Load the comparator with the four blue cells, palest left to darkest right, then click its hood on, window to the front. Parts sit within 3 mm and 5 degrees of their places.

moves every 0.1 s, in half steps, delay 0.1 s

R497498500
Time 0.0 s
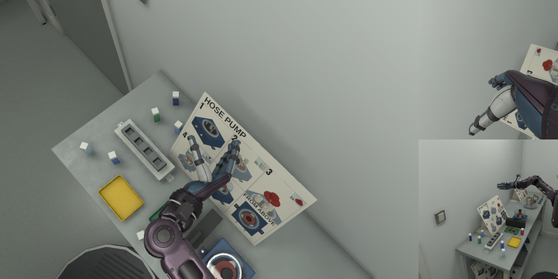C568 R515640303498485599592538507080t513490603i518589604m503590605r489590602l476588586e528645203

hold
Ri501500500r500491501l500498501
Rm501500500r500464495l502480506
Ri502500500m502500500r502446473l505455497
Rr502456456l506448473
Rl504466460
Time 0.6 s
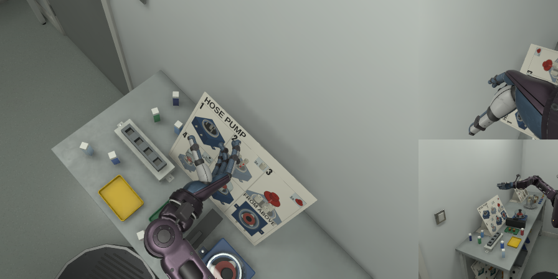C568 R515640302498485599592538507080t513490603i519589604m504590605r489566602l477576590e528645203

hold
Rl500500487
Rr500500498l501500498
Rr500500498l500500498 B501504500
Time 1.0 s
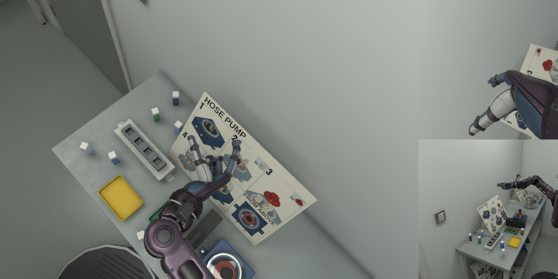C568 R515640302498485599592538507080t513489603i520589604m505590605r491533560l482532553e528645203

B502514500
Rr500500498 B504528500
B506541500
B508551500
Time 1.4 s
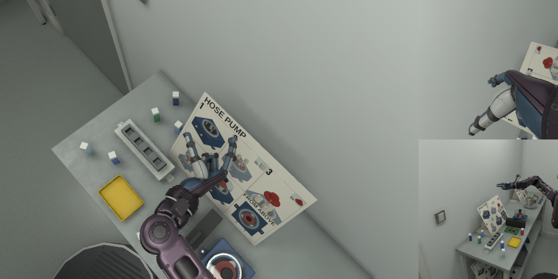C568 R514640304498485599592538507080t513489603i520589604m505590605r491533558l482532551e524645207

R494500505r500500499 B509557500
B509561501
B509559501
B508553500
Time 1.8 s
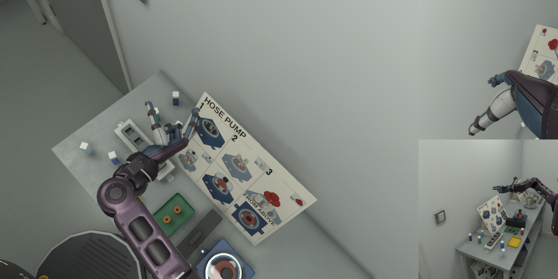C568 R492640322498485599592538507080t513489603i520589604m505590605r491533556l482532550e505645223

B507545500
B505533500
B503519500
hold
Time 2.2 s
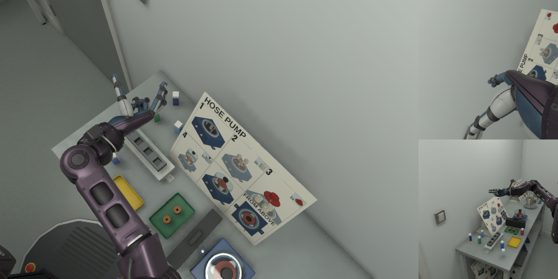C568 R475640335498485599592538507080t513489603i520589604m505590605r491533556l482532550e489645235

hold
hold
hold
hold
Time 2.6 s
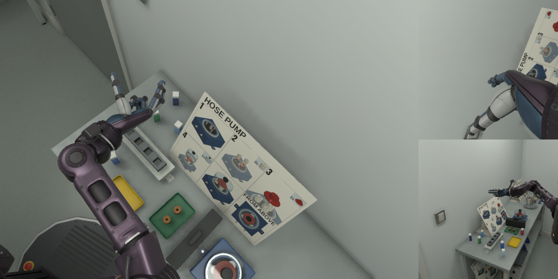C568 R476640335498485599592538507080t513489603i520589604m505590605r491533556l482532550e488645236

hold
hold
hold
R489514498498496497500t500509501i500488501m500491500
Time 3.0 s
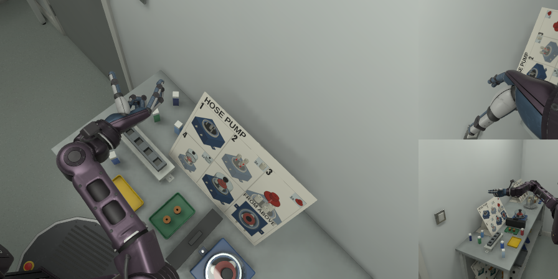C568 R475640335498485599592538507080t513489603i520589604m505590605r491533556l482532550e488645236

R479530498494490492500t500512501i500485501m500488500
R473546498492484486500t500513501i500487500m500488500
R470556497490478483500t500505500i500496500m500495500
R466562495487474480500t500505500i500498500m500495500
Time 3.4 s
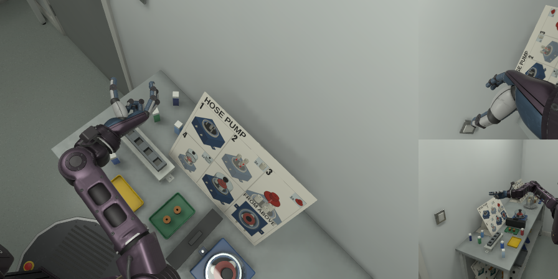C568 R472645335492488599593534512063t513500605i520575605m505579605r491533556l482532550e489647235

R466560495485472476500t500505500i500497500m500498500
R468556497485472476500t500515500i500492500m500493500r500500498l501501498e506514475
R469552495485472476500t500506500i500498500m500497500r500501499l501500500e505512476
R469550495485472476500t500498500i500502500m500499500
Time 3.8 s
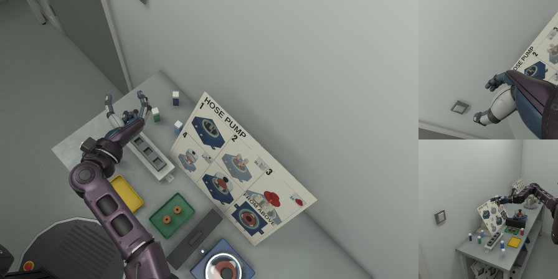C568 R465658334473500596594521527052t513508605i520571605m505574605r491533556l482533550e491652231

R472550496483472478500l500500501
R473546498483472478500
R473546498485470476500
R473544498485470476500e501514492
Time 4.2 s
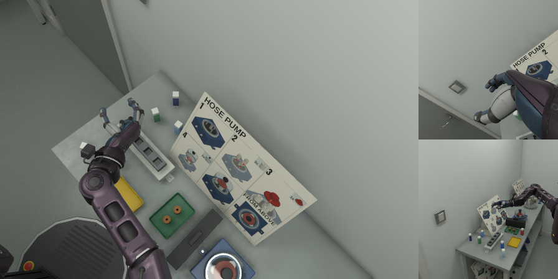C568 R459668333456516588590510543053t513507605i520572605m505573605r491534555l482533550e492655228

R474544499485472476500e504520495
R474544499484472479500e503516498
R473544498484472479500e501510502
R473544498485472476500e501506504
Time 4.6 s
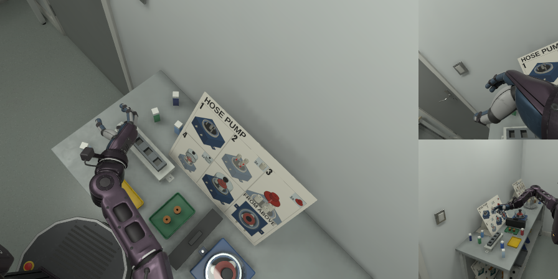C568 R455677332445531577582502558054t513506605i520573605m505573605r491534555l482533550e492658227

R472544499485472476500e500502510
R470544500485472476500e499496516
R470546500485472476500e497488520
R470548500485472476500e495484526
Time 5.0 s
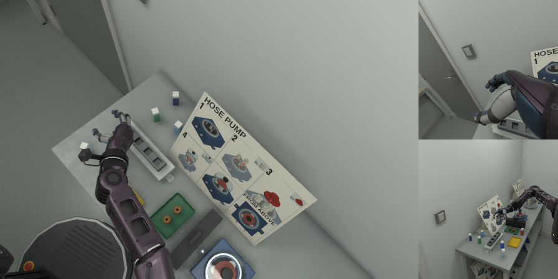C568 R449688331436550559567497575054t513506605i520573605m505573605r491534555l482533550e492658230

R470548500485472476500e494486529
R470550500485472476500
R467554499485472476500
R463558500485472476500e490488547
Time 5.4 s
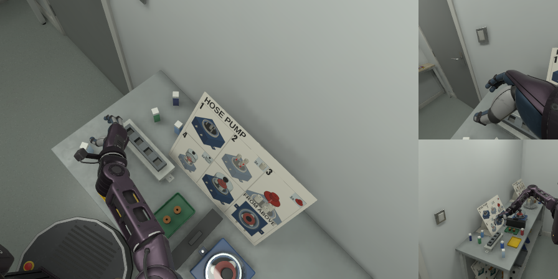C568 R443699330436566540550495587054t513506605i520573605m505573605r491534555l482533550e491655236

R461564501483472478500
R460568503484474479500
R462568503488478481500
R468558504493488488500
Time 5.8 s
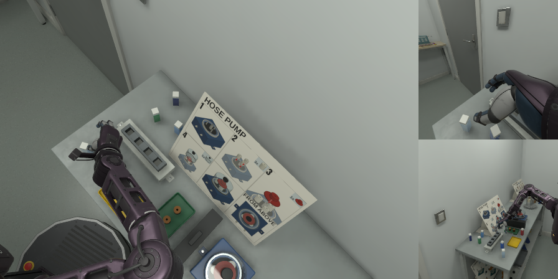C568 R436712330441578521532499595054t513506605i520573605m505573605r491534555l482533550e488653247

R477542502
R486522501
R492508499500500500500
hold
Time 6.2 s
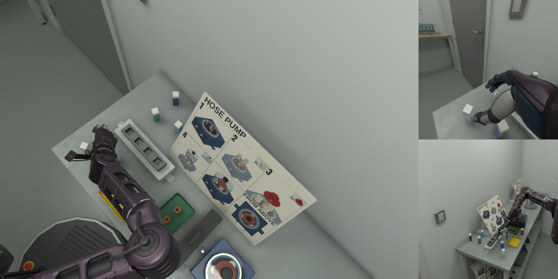C568 R431721330445582515526500596054t513506605i520573605m505573605r491534555l482533550e488658253

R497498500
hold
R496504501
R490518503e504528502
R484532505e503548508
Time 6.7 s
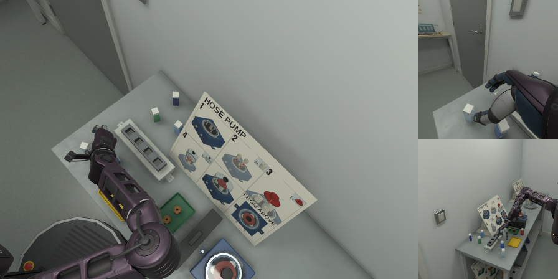C568 R431721330445582515526500597054t513506605i520573605m505573605r491534555l482533550e488659253

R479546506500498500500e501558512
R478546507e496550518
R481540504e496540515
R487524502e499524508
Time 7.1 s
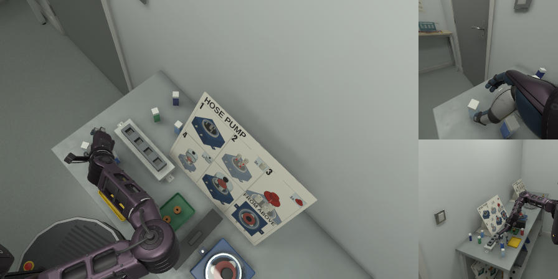C568 R428730331444582514525500597054t513506605i520573605m505573605r491534555l482533550e487669256

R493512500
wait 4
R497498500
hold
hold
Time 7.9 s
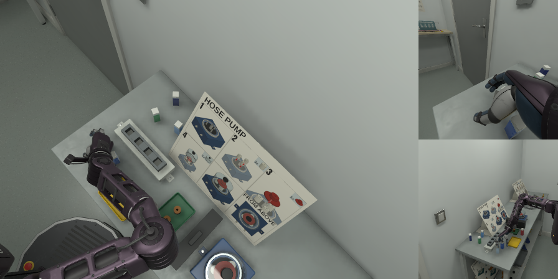C568 R426733332444582514525500597054t513506605i520573605m505573605r491534555l482533550e487672257

hold
R508496504
R523492510502502499500
R539482516
R549474519500504500500
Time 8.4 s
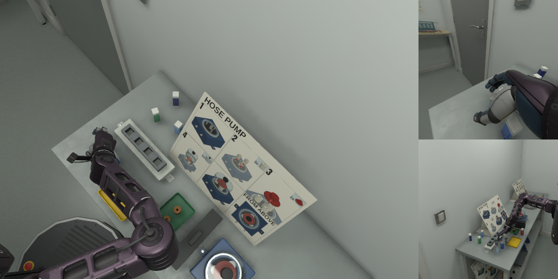C568 R428732333445582515526500597054t513506605i520573605m505573605r491534555l482533550e487671257

R554478522
R550492520499504498500
R534510515
R515520506
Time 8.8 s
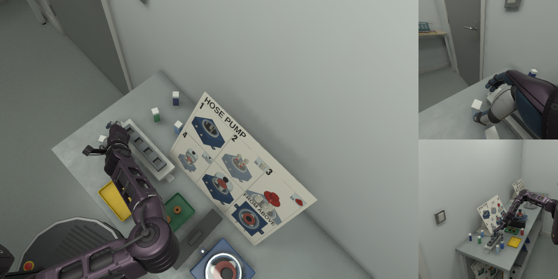C568 R439729337445582516528500596054t513506605i520573605m505573605r491534555l482533550e487663256

R503516500
R499506498
hold
hold
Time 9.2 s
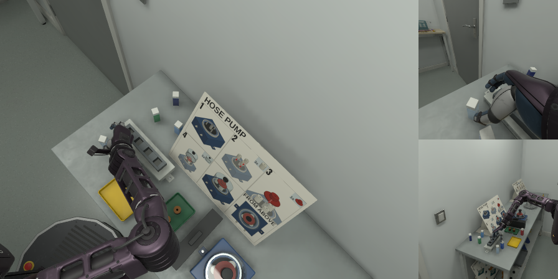C568 R441732338445582516528500596054t513506605i520573605m505573605r491534555l482533550e487665256

R487510502500496500500t500505500i500495500m500495500
R479522506501494502500
R473534508i500495500m500495500
R472538509500498500500t500504500i500495500m500495500
R475532506t500504500i500495500m500495500
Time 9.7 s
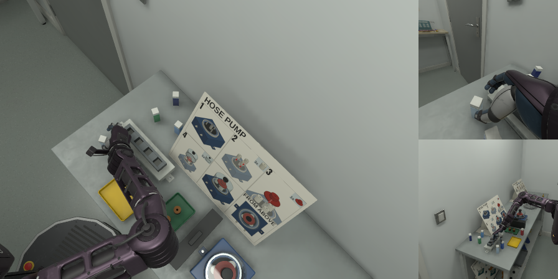C568 R438736339444582515526500597045t513510605i520568605m505568605r491534555l482533550e486669258

R481522504t500504500i500495500m500495500
Rt500504500i500495500m500495500
R494504499t500504500i500495500m500495500
R497500500t500504500i500495500m500495500
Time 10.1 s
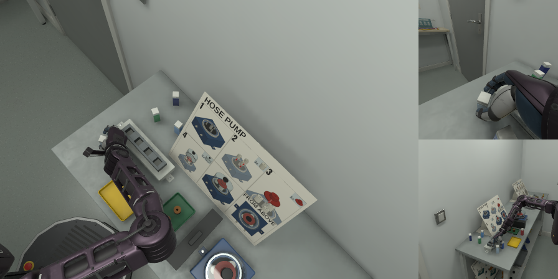C568 R435741340444582514525500597036t513514605i520563605m505563605r491534555l482533550e485675260

Rt500505500i500495500m500495500
Rt500505500i500495500m500495500
Rt500505500i500495500m500495500
Rt500505500i500495500m500495500
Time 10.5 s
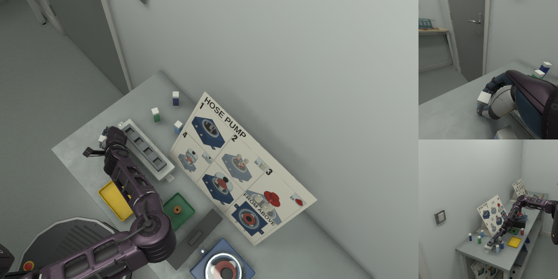C568 R435741340444582515525500597025t513519605i520557605m505557605r491534555l482533550e485675260

Rt500505500i500495500m500495500
Rt500502499i500499499m500499499
Rt500508498i500497499m500498499l500500499
Rt501513496i499496498m500496497r500500497l500500498
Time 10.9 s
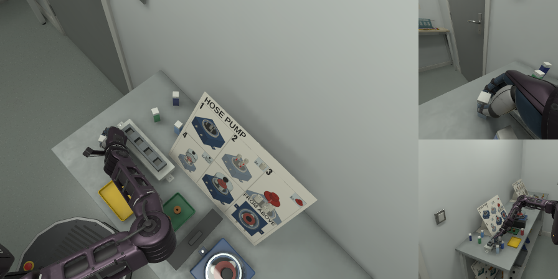C568 R435741340444582515525500597019t513521605i520553606m505553606r491534555l482533550e485675260

Rt501514496i499494498m500494497l501500498
Rl501500498
R497490500i499493498r500500498l501500498
R497472500502504499500r500500498
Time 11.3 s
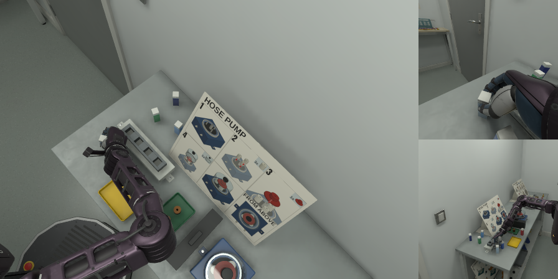C568 R435741340444582515525500597017t513523604i520553605m505553605r492534553l482533548e485675260

R503458500502510496500r500500498l500500498
R511448504503520490500e506480488
R517448510505530486500r500500498l500500498e504484492
R521452514505536484500e502494499
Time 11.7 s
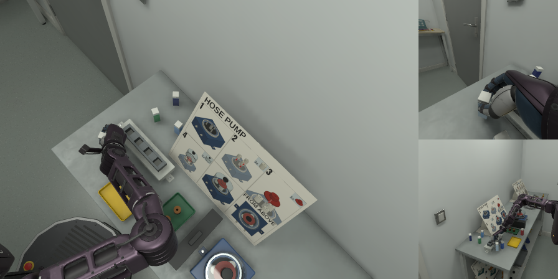C568 R436734340448583519532498595017t513523604i520553605m505553605r492534551l482533546e486672258

R524460515504536485500e500498503
R526464515504536485500r500501498l500501499e494494512
R529466519506536485500e494490515
R533466521506536485500e490488520
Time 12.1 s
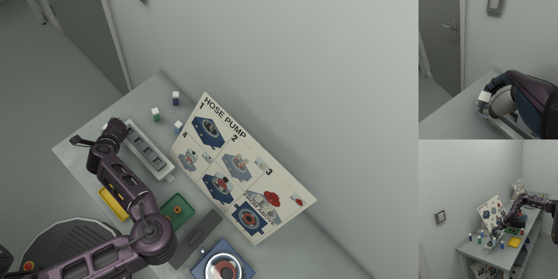C568 R442725344464587533554491584017t513523604i520553605m505553605r492534549l482533544e486671259

R534476522503530488500e490490520
R533496521501520492500t502512497r500501499l500501499e492500516
R524514515501510494500e496510508
R512524506e500516503
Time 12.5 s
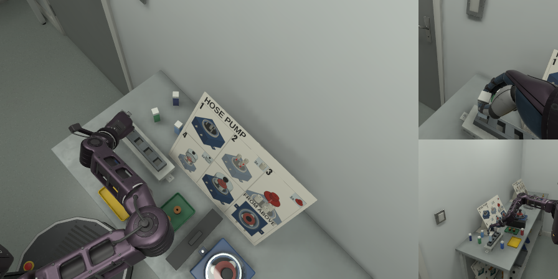C568 R448721348478588541568484571017t513523604i520553605m505553605r492535548l482534544e484669263

R501520502e500514503
Re500504500
hold
hold
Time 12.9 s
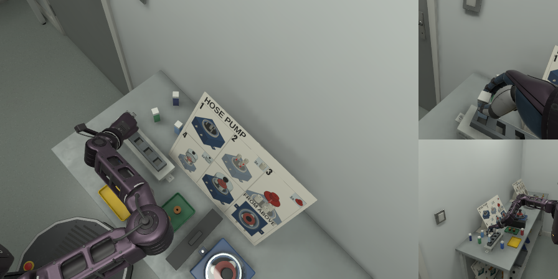C568 R451725350480588542570482569017t513523604i520553605m505553605r492535547l482535543e484671263

hold
R501500494503500500500
R503502490
R504504489503498500500
R502506493
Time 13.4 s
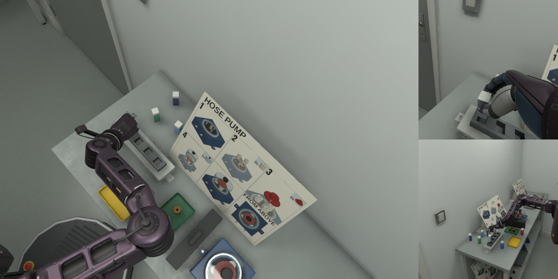C568 R452725349480588543570482569017t513523604i520553605m505553605r492535547l482535543e484672262

R498508497
R494510499
R494510499
R493506500
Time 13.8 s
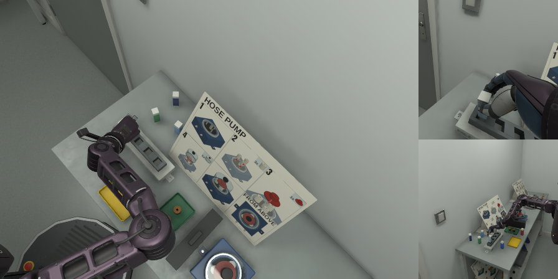C568 R452727348480588544569481570017t513523604i520553605m505553605r492535547l482535543e485673261

R490502500
R487500500
R489500498
R496504498500500507500
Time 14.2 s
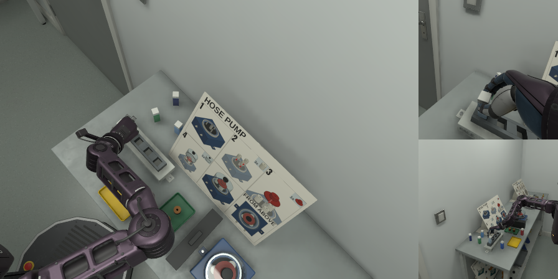C568 R451728348480588544569481570017t513523604i520553605m505553605r492535547l482535543e484674262

R503506498501500512500
R507508500501500514500
R507508500501500514500
R509508498500500513500
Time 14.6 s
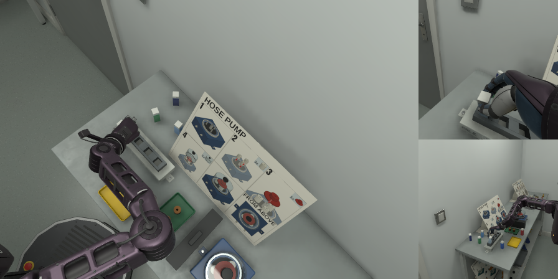C568 R451729348474586544570486570017t513523604i520553605m506553605r492535547l482535543e485675260

R509506498500500513500
R509506498500500513500
R507506500500500513500
R507508500500500513500
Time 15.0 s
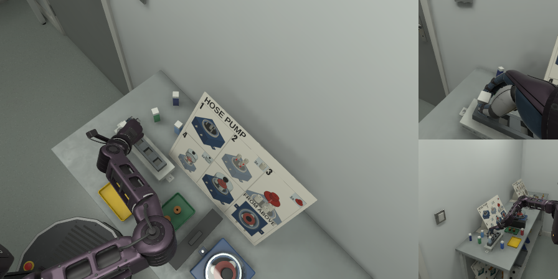C568 R453731348466583544571492570017t513523604i520553605m505553605r492535547l482535543e486677258

R504510499502500509500
R502510499
R499506498
R497502500
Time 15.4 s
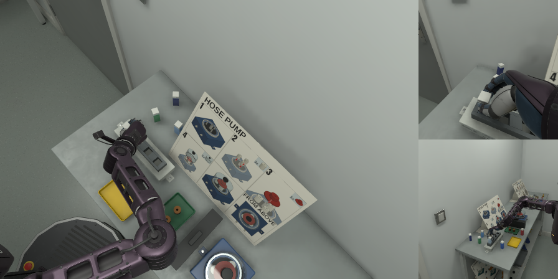C568 R455733348461581544572497570017t513523604i520553605m505553605r492535547l482535543e487678256

hold
Rm499495499r499501500
hold
Rt501509498i499496499m500497499
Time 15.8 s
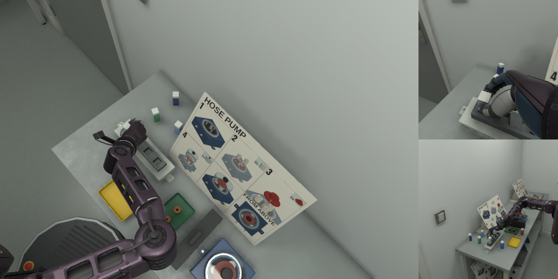C568 R455733348461581544572497570017t513523604i520553605m505553605r492536547l482535543e487679256

R497498500t500502500i500499500m501499500r501500500
R497496500t500498500i500501500m501501499r501499500
R497494500t500496500i500503500m500504499
R497490500t500494500i500508500m500508500r500499501l500500501
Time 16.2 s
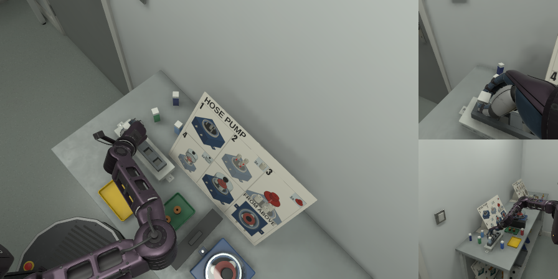C568 R455733348461581544572497570019t513521605i520553605m506554605r492536547l482535543e487679256

R497476500t500483500i500519500m500519501l500499503
R500458500498500497500t500486500r500499505l500499502
R507442502490498490500t500491500l501498504
R515438506481496482500l500500503e490418520
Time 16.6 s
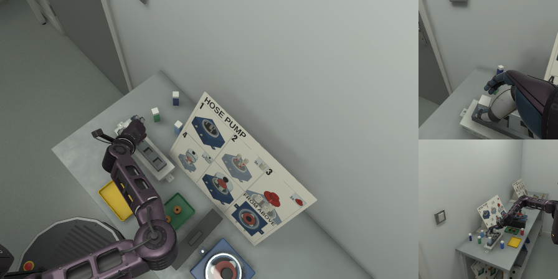C568 R455729348461581544572496570048t513508605i520569606m506569606r492535549l481534545e487676256

R525448514476496475500e483418528
R535458517474496472500r500500502l500500502
R542472516474494472500r500500503l501499502
R545482517474494472500l501499502
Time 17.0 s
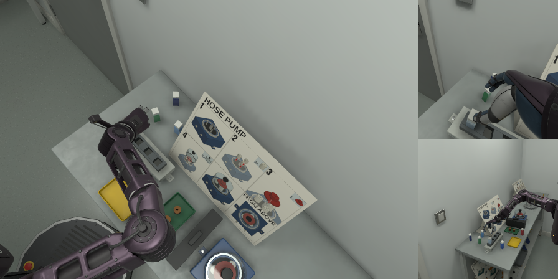C568 R460719350473591531569496572055t513506605i520573605m506573606r492534553l481534548e484661261

R542490516474496472500
R540494517473496470500
R540498517473496470500
R540502517474494472500
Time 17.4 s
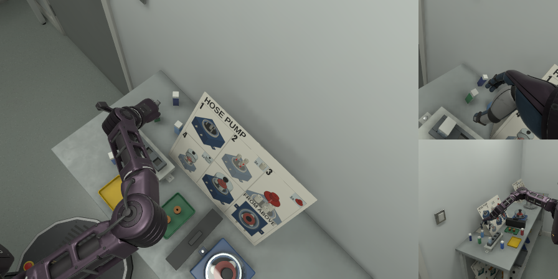C568 R470716353492599512566496575055t513506605i520573605m506573606r492534555l482533550e479655268

R542506516474494472500
R542512513474496472500
R544518512474496472500
R544526512474496472500
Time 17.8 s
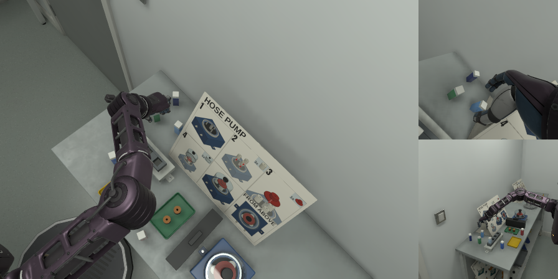C568 R479717355508600496562498578055t513506605i520573605m506573606r492534555l482533550e473654276

R543536511478494474500
R536546505482496479500
R526544498490498487500
R514534495e504534502
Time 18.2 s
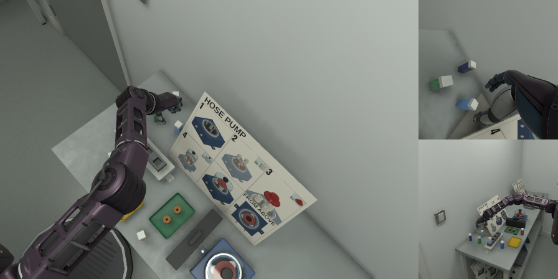C568 R490725357528594478560501580055t513506605i520573605m506573606r492534555l482533550e467661283

R505516496
R500506497
hold
hold
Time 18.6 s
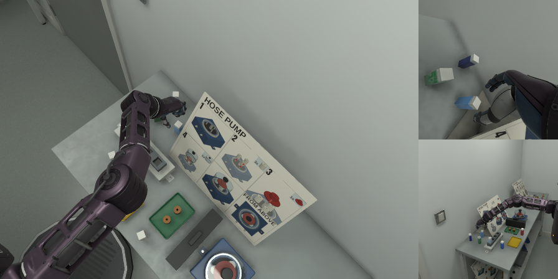C568 R492729357530593477559500580055t513506605i520573605m506573606r492534555l482533550e467665284

R500512500i500498500m500497500
R504526502502502499500t500503500i500495500m500495500
R508538497
R510540493i500495500m500495500
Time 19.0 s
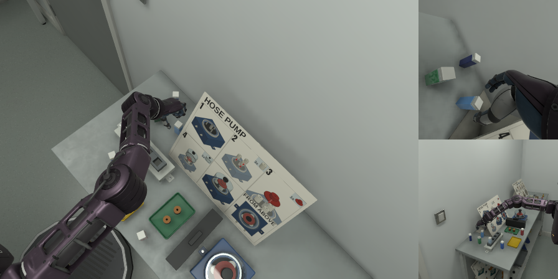C568 R492732357530593478560500580052t513506605i520571605m506571606r492534555l482533550e467667284

R510534490t500503500i500495500m500494500
R507522492t500503500i500495500m500494500
R502512496t500503500i500495500m500494500
Rt500504500i500495500m500494500
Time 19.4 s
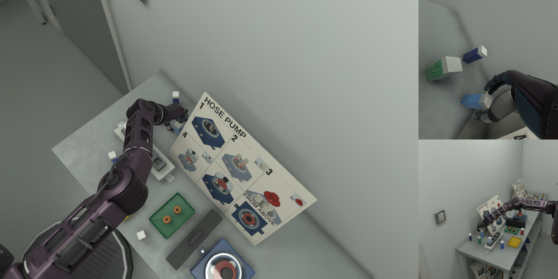C568 R495739356530593478560500580042t513510605i520565605m506564606r492534555l482533550e467671284

Rt499504500i500495500m500494500
Rt499504500i500495500m500494500
Rt500505500i500495500m500494500
Rt500506500i500495500m500494500
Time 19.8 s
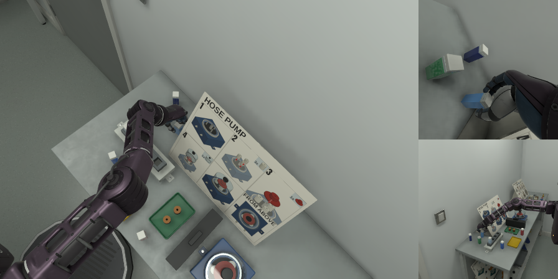C568 R495740356530593478560500580031t512514605i520559605m506557606r492534555l482533550e467672284

Rt500506500i500495500m500494500
Rt500506500i500494500m500494500
Ri500494500m500498500
Rt500501500i500494500m499499499
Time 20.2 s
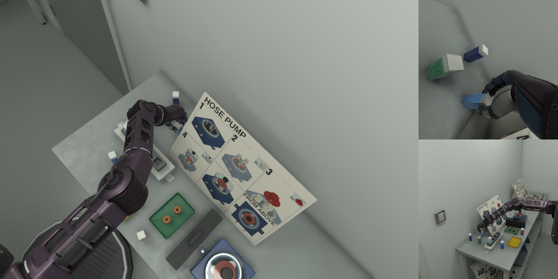C568 R495740356530593478560500580020t513519605i520553606m506551606r492534555l482533550e467672284

Rt500506499i500498499m499496498
Rt501511497i499497498m499493497r500500499l500500499
Rt501516496i499496498m500492497r499500497l500500498
Rt501516496i499495498
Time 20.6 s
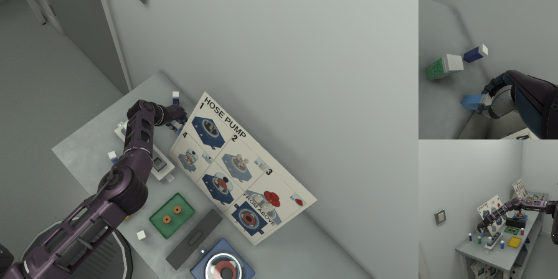C568 R495740356530593478560500580018t513519605i520551605m505550606r492534555l482533550e467672284

Ri499494498m500492497l501500498
R496490498r500500498l501500498
R496474498r500500498
R486458495500502497500
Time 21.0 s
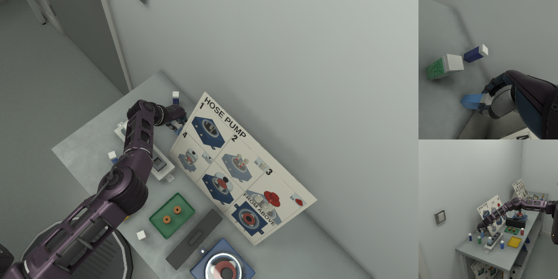C568 R495740356530593478560500580017t513521605i520551605m506550606r491534552l483533547e467671284

R465448486500504493500r500500498l500500498
R443442477499506488500
R425444469499508486500
R412452466500510483500r500501498l500501498
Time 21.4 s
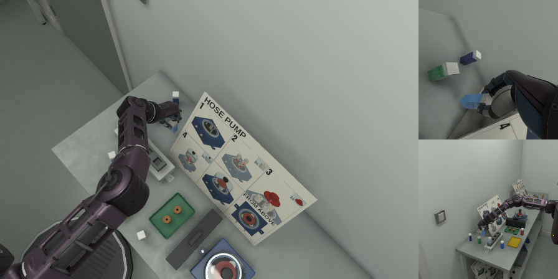C568 R489730353534591477562497579017t513520605i520551605m506550606r492534550l482533545e468663282

R407460465500510483500e463442517
R407466465498508484500e451442524
R408474464498508484500e438438527
R422490469499506488500e436452528
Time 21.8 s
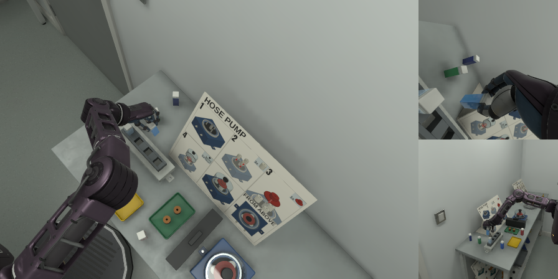C568 R474722347542588476565490575017t513520605i520551605m506550606r492535548l482534544e462652285

R445508476498504494500r500501499l500501499e450472523
R466520485
R485524494
R493520498
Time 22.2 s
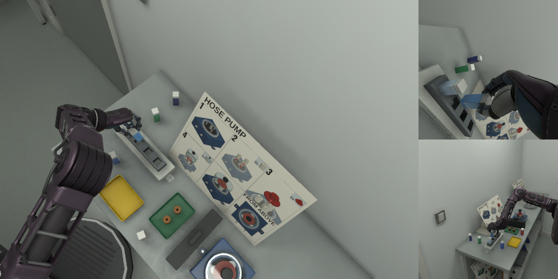C568 R461722341547584474567486573017t513520605i520551605m506550606r492535547l482535543e453646289

hold
hold
hold
hold
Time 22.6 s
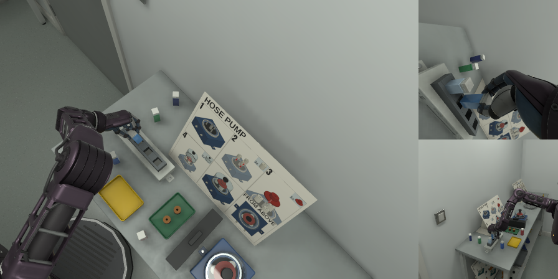C568 R460725341547584474567486573017t513520605i520551605m506550606r492536547l482535543e452647290

R499500498
R499504498498502494500e483502510
R497510500496504488500e467504519
R496510501496504491500e472504516
R496510501
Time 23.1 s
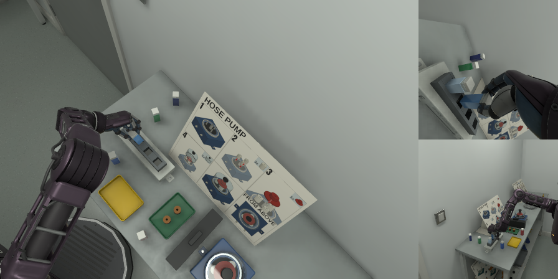C568 R460726341549582472567484572017t513520605i520551605m506550606r492536547l482535543e449648292

R494506499499500498500
R492504499
R487500500
R487500500
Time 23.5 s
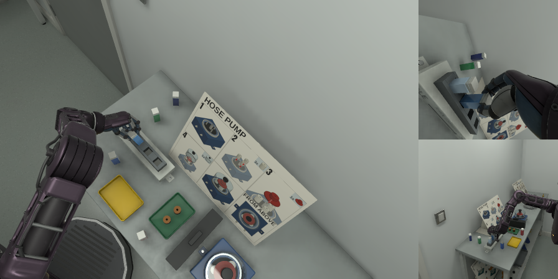C568 R460727341551581470567484572017t513520605i520551605m506550606r492536547l482535543e447649293

R494502499501500504500
R502504499501500512500
R508506497501500514500
R509506498501500514500
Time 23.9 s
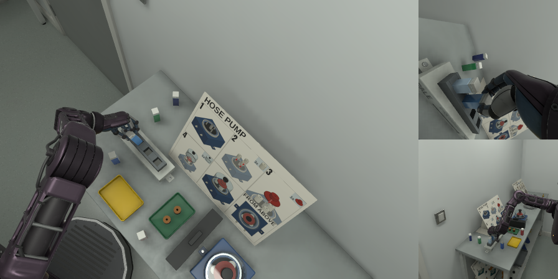C568 R459728341549582471568485572017t513520605i520551605m506550606r492536547l482535543e448649293

R509506498501500514500
R509504498501500514500
R509504498500500513500
R509506498501500512500
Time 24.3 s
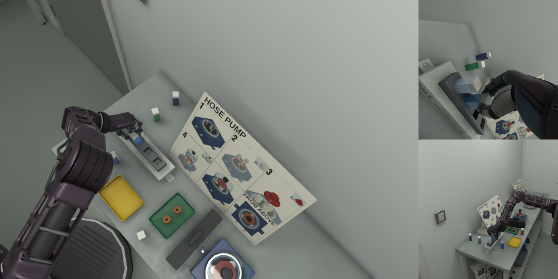C568 R461730341539587471569493572017t513520605i520551605m506550606r492536547l482535543e453649290

R507506500501500512500
R506506498500500510500
R502508499
R499508498
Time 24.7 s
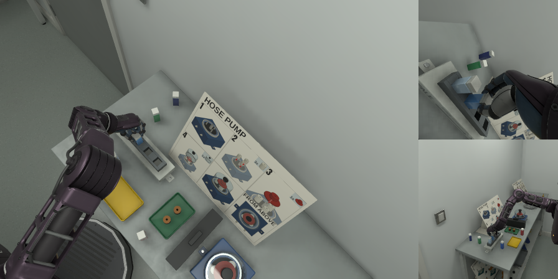C568 R462731341532590471569499572017t513520605i520551605m506550606r492536547l482535543e456650288

hold
R497500500
hold
hold
Rt500508498i499497499m499496498
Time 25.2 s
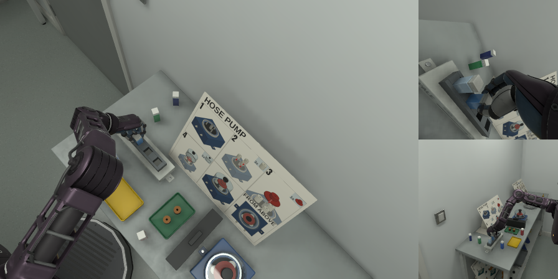C568 R463732341532590471569499572017t513520605i520551605m506550606r492536547l482535543e457651288

R497498500t500501500i500499500m500499500
R497496500t500498500i500502500m500502500
R497492500t500496500i500504500m500504500
R499478498t500492500i500511500m500514499r500500501l500500501
R498464497503502500500t500482499i500521500m500523499r500499503l500499503
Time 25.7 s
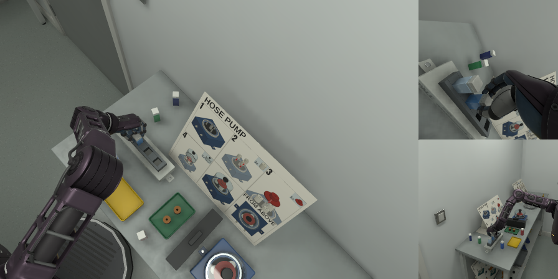C568 R463732341532590471569499572023t513517605i520554605m506553606r492536547l482535543e457650288

R494456489509504506500t500489499i500518500m500519499l501498505
R490458483517508512500m500510499r500499506l500499503
R487470472526510518500r500499504
R485482466528512521500r500500503l500500501
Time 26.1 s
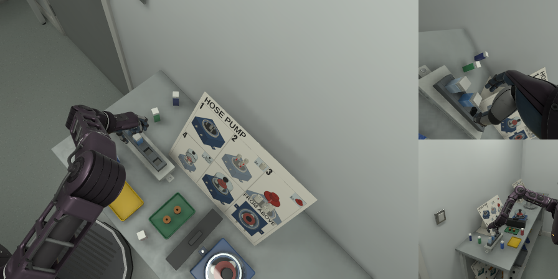C568 R461724339525594477572497569055t513505604i520573605m506573605r492534552l482533547e459644284

R484490465528512521500r500500502
R483494468528512521500
R483498468528512521500r500500502l500500501
R483500468528512521500l500500501
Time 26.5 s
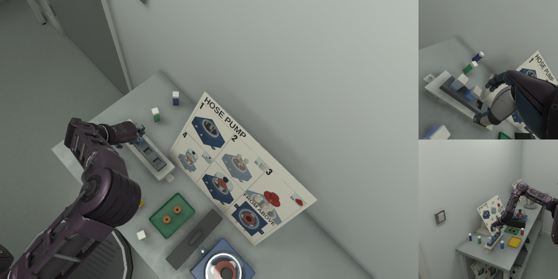C568 R458722333510599496578495562055t512505604i520573605m506573605r492534554l482533548e468641275

R483502468530512520500l500500501
R483504470530514520500l501500502
R482506469530514523500
R483508468530512523500
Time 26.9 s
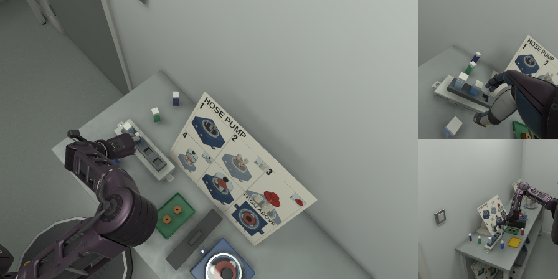C568 R455723327495598517584495554055t512505604i520573605m506573605r492534556l482533549e476644267

R482508466528512521500
R481512467527512520500
R476518468527510520500
R473522470525510516500
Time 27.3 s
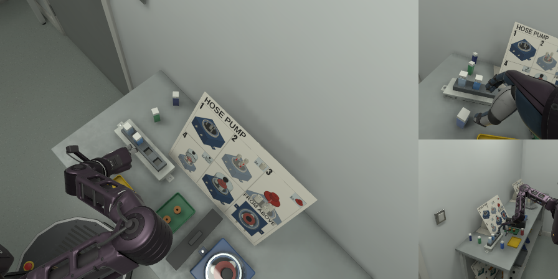C568 R451725321483591537589498546055t512505604i520573605m506573605r492534556l482533550e483651259

R477528482516506511500
R480530497
R487520502
R494508502
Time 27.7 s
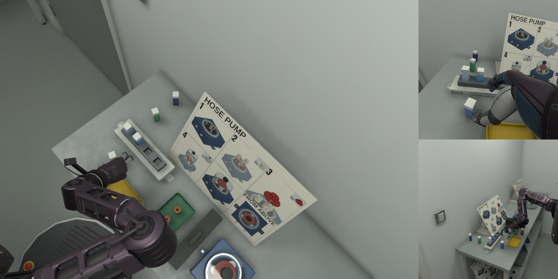C568 R447730318479586546590500543055t512505604i520573605m506573605r492534556l482533550e485660259

hold
hold
hold
R493510510t500507500i500495500m500495500
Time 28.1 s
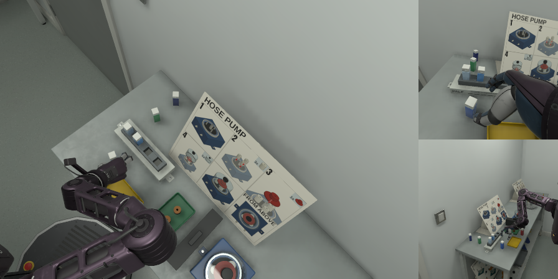C568 R447731318479586546590500543055t512505604i520573605m506573605r492534556l482533550e485661259

R490520520499500498500
R488534527i500495500m500495500
R486540528t500505500i500495500m500495500
R488536521t500504500i500495500m500495500e484524529
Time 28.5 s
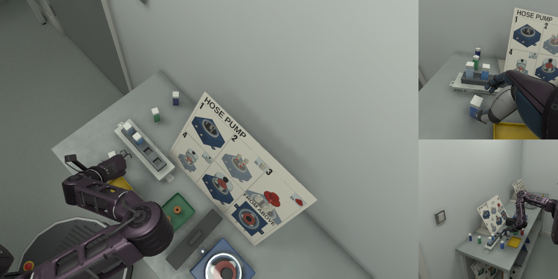C568 R446734322479587545590500543045t513511604i520569605m506569605r492534556l482533550e483663264

R490526513t500504500i500495500m500495500
R494512505500500500500t500504500i500495500m500495500
Rt500504500i500495500m500495500
Ri500495500m500495500
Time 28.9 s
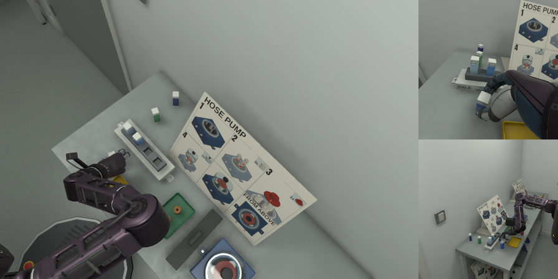C568 R444740325479587545590500543034t513515604i520563605m506563605r492534556l482533550e481667268

Rt500503500i500495500m500495500
Rt500503500i500495500m500495500
Rt500503500i500495500m500495500
Rt500503500i500495500m500495500
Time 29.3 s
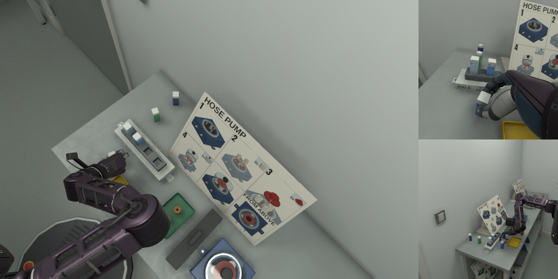C568 R444740325479587545591500543025t513519604i520557605m506557605r492534556l482533550e481667268

Rt500503500i500495500m500495500
Rt500499500i500494500m500495500
Rt500502500i500498500m500499500
Rt501508499i499498499m499498499r500500499l500500499
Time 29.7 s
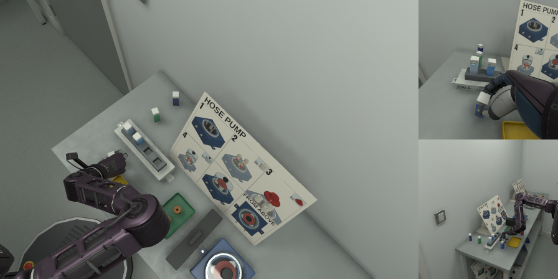C568 R444740325479587545591500543019t513519604i520551606m506551606r492534556l482533550e481667268

Rt501514497i499497498m499497498r500500497l500500498
Ri499495498
Rt501513497i499492498m500493498l500500498
Rm500493497r500500498l500500498
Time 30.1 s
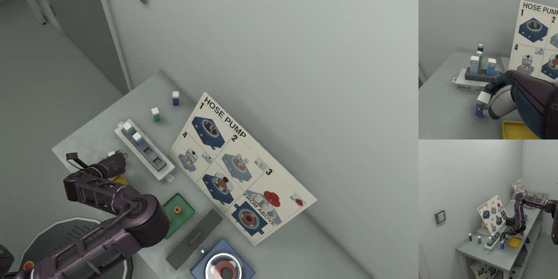C568 R444740325479587545591500543018t513522604i520552606m505552605r492534553l482533548e481667268

Rr500500498
Rr500500498l501500498
hold
Rm500494498r500500498l500501498
hold
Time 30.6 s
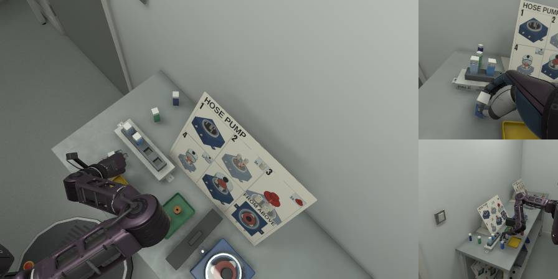C568 R444740325479587545591500543017t513521604i520551606m505551605r492534551l483533546e481667268

R497496500
R498482501r500501498l500501498
R501462502499498498500
R510436503498492494500
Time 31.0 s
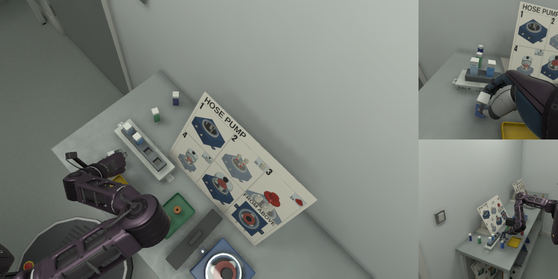C568 R444738325479587545590500543017t513521604i520551606m506551605r492534548l482535544e481666268

R519416506498486491500
R537406510498480487500r499501499e513418443
R554406512498476484500e518432427
R569416516497474482500e527470415
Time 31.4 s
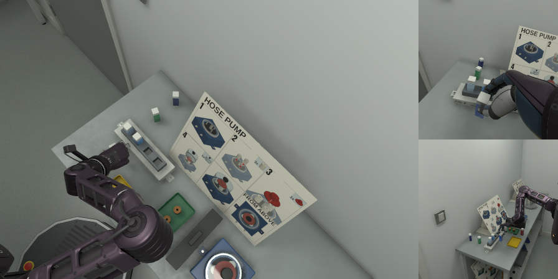C568 R450722327481589541585494552017t513521604i520551606m506551605r492535547l482535543e483654260

R577434520497474482500e531506417
R579478519498476484500e526532438
R569526516499480486500e523552460
R542554509497486490500e515558486
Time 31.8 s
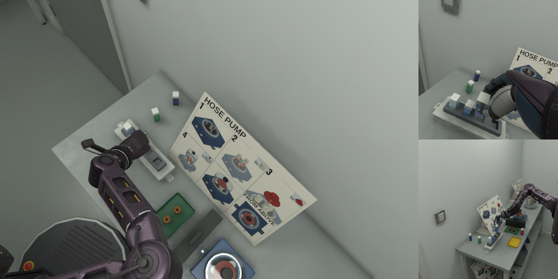C568 R466713330484592537574486566017t513521604i520551606m506551605r491536547l482535543e488652245

R516558505
R501546502500498497500
R497532500
R496516498
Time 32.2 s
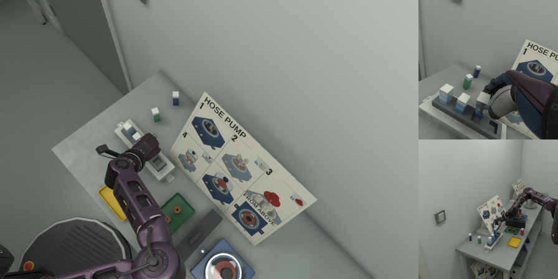C568 R470723331486593535570484570017t513521604i520551606m506551605r491536547l482535543e491661244

hold
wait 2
R497502500
R496506498502500499500
R494510499502502499500
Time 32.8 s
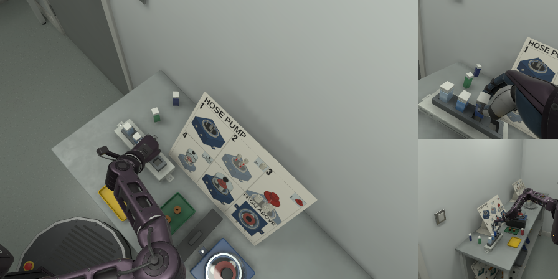C568 R470725331486592535570484570017t513521604i520551606m506551605r491536547l482535543e491663244

R494510499502502499500
R494510499
R492506499
R489502498
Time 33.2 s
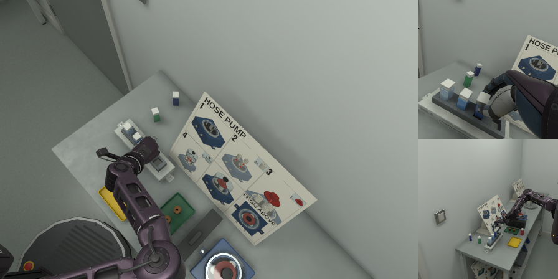C568 R469727331486592536571483569017t513521604i520551606m506551605r491536547l482535543e491665245

R487500500
R490502500500500503500
R497504500500500507500
R504508499500500513500
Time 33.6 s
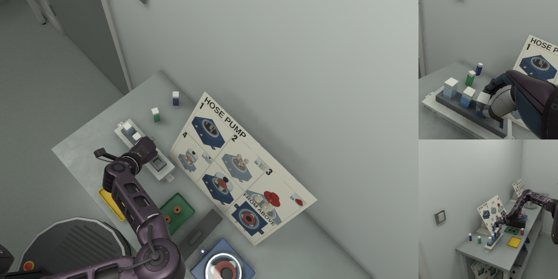C568 R468727331486592536571483569017t513521604i520551606m506551605r491536547l482535543e491665246

R509508498501500514500
R509506498501500514500
R507506500500500513500
R507506500500500513500
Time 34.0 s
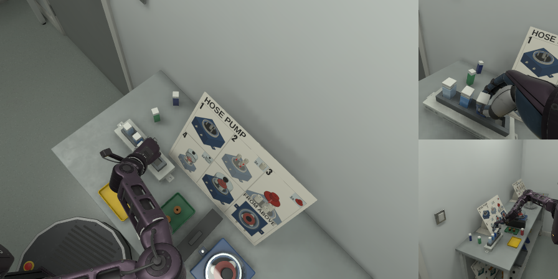C568 R469729331478590537572490569017t512521604i520551606m506551605r491536547l482535543e491666243

R507508500501500512500
R509508498501500512500
R509508498500500510500
R507508500499500508500
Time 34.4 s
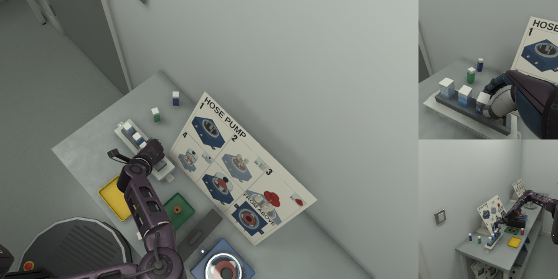C568 R471731331470588537572496569017t512521604i520551606m506551605r491536547l482535543e492667241

R503508500e503514490
R497508500
R497504500
hold
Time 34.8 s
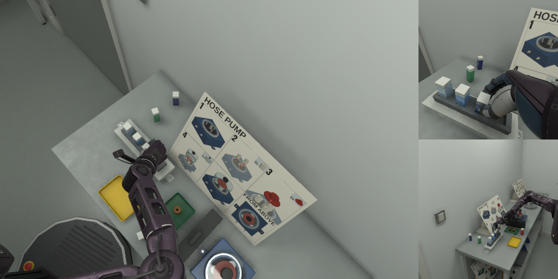C568 R472733331466587536573499569017t513521605i520551606m506551605r491536547l482535543e492670240

hold
hold
Rt501507499i499497499m499497499
R497498500t499500500i500499500m500499500
R497496500t500498500i500502500m500502500
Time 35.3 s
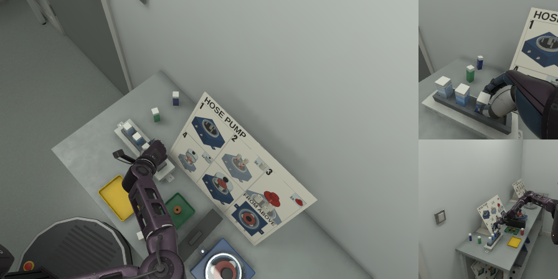C568 R472733331467587536573499569017t513521605i520551606m506551605r491536547l482535543e492670240

R497492500t500496500i500504500m501504500
R497478500t500491499i500514499m500513499r500500501l500500501
R498458504503502500500t500483499i500521499m500521499r500497503l501498503
R506436518504510502500t500489500m499517500r500499505l500498504
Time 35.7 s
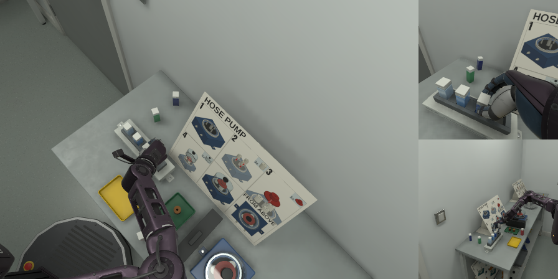C568 R472731331467587536573499569027t512516605i520556606m506556605r491536547l482535543e492669240

R515426536504520502500i500510500r500499503l500499502
R524432559507530502500i500503500r500500502l500498503
R530450577508536504500r500501503l501500504e482480566
R534468587508540504500
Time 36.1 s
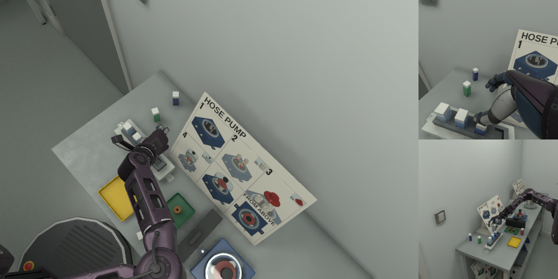C568 R475718338470585543581498559055t512505605i520574605m505573605r491534551l482533546e491663243

R534480587510540503500r500501503
R534494587510540503500l500500501
R534504587510540503500r500499501
R535522587510540503500
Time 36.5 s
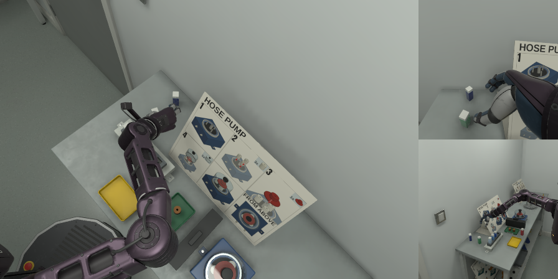C568 R483713356481582555594498535055t512505605i520573605m505573605r491535555l482533550e485663259

R534540582510540503500
R526564565510534503500
R516576545508528501500
R507572522504518499500
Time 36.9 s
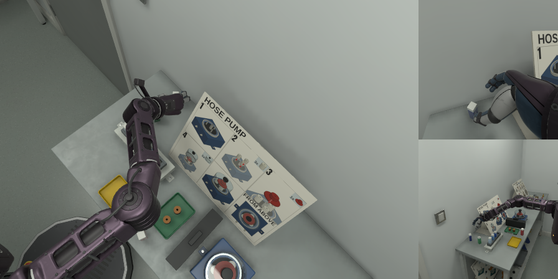C568 R490720373494578563600500510055t512505605i520573605m505573605r491534555l482533550e474671277

R502554509
R500530500
hold
hold
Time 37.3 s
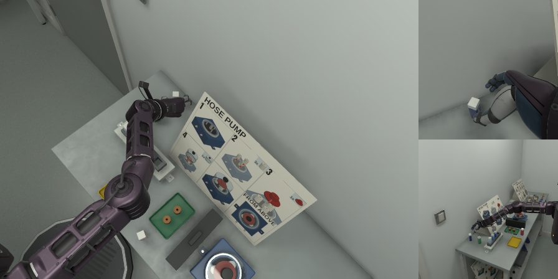C568 R492732376499577564600500502055t512505605i520573605m505573605r491534555l482533550e469679282

hold
R496510508t500504500i500494500m500495500
R499520518
R498532527t500504500m500495500
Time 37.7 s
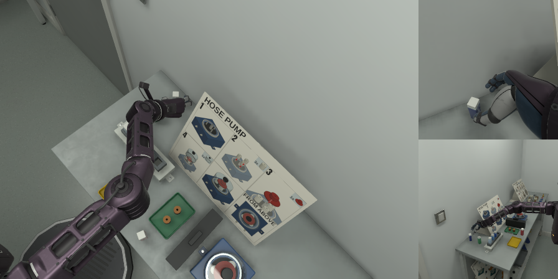C568 R492732376499577564600500502054t512506605i520572605m505572605r491534555l482533550e468680283

R499534528t500504500i500495500m500495500
R498530524t500504500i500495500m500495500
R498518517t500504500i500495500m500495500
R498508507t500504500i500495500m500494500
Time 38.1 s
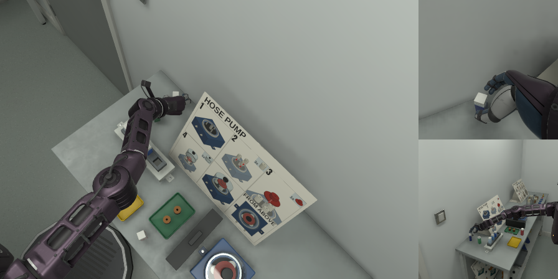C568 R492739382498577564600500502042t513511605i520565605m505566606r492534555l482533550e459687289

R498502501t500504500i500495500m500494500
Rt500504500i500495500m500494500
R497498500t500505500i500495500m500494500
Rt500505500i500495500m500494500
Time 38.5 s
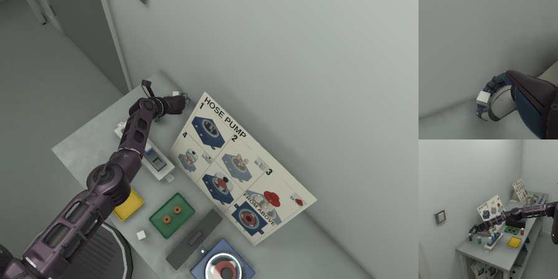C568 R492740383499577564600500502031t513515605i520559605m505559606r491534555l482533550e455688290

Rt500505500i500495500m500494500
Rt500505500i500495500m500494500
Rt500505500i500495500m500494500
Rt500501500i500495500m500499499
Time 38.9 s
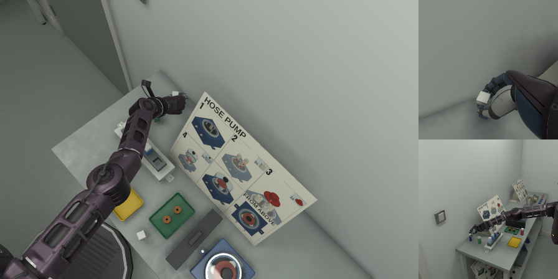C568 R492741383499577564600500502021t513520605i520554605m505553606r491534555l482533550e455688290

Rt500505499i499499500m500497499
Rt501510498i499498499m500495498r500500499l500500499
Rt501515496i499496498m500493497r500500497l501500498
Rt501515496i499495498
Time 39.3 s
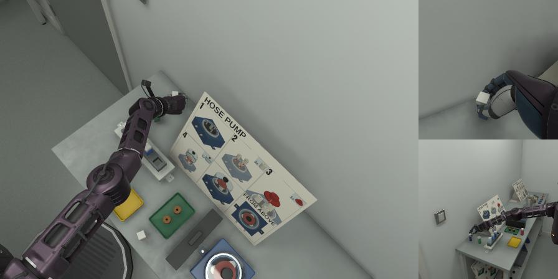C568 R492740383499577564600500502018t513520605i520552606m505551606r492534555l482533550e455688290

Rt501515496i499493498m499491496l501500498
Rr500500498l501500498
Rr500500498
Rr500500498l500500498
hold
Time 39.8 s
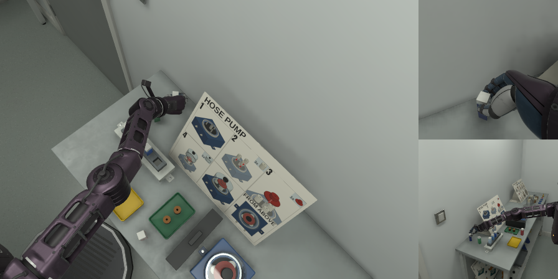C568 R492740383499577564600500502017t513522605i520552605m505551606r492534551l483533546e455688290

Rr500500498l500500498
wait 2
R496480498m500492497r500501498l500501499
R493460498500498500500
R484438495499490496500
R466426491498480494500
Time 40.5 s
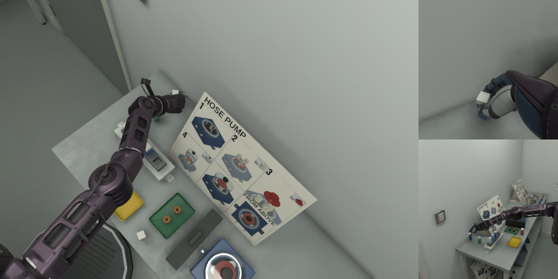C568 R491737383499577564600500502017t513522605i520552606m505551606r492534548l482534544e458686289

R442428486497472492500t500514497r500501499l500501499
R423438480496468491500
R410454480494464489500e533450471
R406462478494462489500e522452479
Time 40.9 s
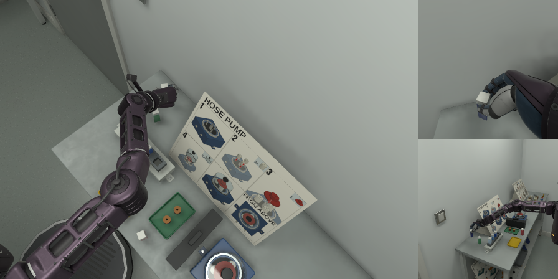C568 R481724380492578562598495519017t513521605i520551605m506551606r492535547l482535543e468674283

R403468477496462491500
R402468476497464490500
R409464478496468491500
R417464482497472492500
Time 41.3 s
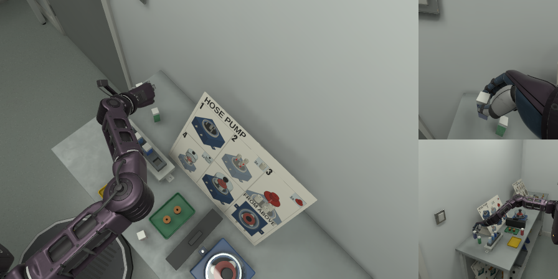C568 R463717375483580557590488543017t512521605i520551605m506551606r492535547l482535543e472666279

R435468486496480495500
R456476491498488497500
R475486494499494498500
hold
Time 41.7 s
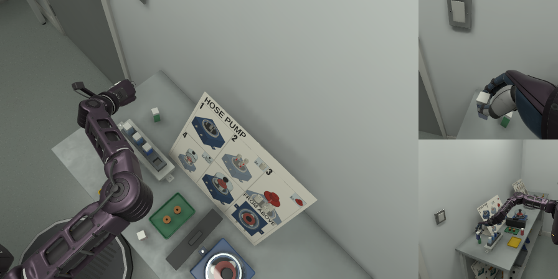C568 R450711372479582553582486555017t512521605i520551605m506551606r492535547l482535543e472661279

hold
hold
B499497500
B497489500
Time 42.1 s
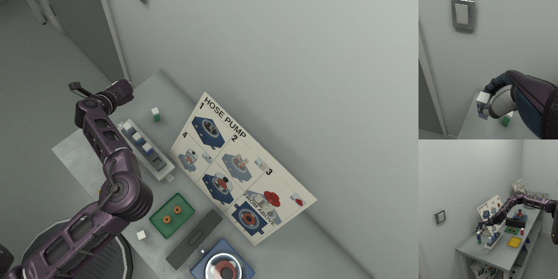C568 R449710372478582552581485556017t512521605i520551605m506551606r492535547l482535543e472660279

R499498498 B494478500
B490466500
B487456500
B485449500
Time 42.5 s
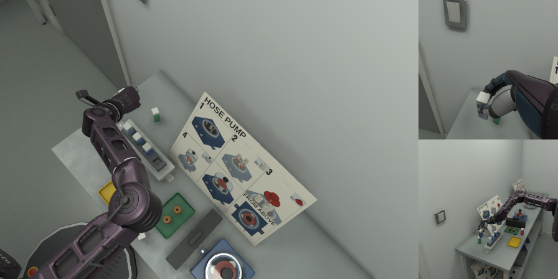C568 R454710366479583552581485556017t512521605i520551605m506551606r492535547l482535543e478660272

B484444500
B483442500
B483440500
Rt502515496i499494498r499501500 B484443500
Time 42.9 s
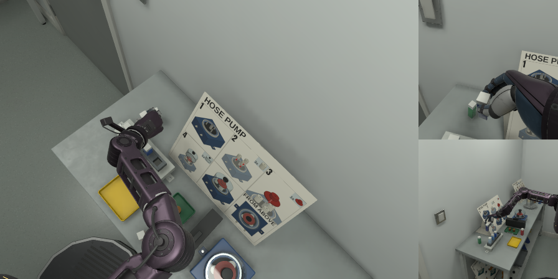C568 R474710345478582552581486556017t512521605i520551605m506551606r492535547l482535543e495660255

B485448500
B487456500
B490465500
B493476500
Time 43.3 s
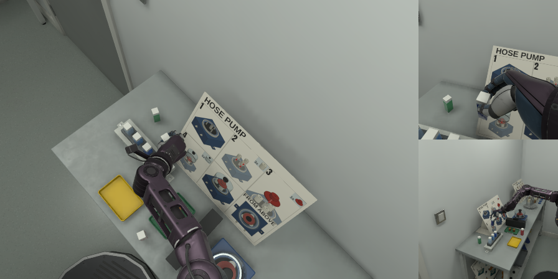C568 R490710329478582552581486556017t513521605i520551605m506551606r491536547l482535543e511660238

B496488500
hold
hold
hold
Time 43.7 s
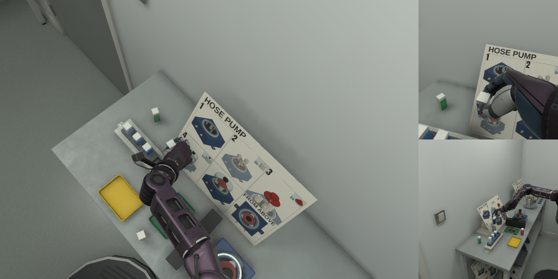C568 R492710326478582552581485556017t513521605i520551605m506551606r491536547l482535543e515660233

hold
hold
hold
hold
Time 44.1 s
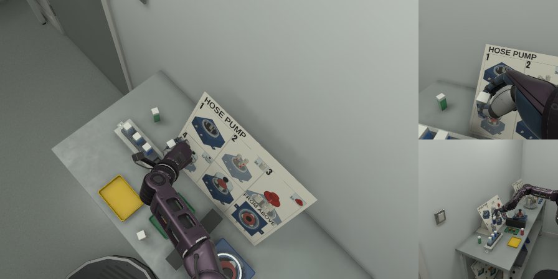C568 R493710326478582552581486556017t513521605i520551605m506551606r491536547l482535543e516660233

R494500499
R482508496499496498500
R464520492498488497500
R440528487498480494500
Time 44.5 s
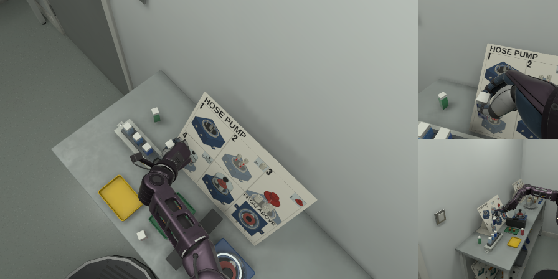C568 R491711325478583552580485558017t513521605i520552605m506551606r491536547l482535543e515661233

R431534484497474492500
R439542485498476494500
R458550491498484497500
R479544496499492498500
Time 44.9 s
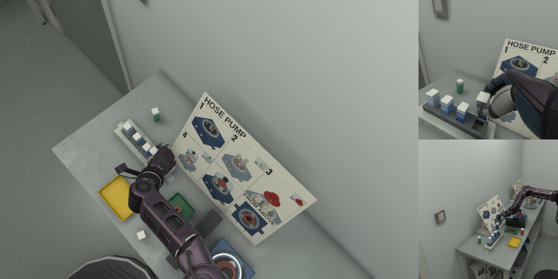C568 R479719322474585546569483570017t513521605i520552605m506551606r491536547l482535543e514664235

R493530498
R497514500
R497504500
Rt500514496i500494498
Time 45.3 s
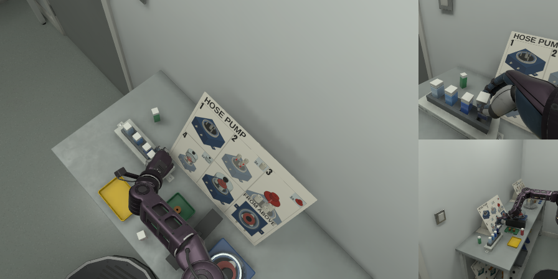C568 R478725322473585545568483572017t513521605i520552605m506551606r491536547l482535543e513668236

hold
hold
R499502498
R499506498502500499500
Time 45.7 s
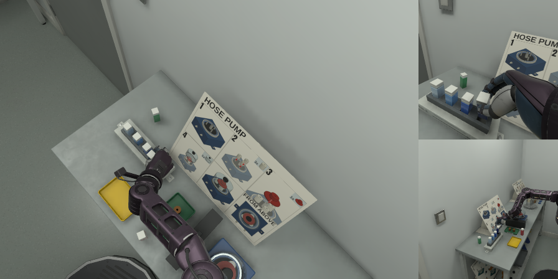C568 R478725322473585545568483572017t512521605i521551605m506551606r491536547l482535543e513669236

R499508498
R499510498500500497500
R497510500
R492506499
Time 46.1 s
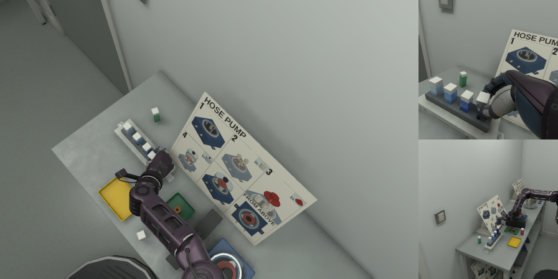C568 R478727322474585546567482572017t512521605i521551605m506551606r491536547l482535543e513670236

R487502500
R487500500
R490502500501500502500
R497504500500500507500
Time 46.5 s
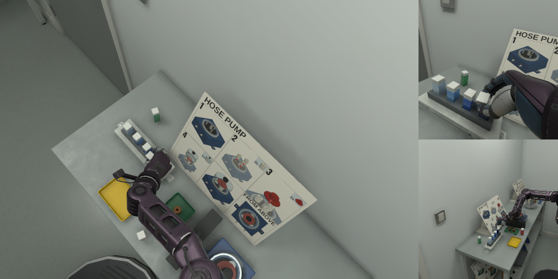C568 R476728322474585546567482572017t512521605i521551605m506551606r491536547l482535543e513671237

R504506499500500513500
R509508498501500514500t502515496
R509508498501500514500
R508506497501500514500
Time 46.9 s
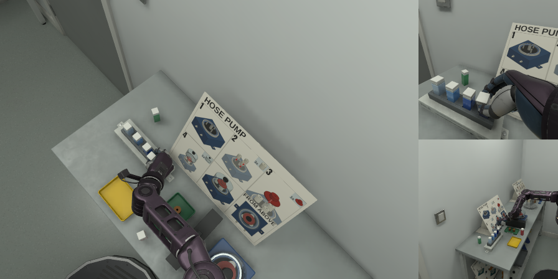C568 R478729322467582546569487572017t512521605i521551605m506551606r491536547l482535543e514673235

R506506498500500513500
R507508500500500513500
R507508500501500512500
R507508500501500512500
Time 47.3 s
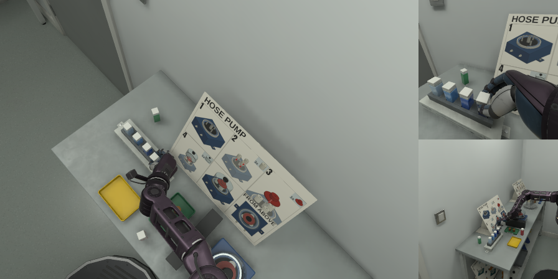C568 R479731322459579546570494571017t513521605i521551605m506551606r491536547l482535543e516675233

R504508499
R502510499500500503500
R499506498
R497502500
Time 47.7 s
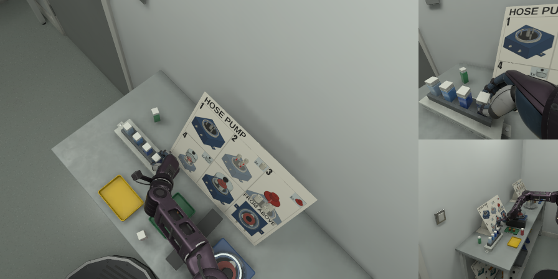C568 R480733322456577546570497572017t513521605i521551605m506551606r491536547l482535543e517677232

hold
hold
Rt502513497i499495499
R497496500t501506499i499498500m500496499
Rt500499500i500501500m500501500
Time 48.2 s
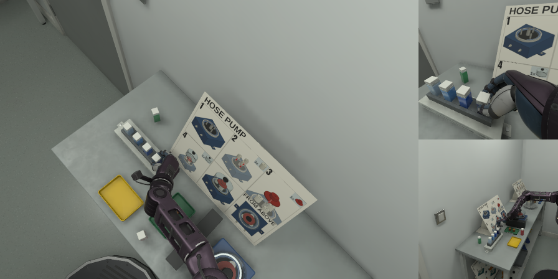C568 R480733322456577546570497572017t513521605i521551605m506551606r491536547l482535543e517677232

R497492500t499497500i500502500m500503500
R499476498t500496500i500504500m500505500
R502460499498504504500t500488499i500514499m500516499r500500501l500499502e505462496
R511454502494520515500t500479499i500524499m500525499r500500503l500499503
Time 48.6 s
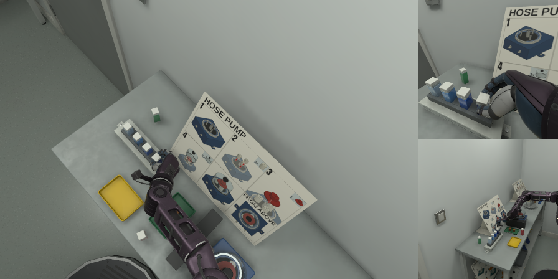C568 R481731322456577546570497571023t513518605i521554606m506554606r491536547l482535543e517676232

R522454503488534527500i500524500m500523499r500499503l501498503
R534460502485546534500r500498505l501499504
R540464497485552536500t500496500i499506500r500499503
R544470492486554538500r500500503l500500503
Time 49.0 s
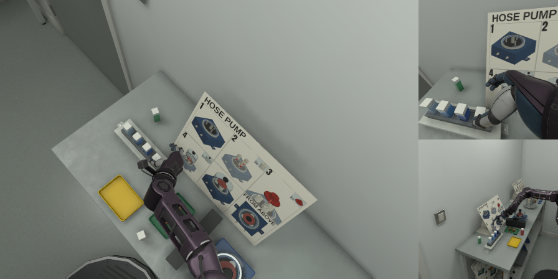C568 R484723323454574549580511559065t513500604i521578606m506578606r491535550l482533546e518669231

R543474488485556536500r500500502
R544478482486556535500m499500500
R545482477488558534500r500500501
R544486472487558532500r500500501
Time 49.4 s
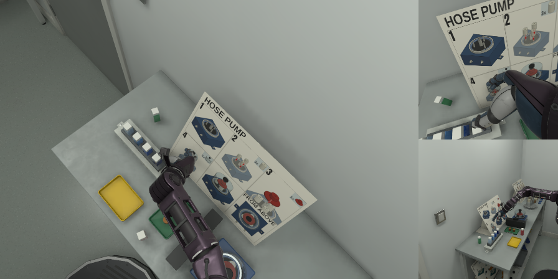C568 R495717321457567561590541518070t513498604i520581606m506580605r491534554l482533549e519667230

R545488469488558531500e507486490
R543490468488560531500
R541494465489560528500r500499501e506482491
R539496461488560527500e503468490
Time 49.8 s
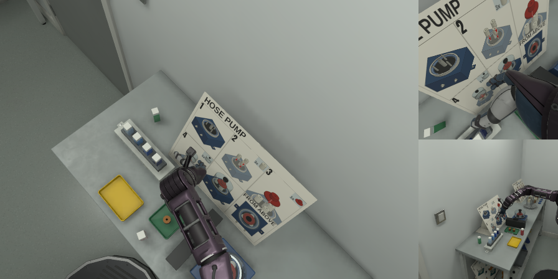C568 R505714315470564571577560478070t513498604i520581606m505580605r491534555l482533549e521665227

R539498459489562526500e502460489
R535498457489562526500e502462486
R531498455489562526500e502466486
R528498454488562524500e500468487
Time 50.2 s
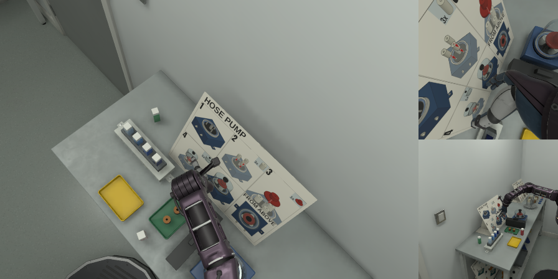C568 R514714307489566575547570446070t513498604i520581606m505580605r491534556l482533549e522658224

R527500452488562524500e499468488
R524500452490562523500e502476489
R521500452488562521500e505486486
R519500451486564521500e502484489
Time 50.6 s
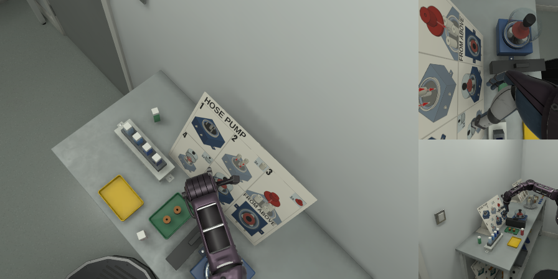C568 R521714298510571570506570428070t513498604i520581606m505580605r491534556l482533549e522652222

R514500452486564521500e502486489
R508500454486564521500
R507500455486564521500
R507500455484562519500
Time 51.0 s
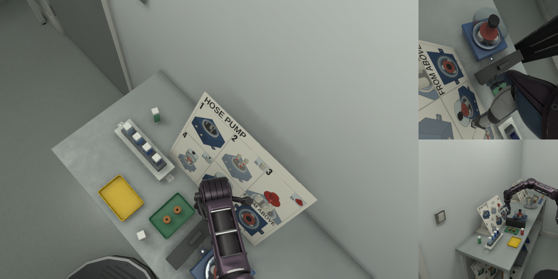C568 R525715289526579556468562428070t513498604i520581606m505580605r491534556l482533549e523649219

R502500456484562519500
R498498457484562519500
R495498459482562519500
R493498463482562519500
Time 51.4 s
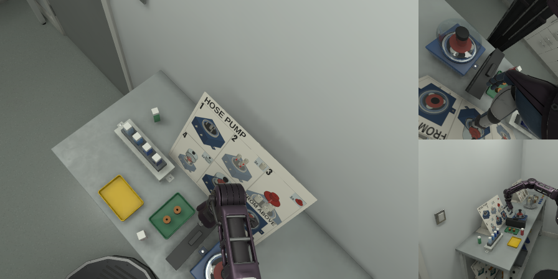C568 R526715278534589531428546448070t513498604i520581606m505580605r491534556l482533549e525650215

R491498464480562520500
R489498468480562523500e508502487
R489498471480562523500e507502490
R486498475478562521500e507504490
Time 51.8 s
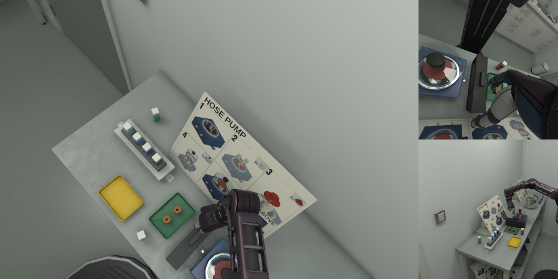C568 R525715270529596503406529480070t513498604i520581606m505580605r491534556l482533549e527651213

R484502479477560522500e507510490
R482504486476558525500
R483508490476558525500
R480510497475558526500
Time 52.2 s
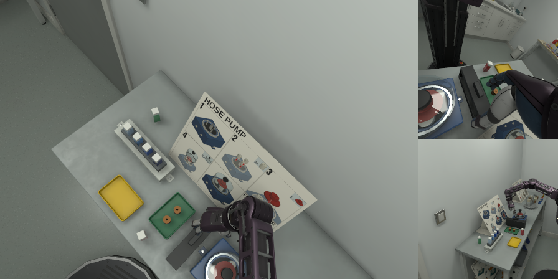C568 R522716265509597479403513518070t513498604i520581606m505580605r491534556l482533549e529653211

R478516504474556529500
R480522513476552528500
R480528517479546526500
R486536511486528515500
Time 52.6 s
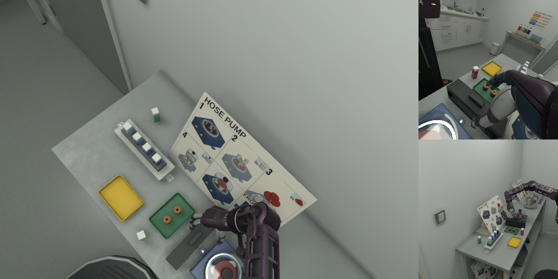C568 R517719265479591464416502553070t513498604i520581606m505580605r491534556l482533549e530659211

R491538504493512508500
R496524501
hold
R497500500502500499500
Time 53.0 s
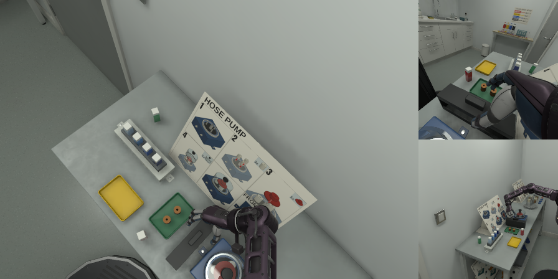C568 R515725267467586461423500564070t513498604i520581606m505580605r491534556l482533549e530664213

hold
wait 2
Rt500498500i499503500m500502500r500500503l501500501
Rt500495500i499506500m499505500r500502521l501498512
Rt500493499i498507499m499507500r498523542l499508532
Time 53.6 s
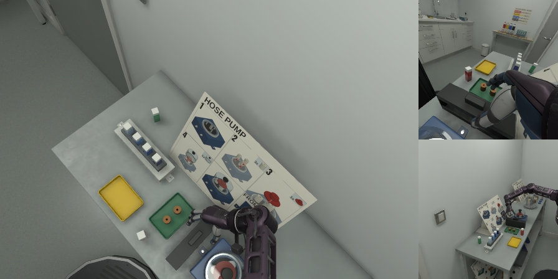C568 R515726267468587462423500564071t513497604i520581606m505581605r491533556l482533550e530664212

Rt500494499i499505499m499507500r498545543l494535540
Ri499503499m499505500r497554525l493552525
Rr500534506l495544507
Rr500517498l499524495
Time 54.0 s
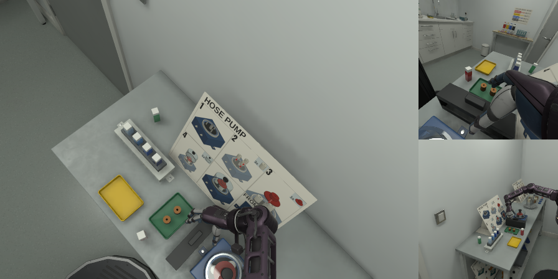C568 R515726267468587462423500564080t513490603i518589604m504589606r489572604l477561592e530664212

Rr501507498l500511496
R493506498t500504501i500495501m500495500r500497499l501487503
R485520496500502500500r500496500l500499500
R480536490t500508501i500493501r500495500l500498501
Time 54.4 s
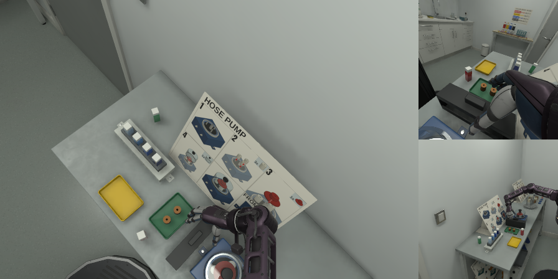C568 R515726267468587462423500564080t513490604i518588605m503589606r489588602l476584588e530665212

R477550482t500507500i500494500m500496500r500495500l500497501
R478548481i500495500m500496500r500495500l501487503
R484536485t500504500i500496500m500496500r500495500l501488502
R489522488t500506500i500495500m500495500r500495500l500493501
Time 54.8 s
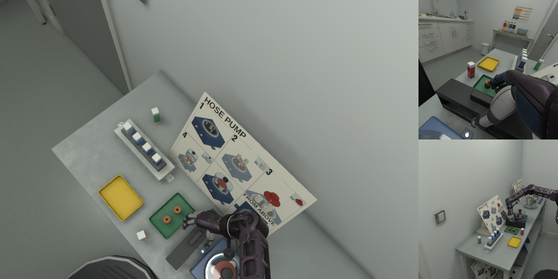C568 R511735264467586462424500565069t513499604i518579605m503583605r489581602l477575591e531668211

Rt500506500i500495500m500495500r500495500l500495500
Rt500506500i500495500m500495500r500495500l500495500
Rt500505500i500495500m500495500r500495500
Rt500505500i500495500m500495500r500495500l500495500
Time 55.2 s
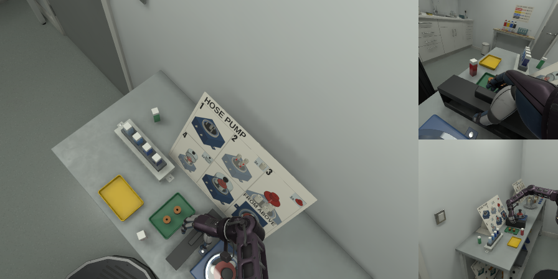C568 R510738263467586462424500565057t513505604i518574605m503577605r489575602l477565592e531669210

Rt500505500i500495500m500495500r500495500l500495500
Rt500505500i500495500m500495500r500495500l500495500
Rt500499500i500495500m500495500r500495500l500501500
Rt500499500i500495500m500495500r500495500l500501500
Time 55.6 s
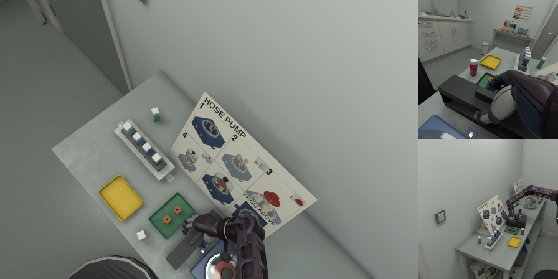C568 R510738263467586462424500565049t513508604i518568605m504572605r489570602l477561592e531669210

Ri500495500m500495500r500495500
Ri500499500m500495500r500495500
Ri500501500m500495500r500495500
Rm500495500r500495500
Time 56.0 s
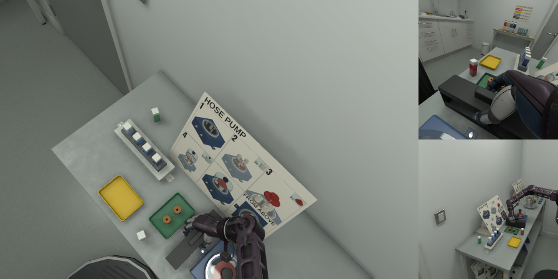C568 R510738263467586462424500565044t513507604i518564606m504565606r489563602l477562592e531669210

Rm500494500r501500500
Rt500505500i500498500m500499500r500499500
Rt500514499i500493499m500498499r500498500l500499500
Rt501523497i500489498m500496498r500497499
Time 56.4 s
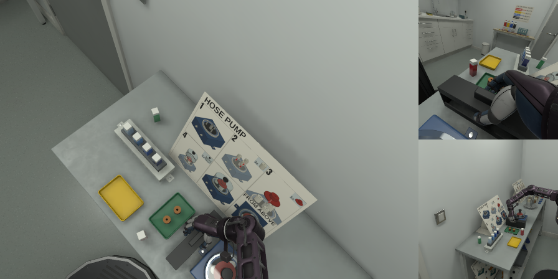C568 R510738263467586462424500565044t513506604i518565606m504561606r490561602l477562592e531669210

Rt501524497i500490498m500494498
Rt501524496i500488498m500492498r500496499l500499500
R496496501
R495480504502502499500l500499500
R493460510504504499500t500523496l500499500
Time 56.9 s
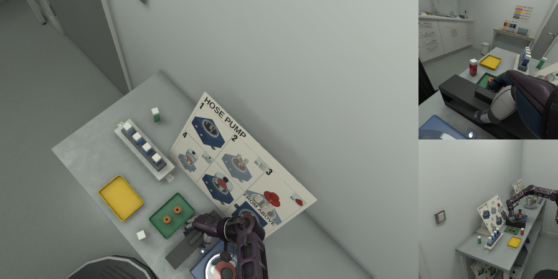C568 R510738263467586462424500565040t513509605i518563605m503562606r489561602l477561592e531669210

R486438525510510503500
R476426545514516505500
R468422564516522508500
R460424577519524508500l501498500
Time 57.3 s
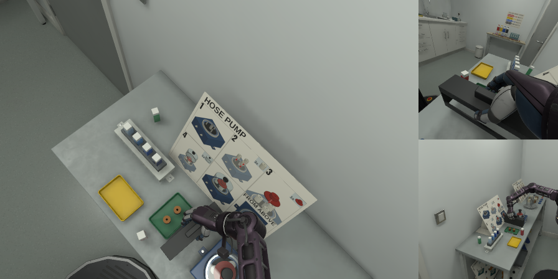C568 R507725270463588471430493571040t513509605i518562605m503562606r489561602l476560592e532664208

R458430584519526508500
R457436587516528508500
R457438589516532511500
R457442589516534511500
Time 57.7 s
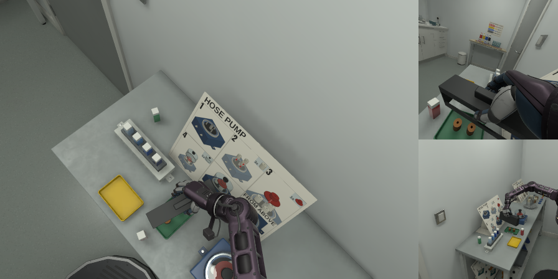C568 R499713285455588487442482580040t514509605i518562605m503562606r489560602l477559592e530660211

R457446587513536510500
R456446585511538512500
R459450583510540510500
R465456576508540511500
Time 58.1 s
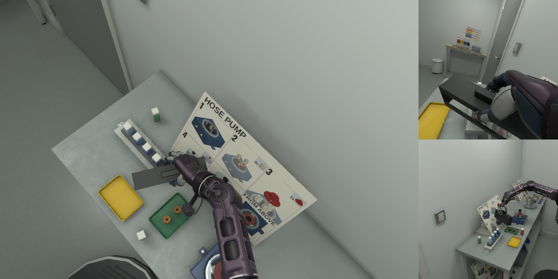C568 R490700306446584509468470590040t514509605i518562605m503561606r489560602l477559592e526656217

R467464569504540512500
R469470563501540512500
R469476555497540510500t499524496r501496499l499499500
R471482549496540508500
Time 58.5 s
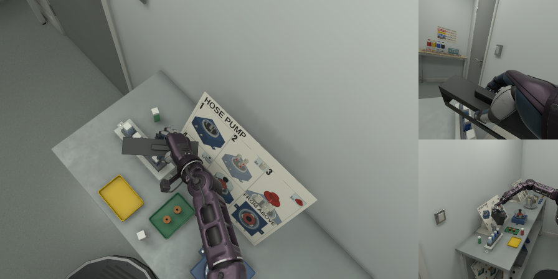C568 R484693320445579526497467594040t514509605i518562605m503561606r489560602l477559592e521651223

R472490543493540508500
R473496538490540507500
R473502530488538507500
R474508525486538505500
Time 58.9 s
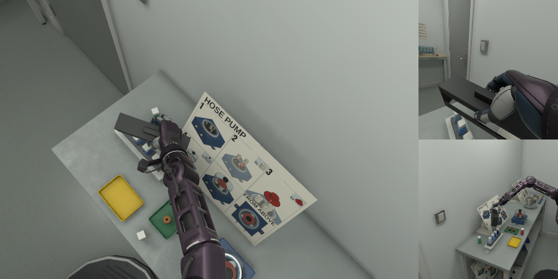C568 R479692329448578536524474593040t513509605i518562605m503561606r490560602l476559592e510641230

R473516520482538503500e413456537
R472522516481536502500e412466536
R470528513480534500500e423482535
R470530510480532500500e438496531
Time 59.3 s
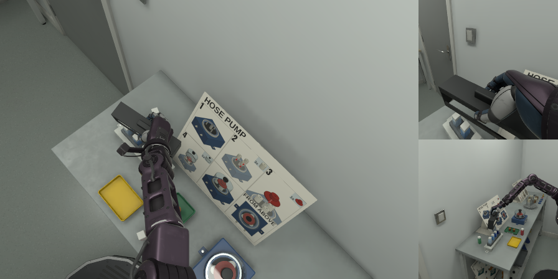C568 R474695333456581538548485587040t513509605i518562605m503561606r490560602l476559592e494633237

R469538508481528502500e453512530
R466548508483524500500e467530532
R469552508484518499500e487544530
R480546507492510499500t498524496r500497499l501498500e504544522
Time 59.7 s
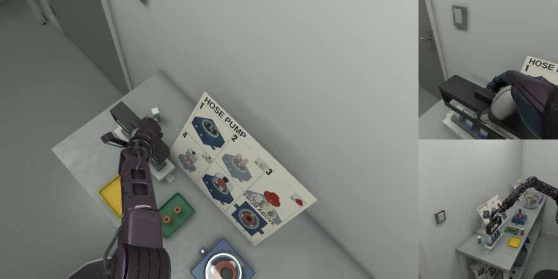C568 R468704336462586535563495578040t513509605i518562605m503561606r490560602l476559592e484635244

R492532506497504500500e510534513
R497514502
hold
hold
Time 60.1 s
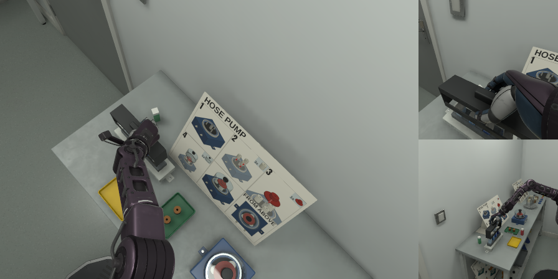C568 R466710337464587534565498576040t513509605i518562605m503561606r490561602l477559592e485641247

R491512494504500495500e505510504
R487530492507500490500e510526507
R484542492509502488500e514542512
R485544494509502488500e514544509
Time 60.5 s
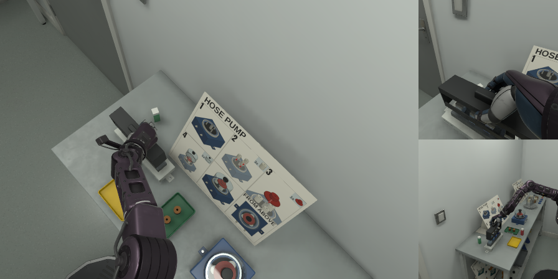C568 R465714336468587537565492575040t513509605i518562605m503561606r490561602l477559592e486644247

R489536496507500492500e514542509
R493526498e512534506
R498514497
hold
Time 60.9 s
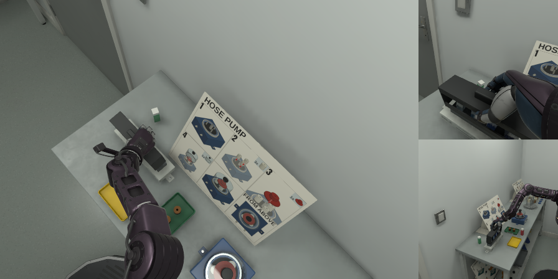C568 R463721336472587540565487575040t513509605i518562605m503561606r490561602l477559592e488652249

hold
hold
R497502500
R497506500
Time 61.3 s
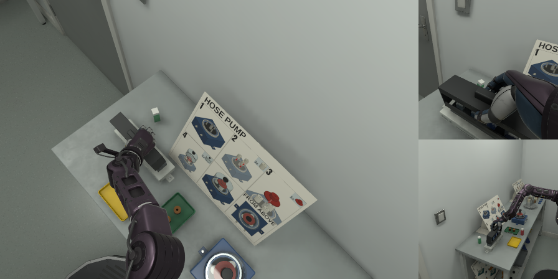C568 R463721335472587540565487575040t512509605i518562605m503561606r490561602l477559592e489653249

R496510498499500498500t500524496i499489498l500499500e505518504
R499510498e508518501
R500510497e512518499
R504506499e513518498
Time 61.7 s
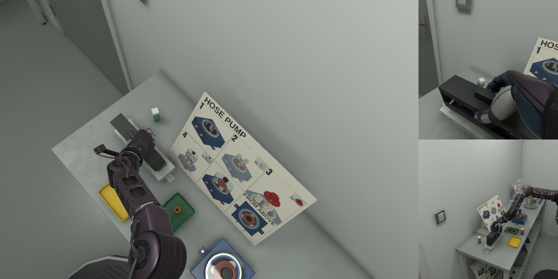C568 R463723335472588540565487575040t513509605i517562606m503561606r490561602l477559592e490655250

R506502498e516516495
R507500500e514510495
R507500500e515512494
R507504500498500504500e515518496
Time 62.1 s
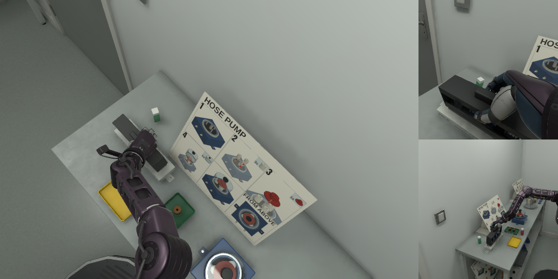C568 R465724336472587540565487575040t513509605i517562606m503561606r490561602l476559592e492658249

R506506501496500508500e512514496
R504508502496500508500
R501510502496500508500e507518500
R500512503494500509500e506522501
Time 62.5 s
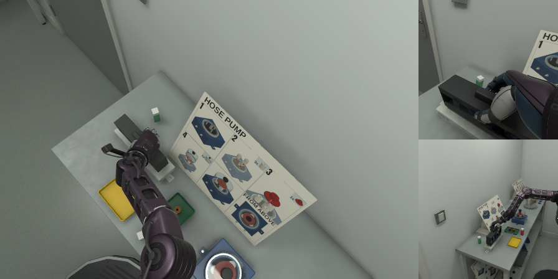C568 R466726336468587537565492575040t513509605i517562606m503561606r490561602l476559592e495661248

R500510503494500509500e506518498
R501510502496500508500e506516498
R500508500e506516498
R497510500498500501500e503520500
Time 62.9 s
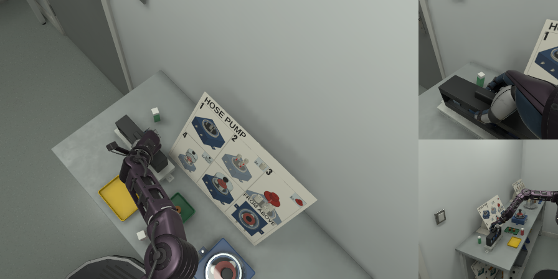C568 R467729337463586534566498575040t513509605i517562606m503561606r490561602l476559592e496665248

R496508498
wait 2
R496500498t501525495i500488497m501492498r501497500l499498499
R496504498t502539488i500480494m501488496r501496499
R496508498t504548480i500475491m501485494r501494499l500497499e503518500
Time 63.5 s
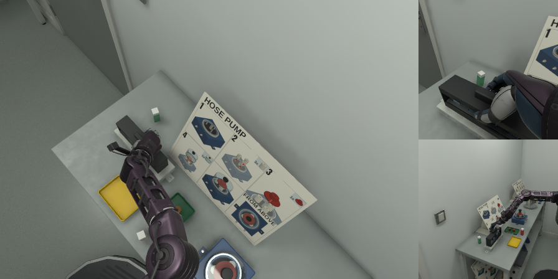C568 R467730337463586534566499575040t513509605i517562606m503562606r490561602l476559592e496667248

R496512498t504548480i499474491r500493499e506526498
R496516498t504549479i499473490m500483494l500496500
R497520500
R497526500
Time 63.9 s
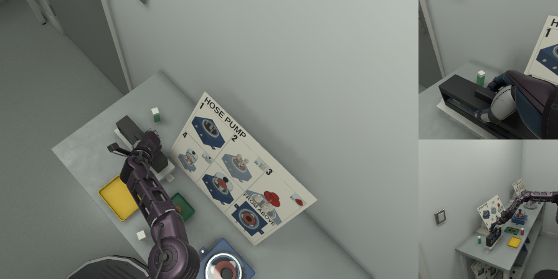C568 R467730337463586534565498576039t514510605i517562605m504562605r490561602l476559591e497670248

R496530498
R496534498
R496538501
R500502503500500500500
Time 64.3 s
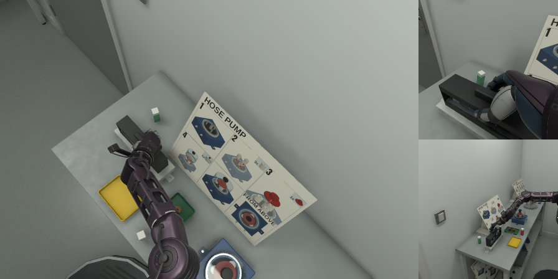C568 R467731337463586535565497576038t515511605i517562605m504562605r490561602l477559592e498671248

Rt503549479r500493498l500496500
hold
hold
hold
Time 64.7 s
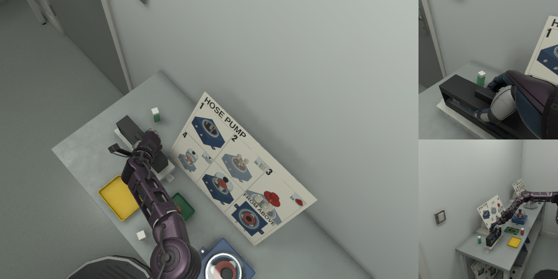C568 R467730337462586535564497577039t514510605i517562605m503561605r489560602l476558592e498671247

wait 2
R498502501
R498498501
R498496501
R498492501
hold
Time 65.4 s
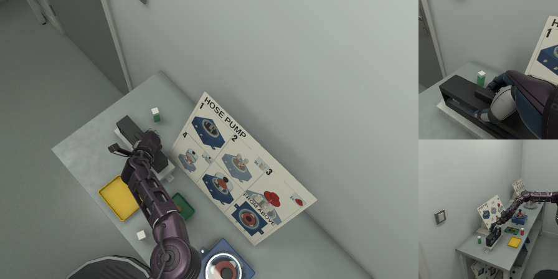C568 R467730337462586535564498577039t514510605i517562605m503561605r489560602l476558592e498671247

hold
Rt503541487i500480494m501488496r501496499l501497500
R498492501t501514498i500493499m500496499r500499500l501499500
Rt500499500i500501500m500501500r500501500l500501500
R498492501t500497499i500503500m500503500r500503500l500503500
R497492500t501496499i500505500m500505500r500505500l500505500
R499492498t501489499i500517500m500516500r500514500l500519499
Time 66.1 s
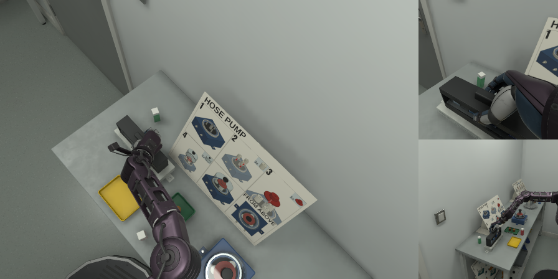C568 R467729337462586535565497576044t513506604i517563605m503562606r489561602l476559592e498670247

R499480498t500479498i501525499m500525500r500523501l499523496
R499464498t499484499i501520499m500522500r500521500l500520495
R498442494t499492499m500513499l501512494e505456494
R496424485t499500500r500507499e510442487
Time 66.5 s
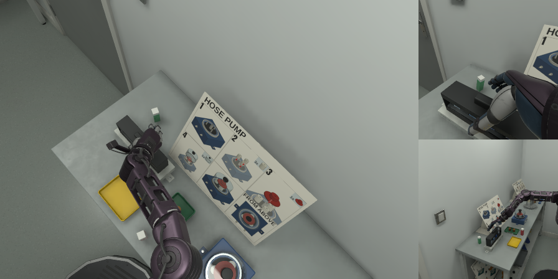C568 R467725337462586535565497576080t513489603i517587605m503585606r489583603l475582589e499668247

R491418464e522436476
R487422442e532438466
R486436421t500501500e539442456
R485446409e541448452
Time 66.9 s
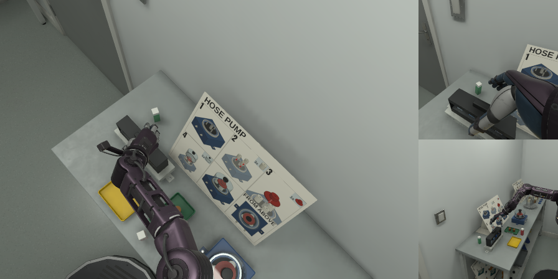C568 R466708329463586536565497576080t513489603i518589604m503589605r489589602l477585587e503656242

R486454414e535456454
R485458424e526458458
R487464442e518468467
R491472462
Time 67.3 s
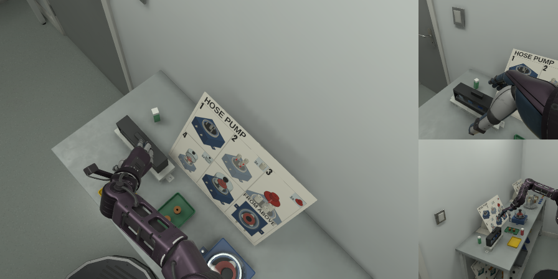C568 R463699312463586536565497576080t513490603i518589604m503589605r489590602l477585587e510646233

R494486482
hold
R497500500
hold
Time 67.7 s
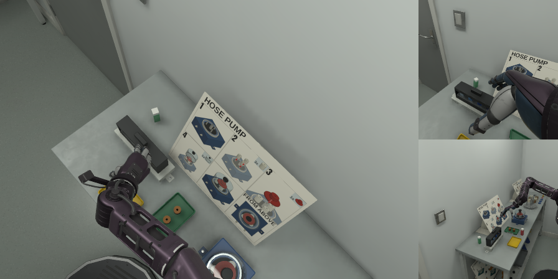C568 R463696309463586535565497576080t513490603i518589604m503589605r489590602l477586587e512643230

hold
hold
hold
hold
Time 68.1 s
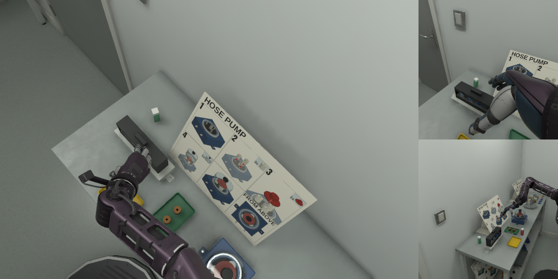C568 R463696309463586535565497576080t513490603i518589604m503589605r489590602l476586587e512643230

hold
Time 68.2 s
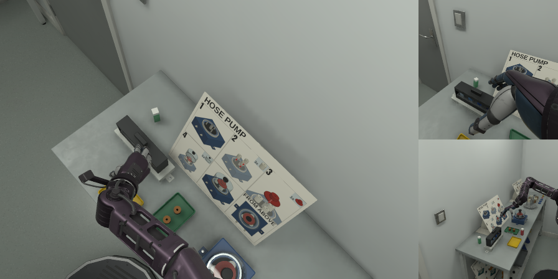C568 R463696309463586535565497576080t513490603i518589604m503589605r489590602l476586587e512643230

hold
hold
hold
hold
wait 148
done
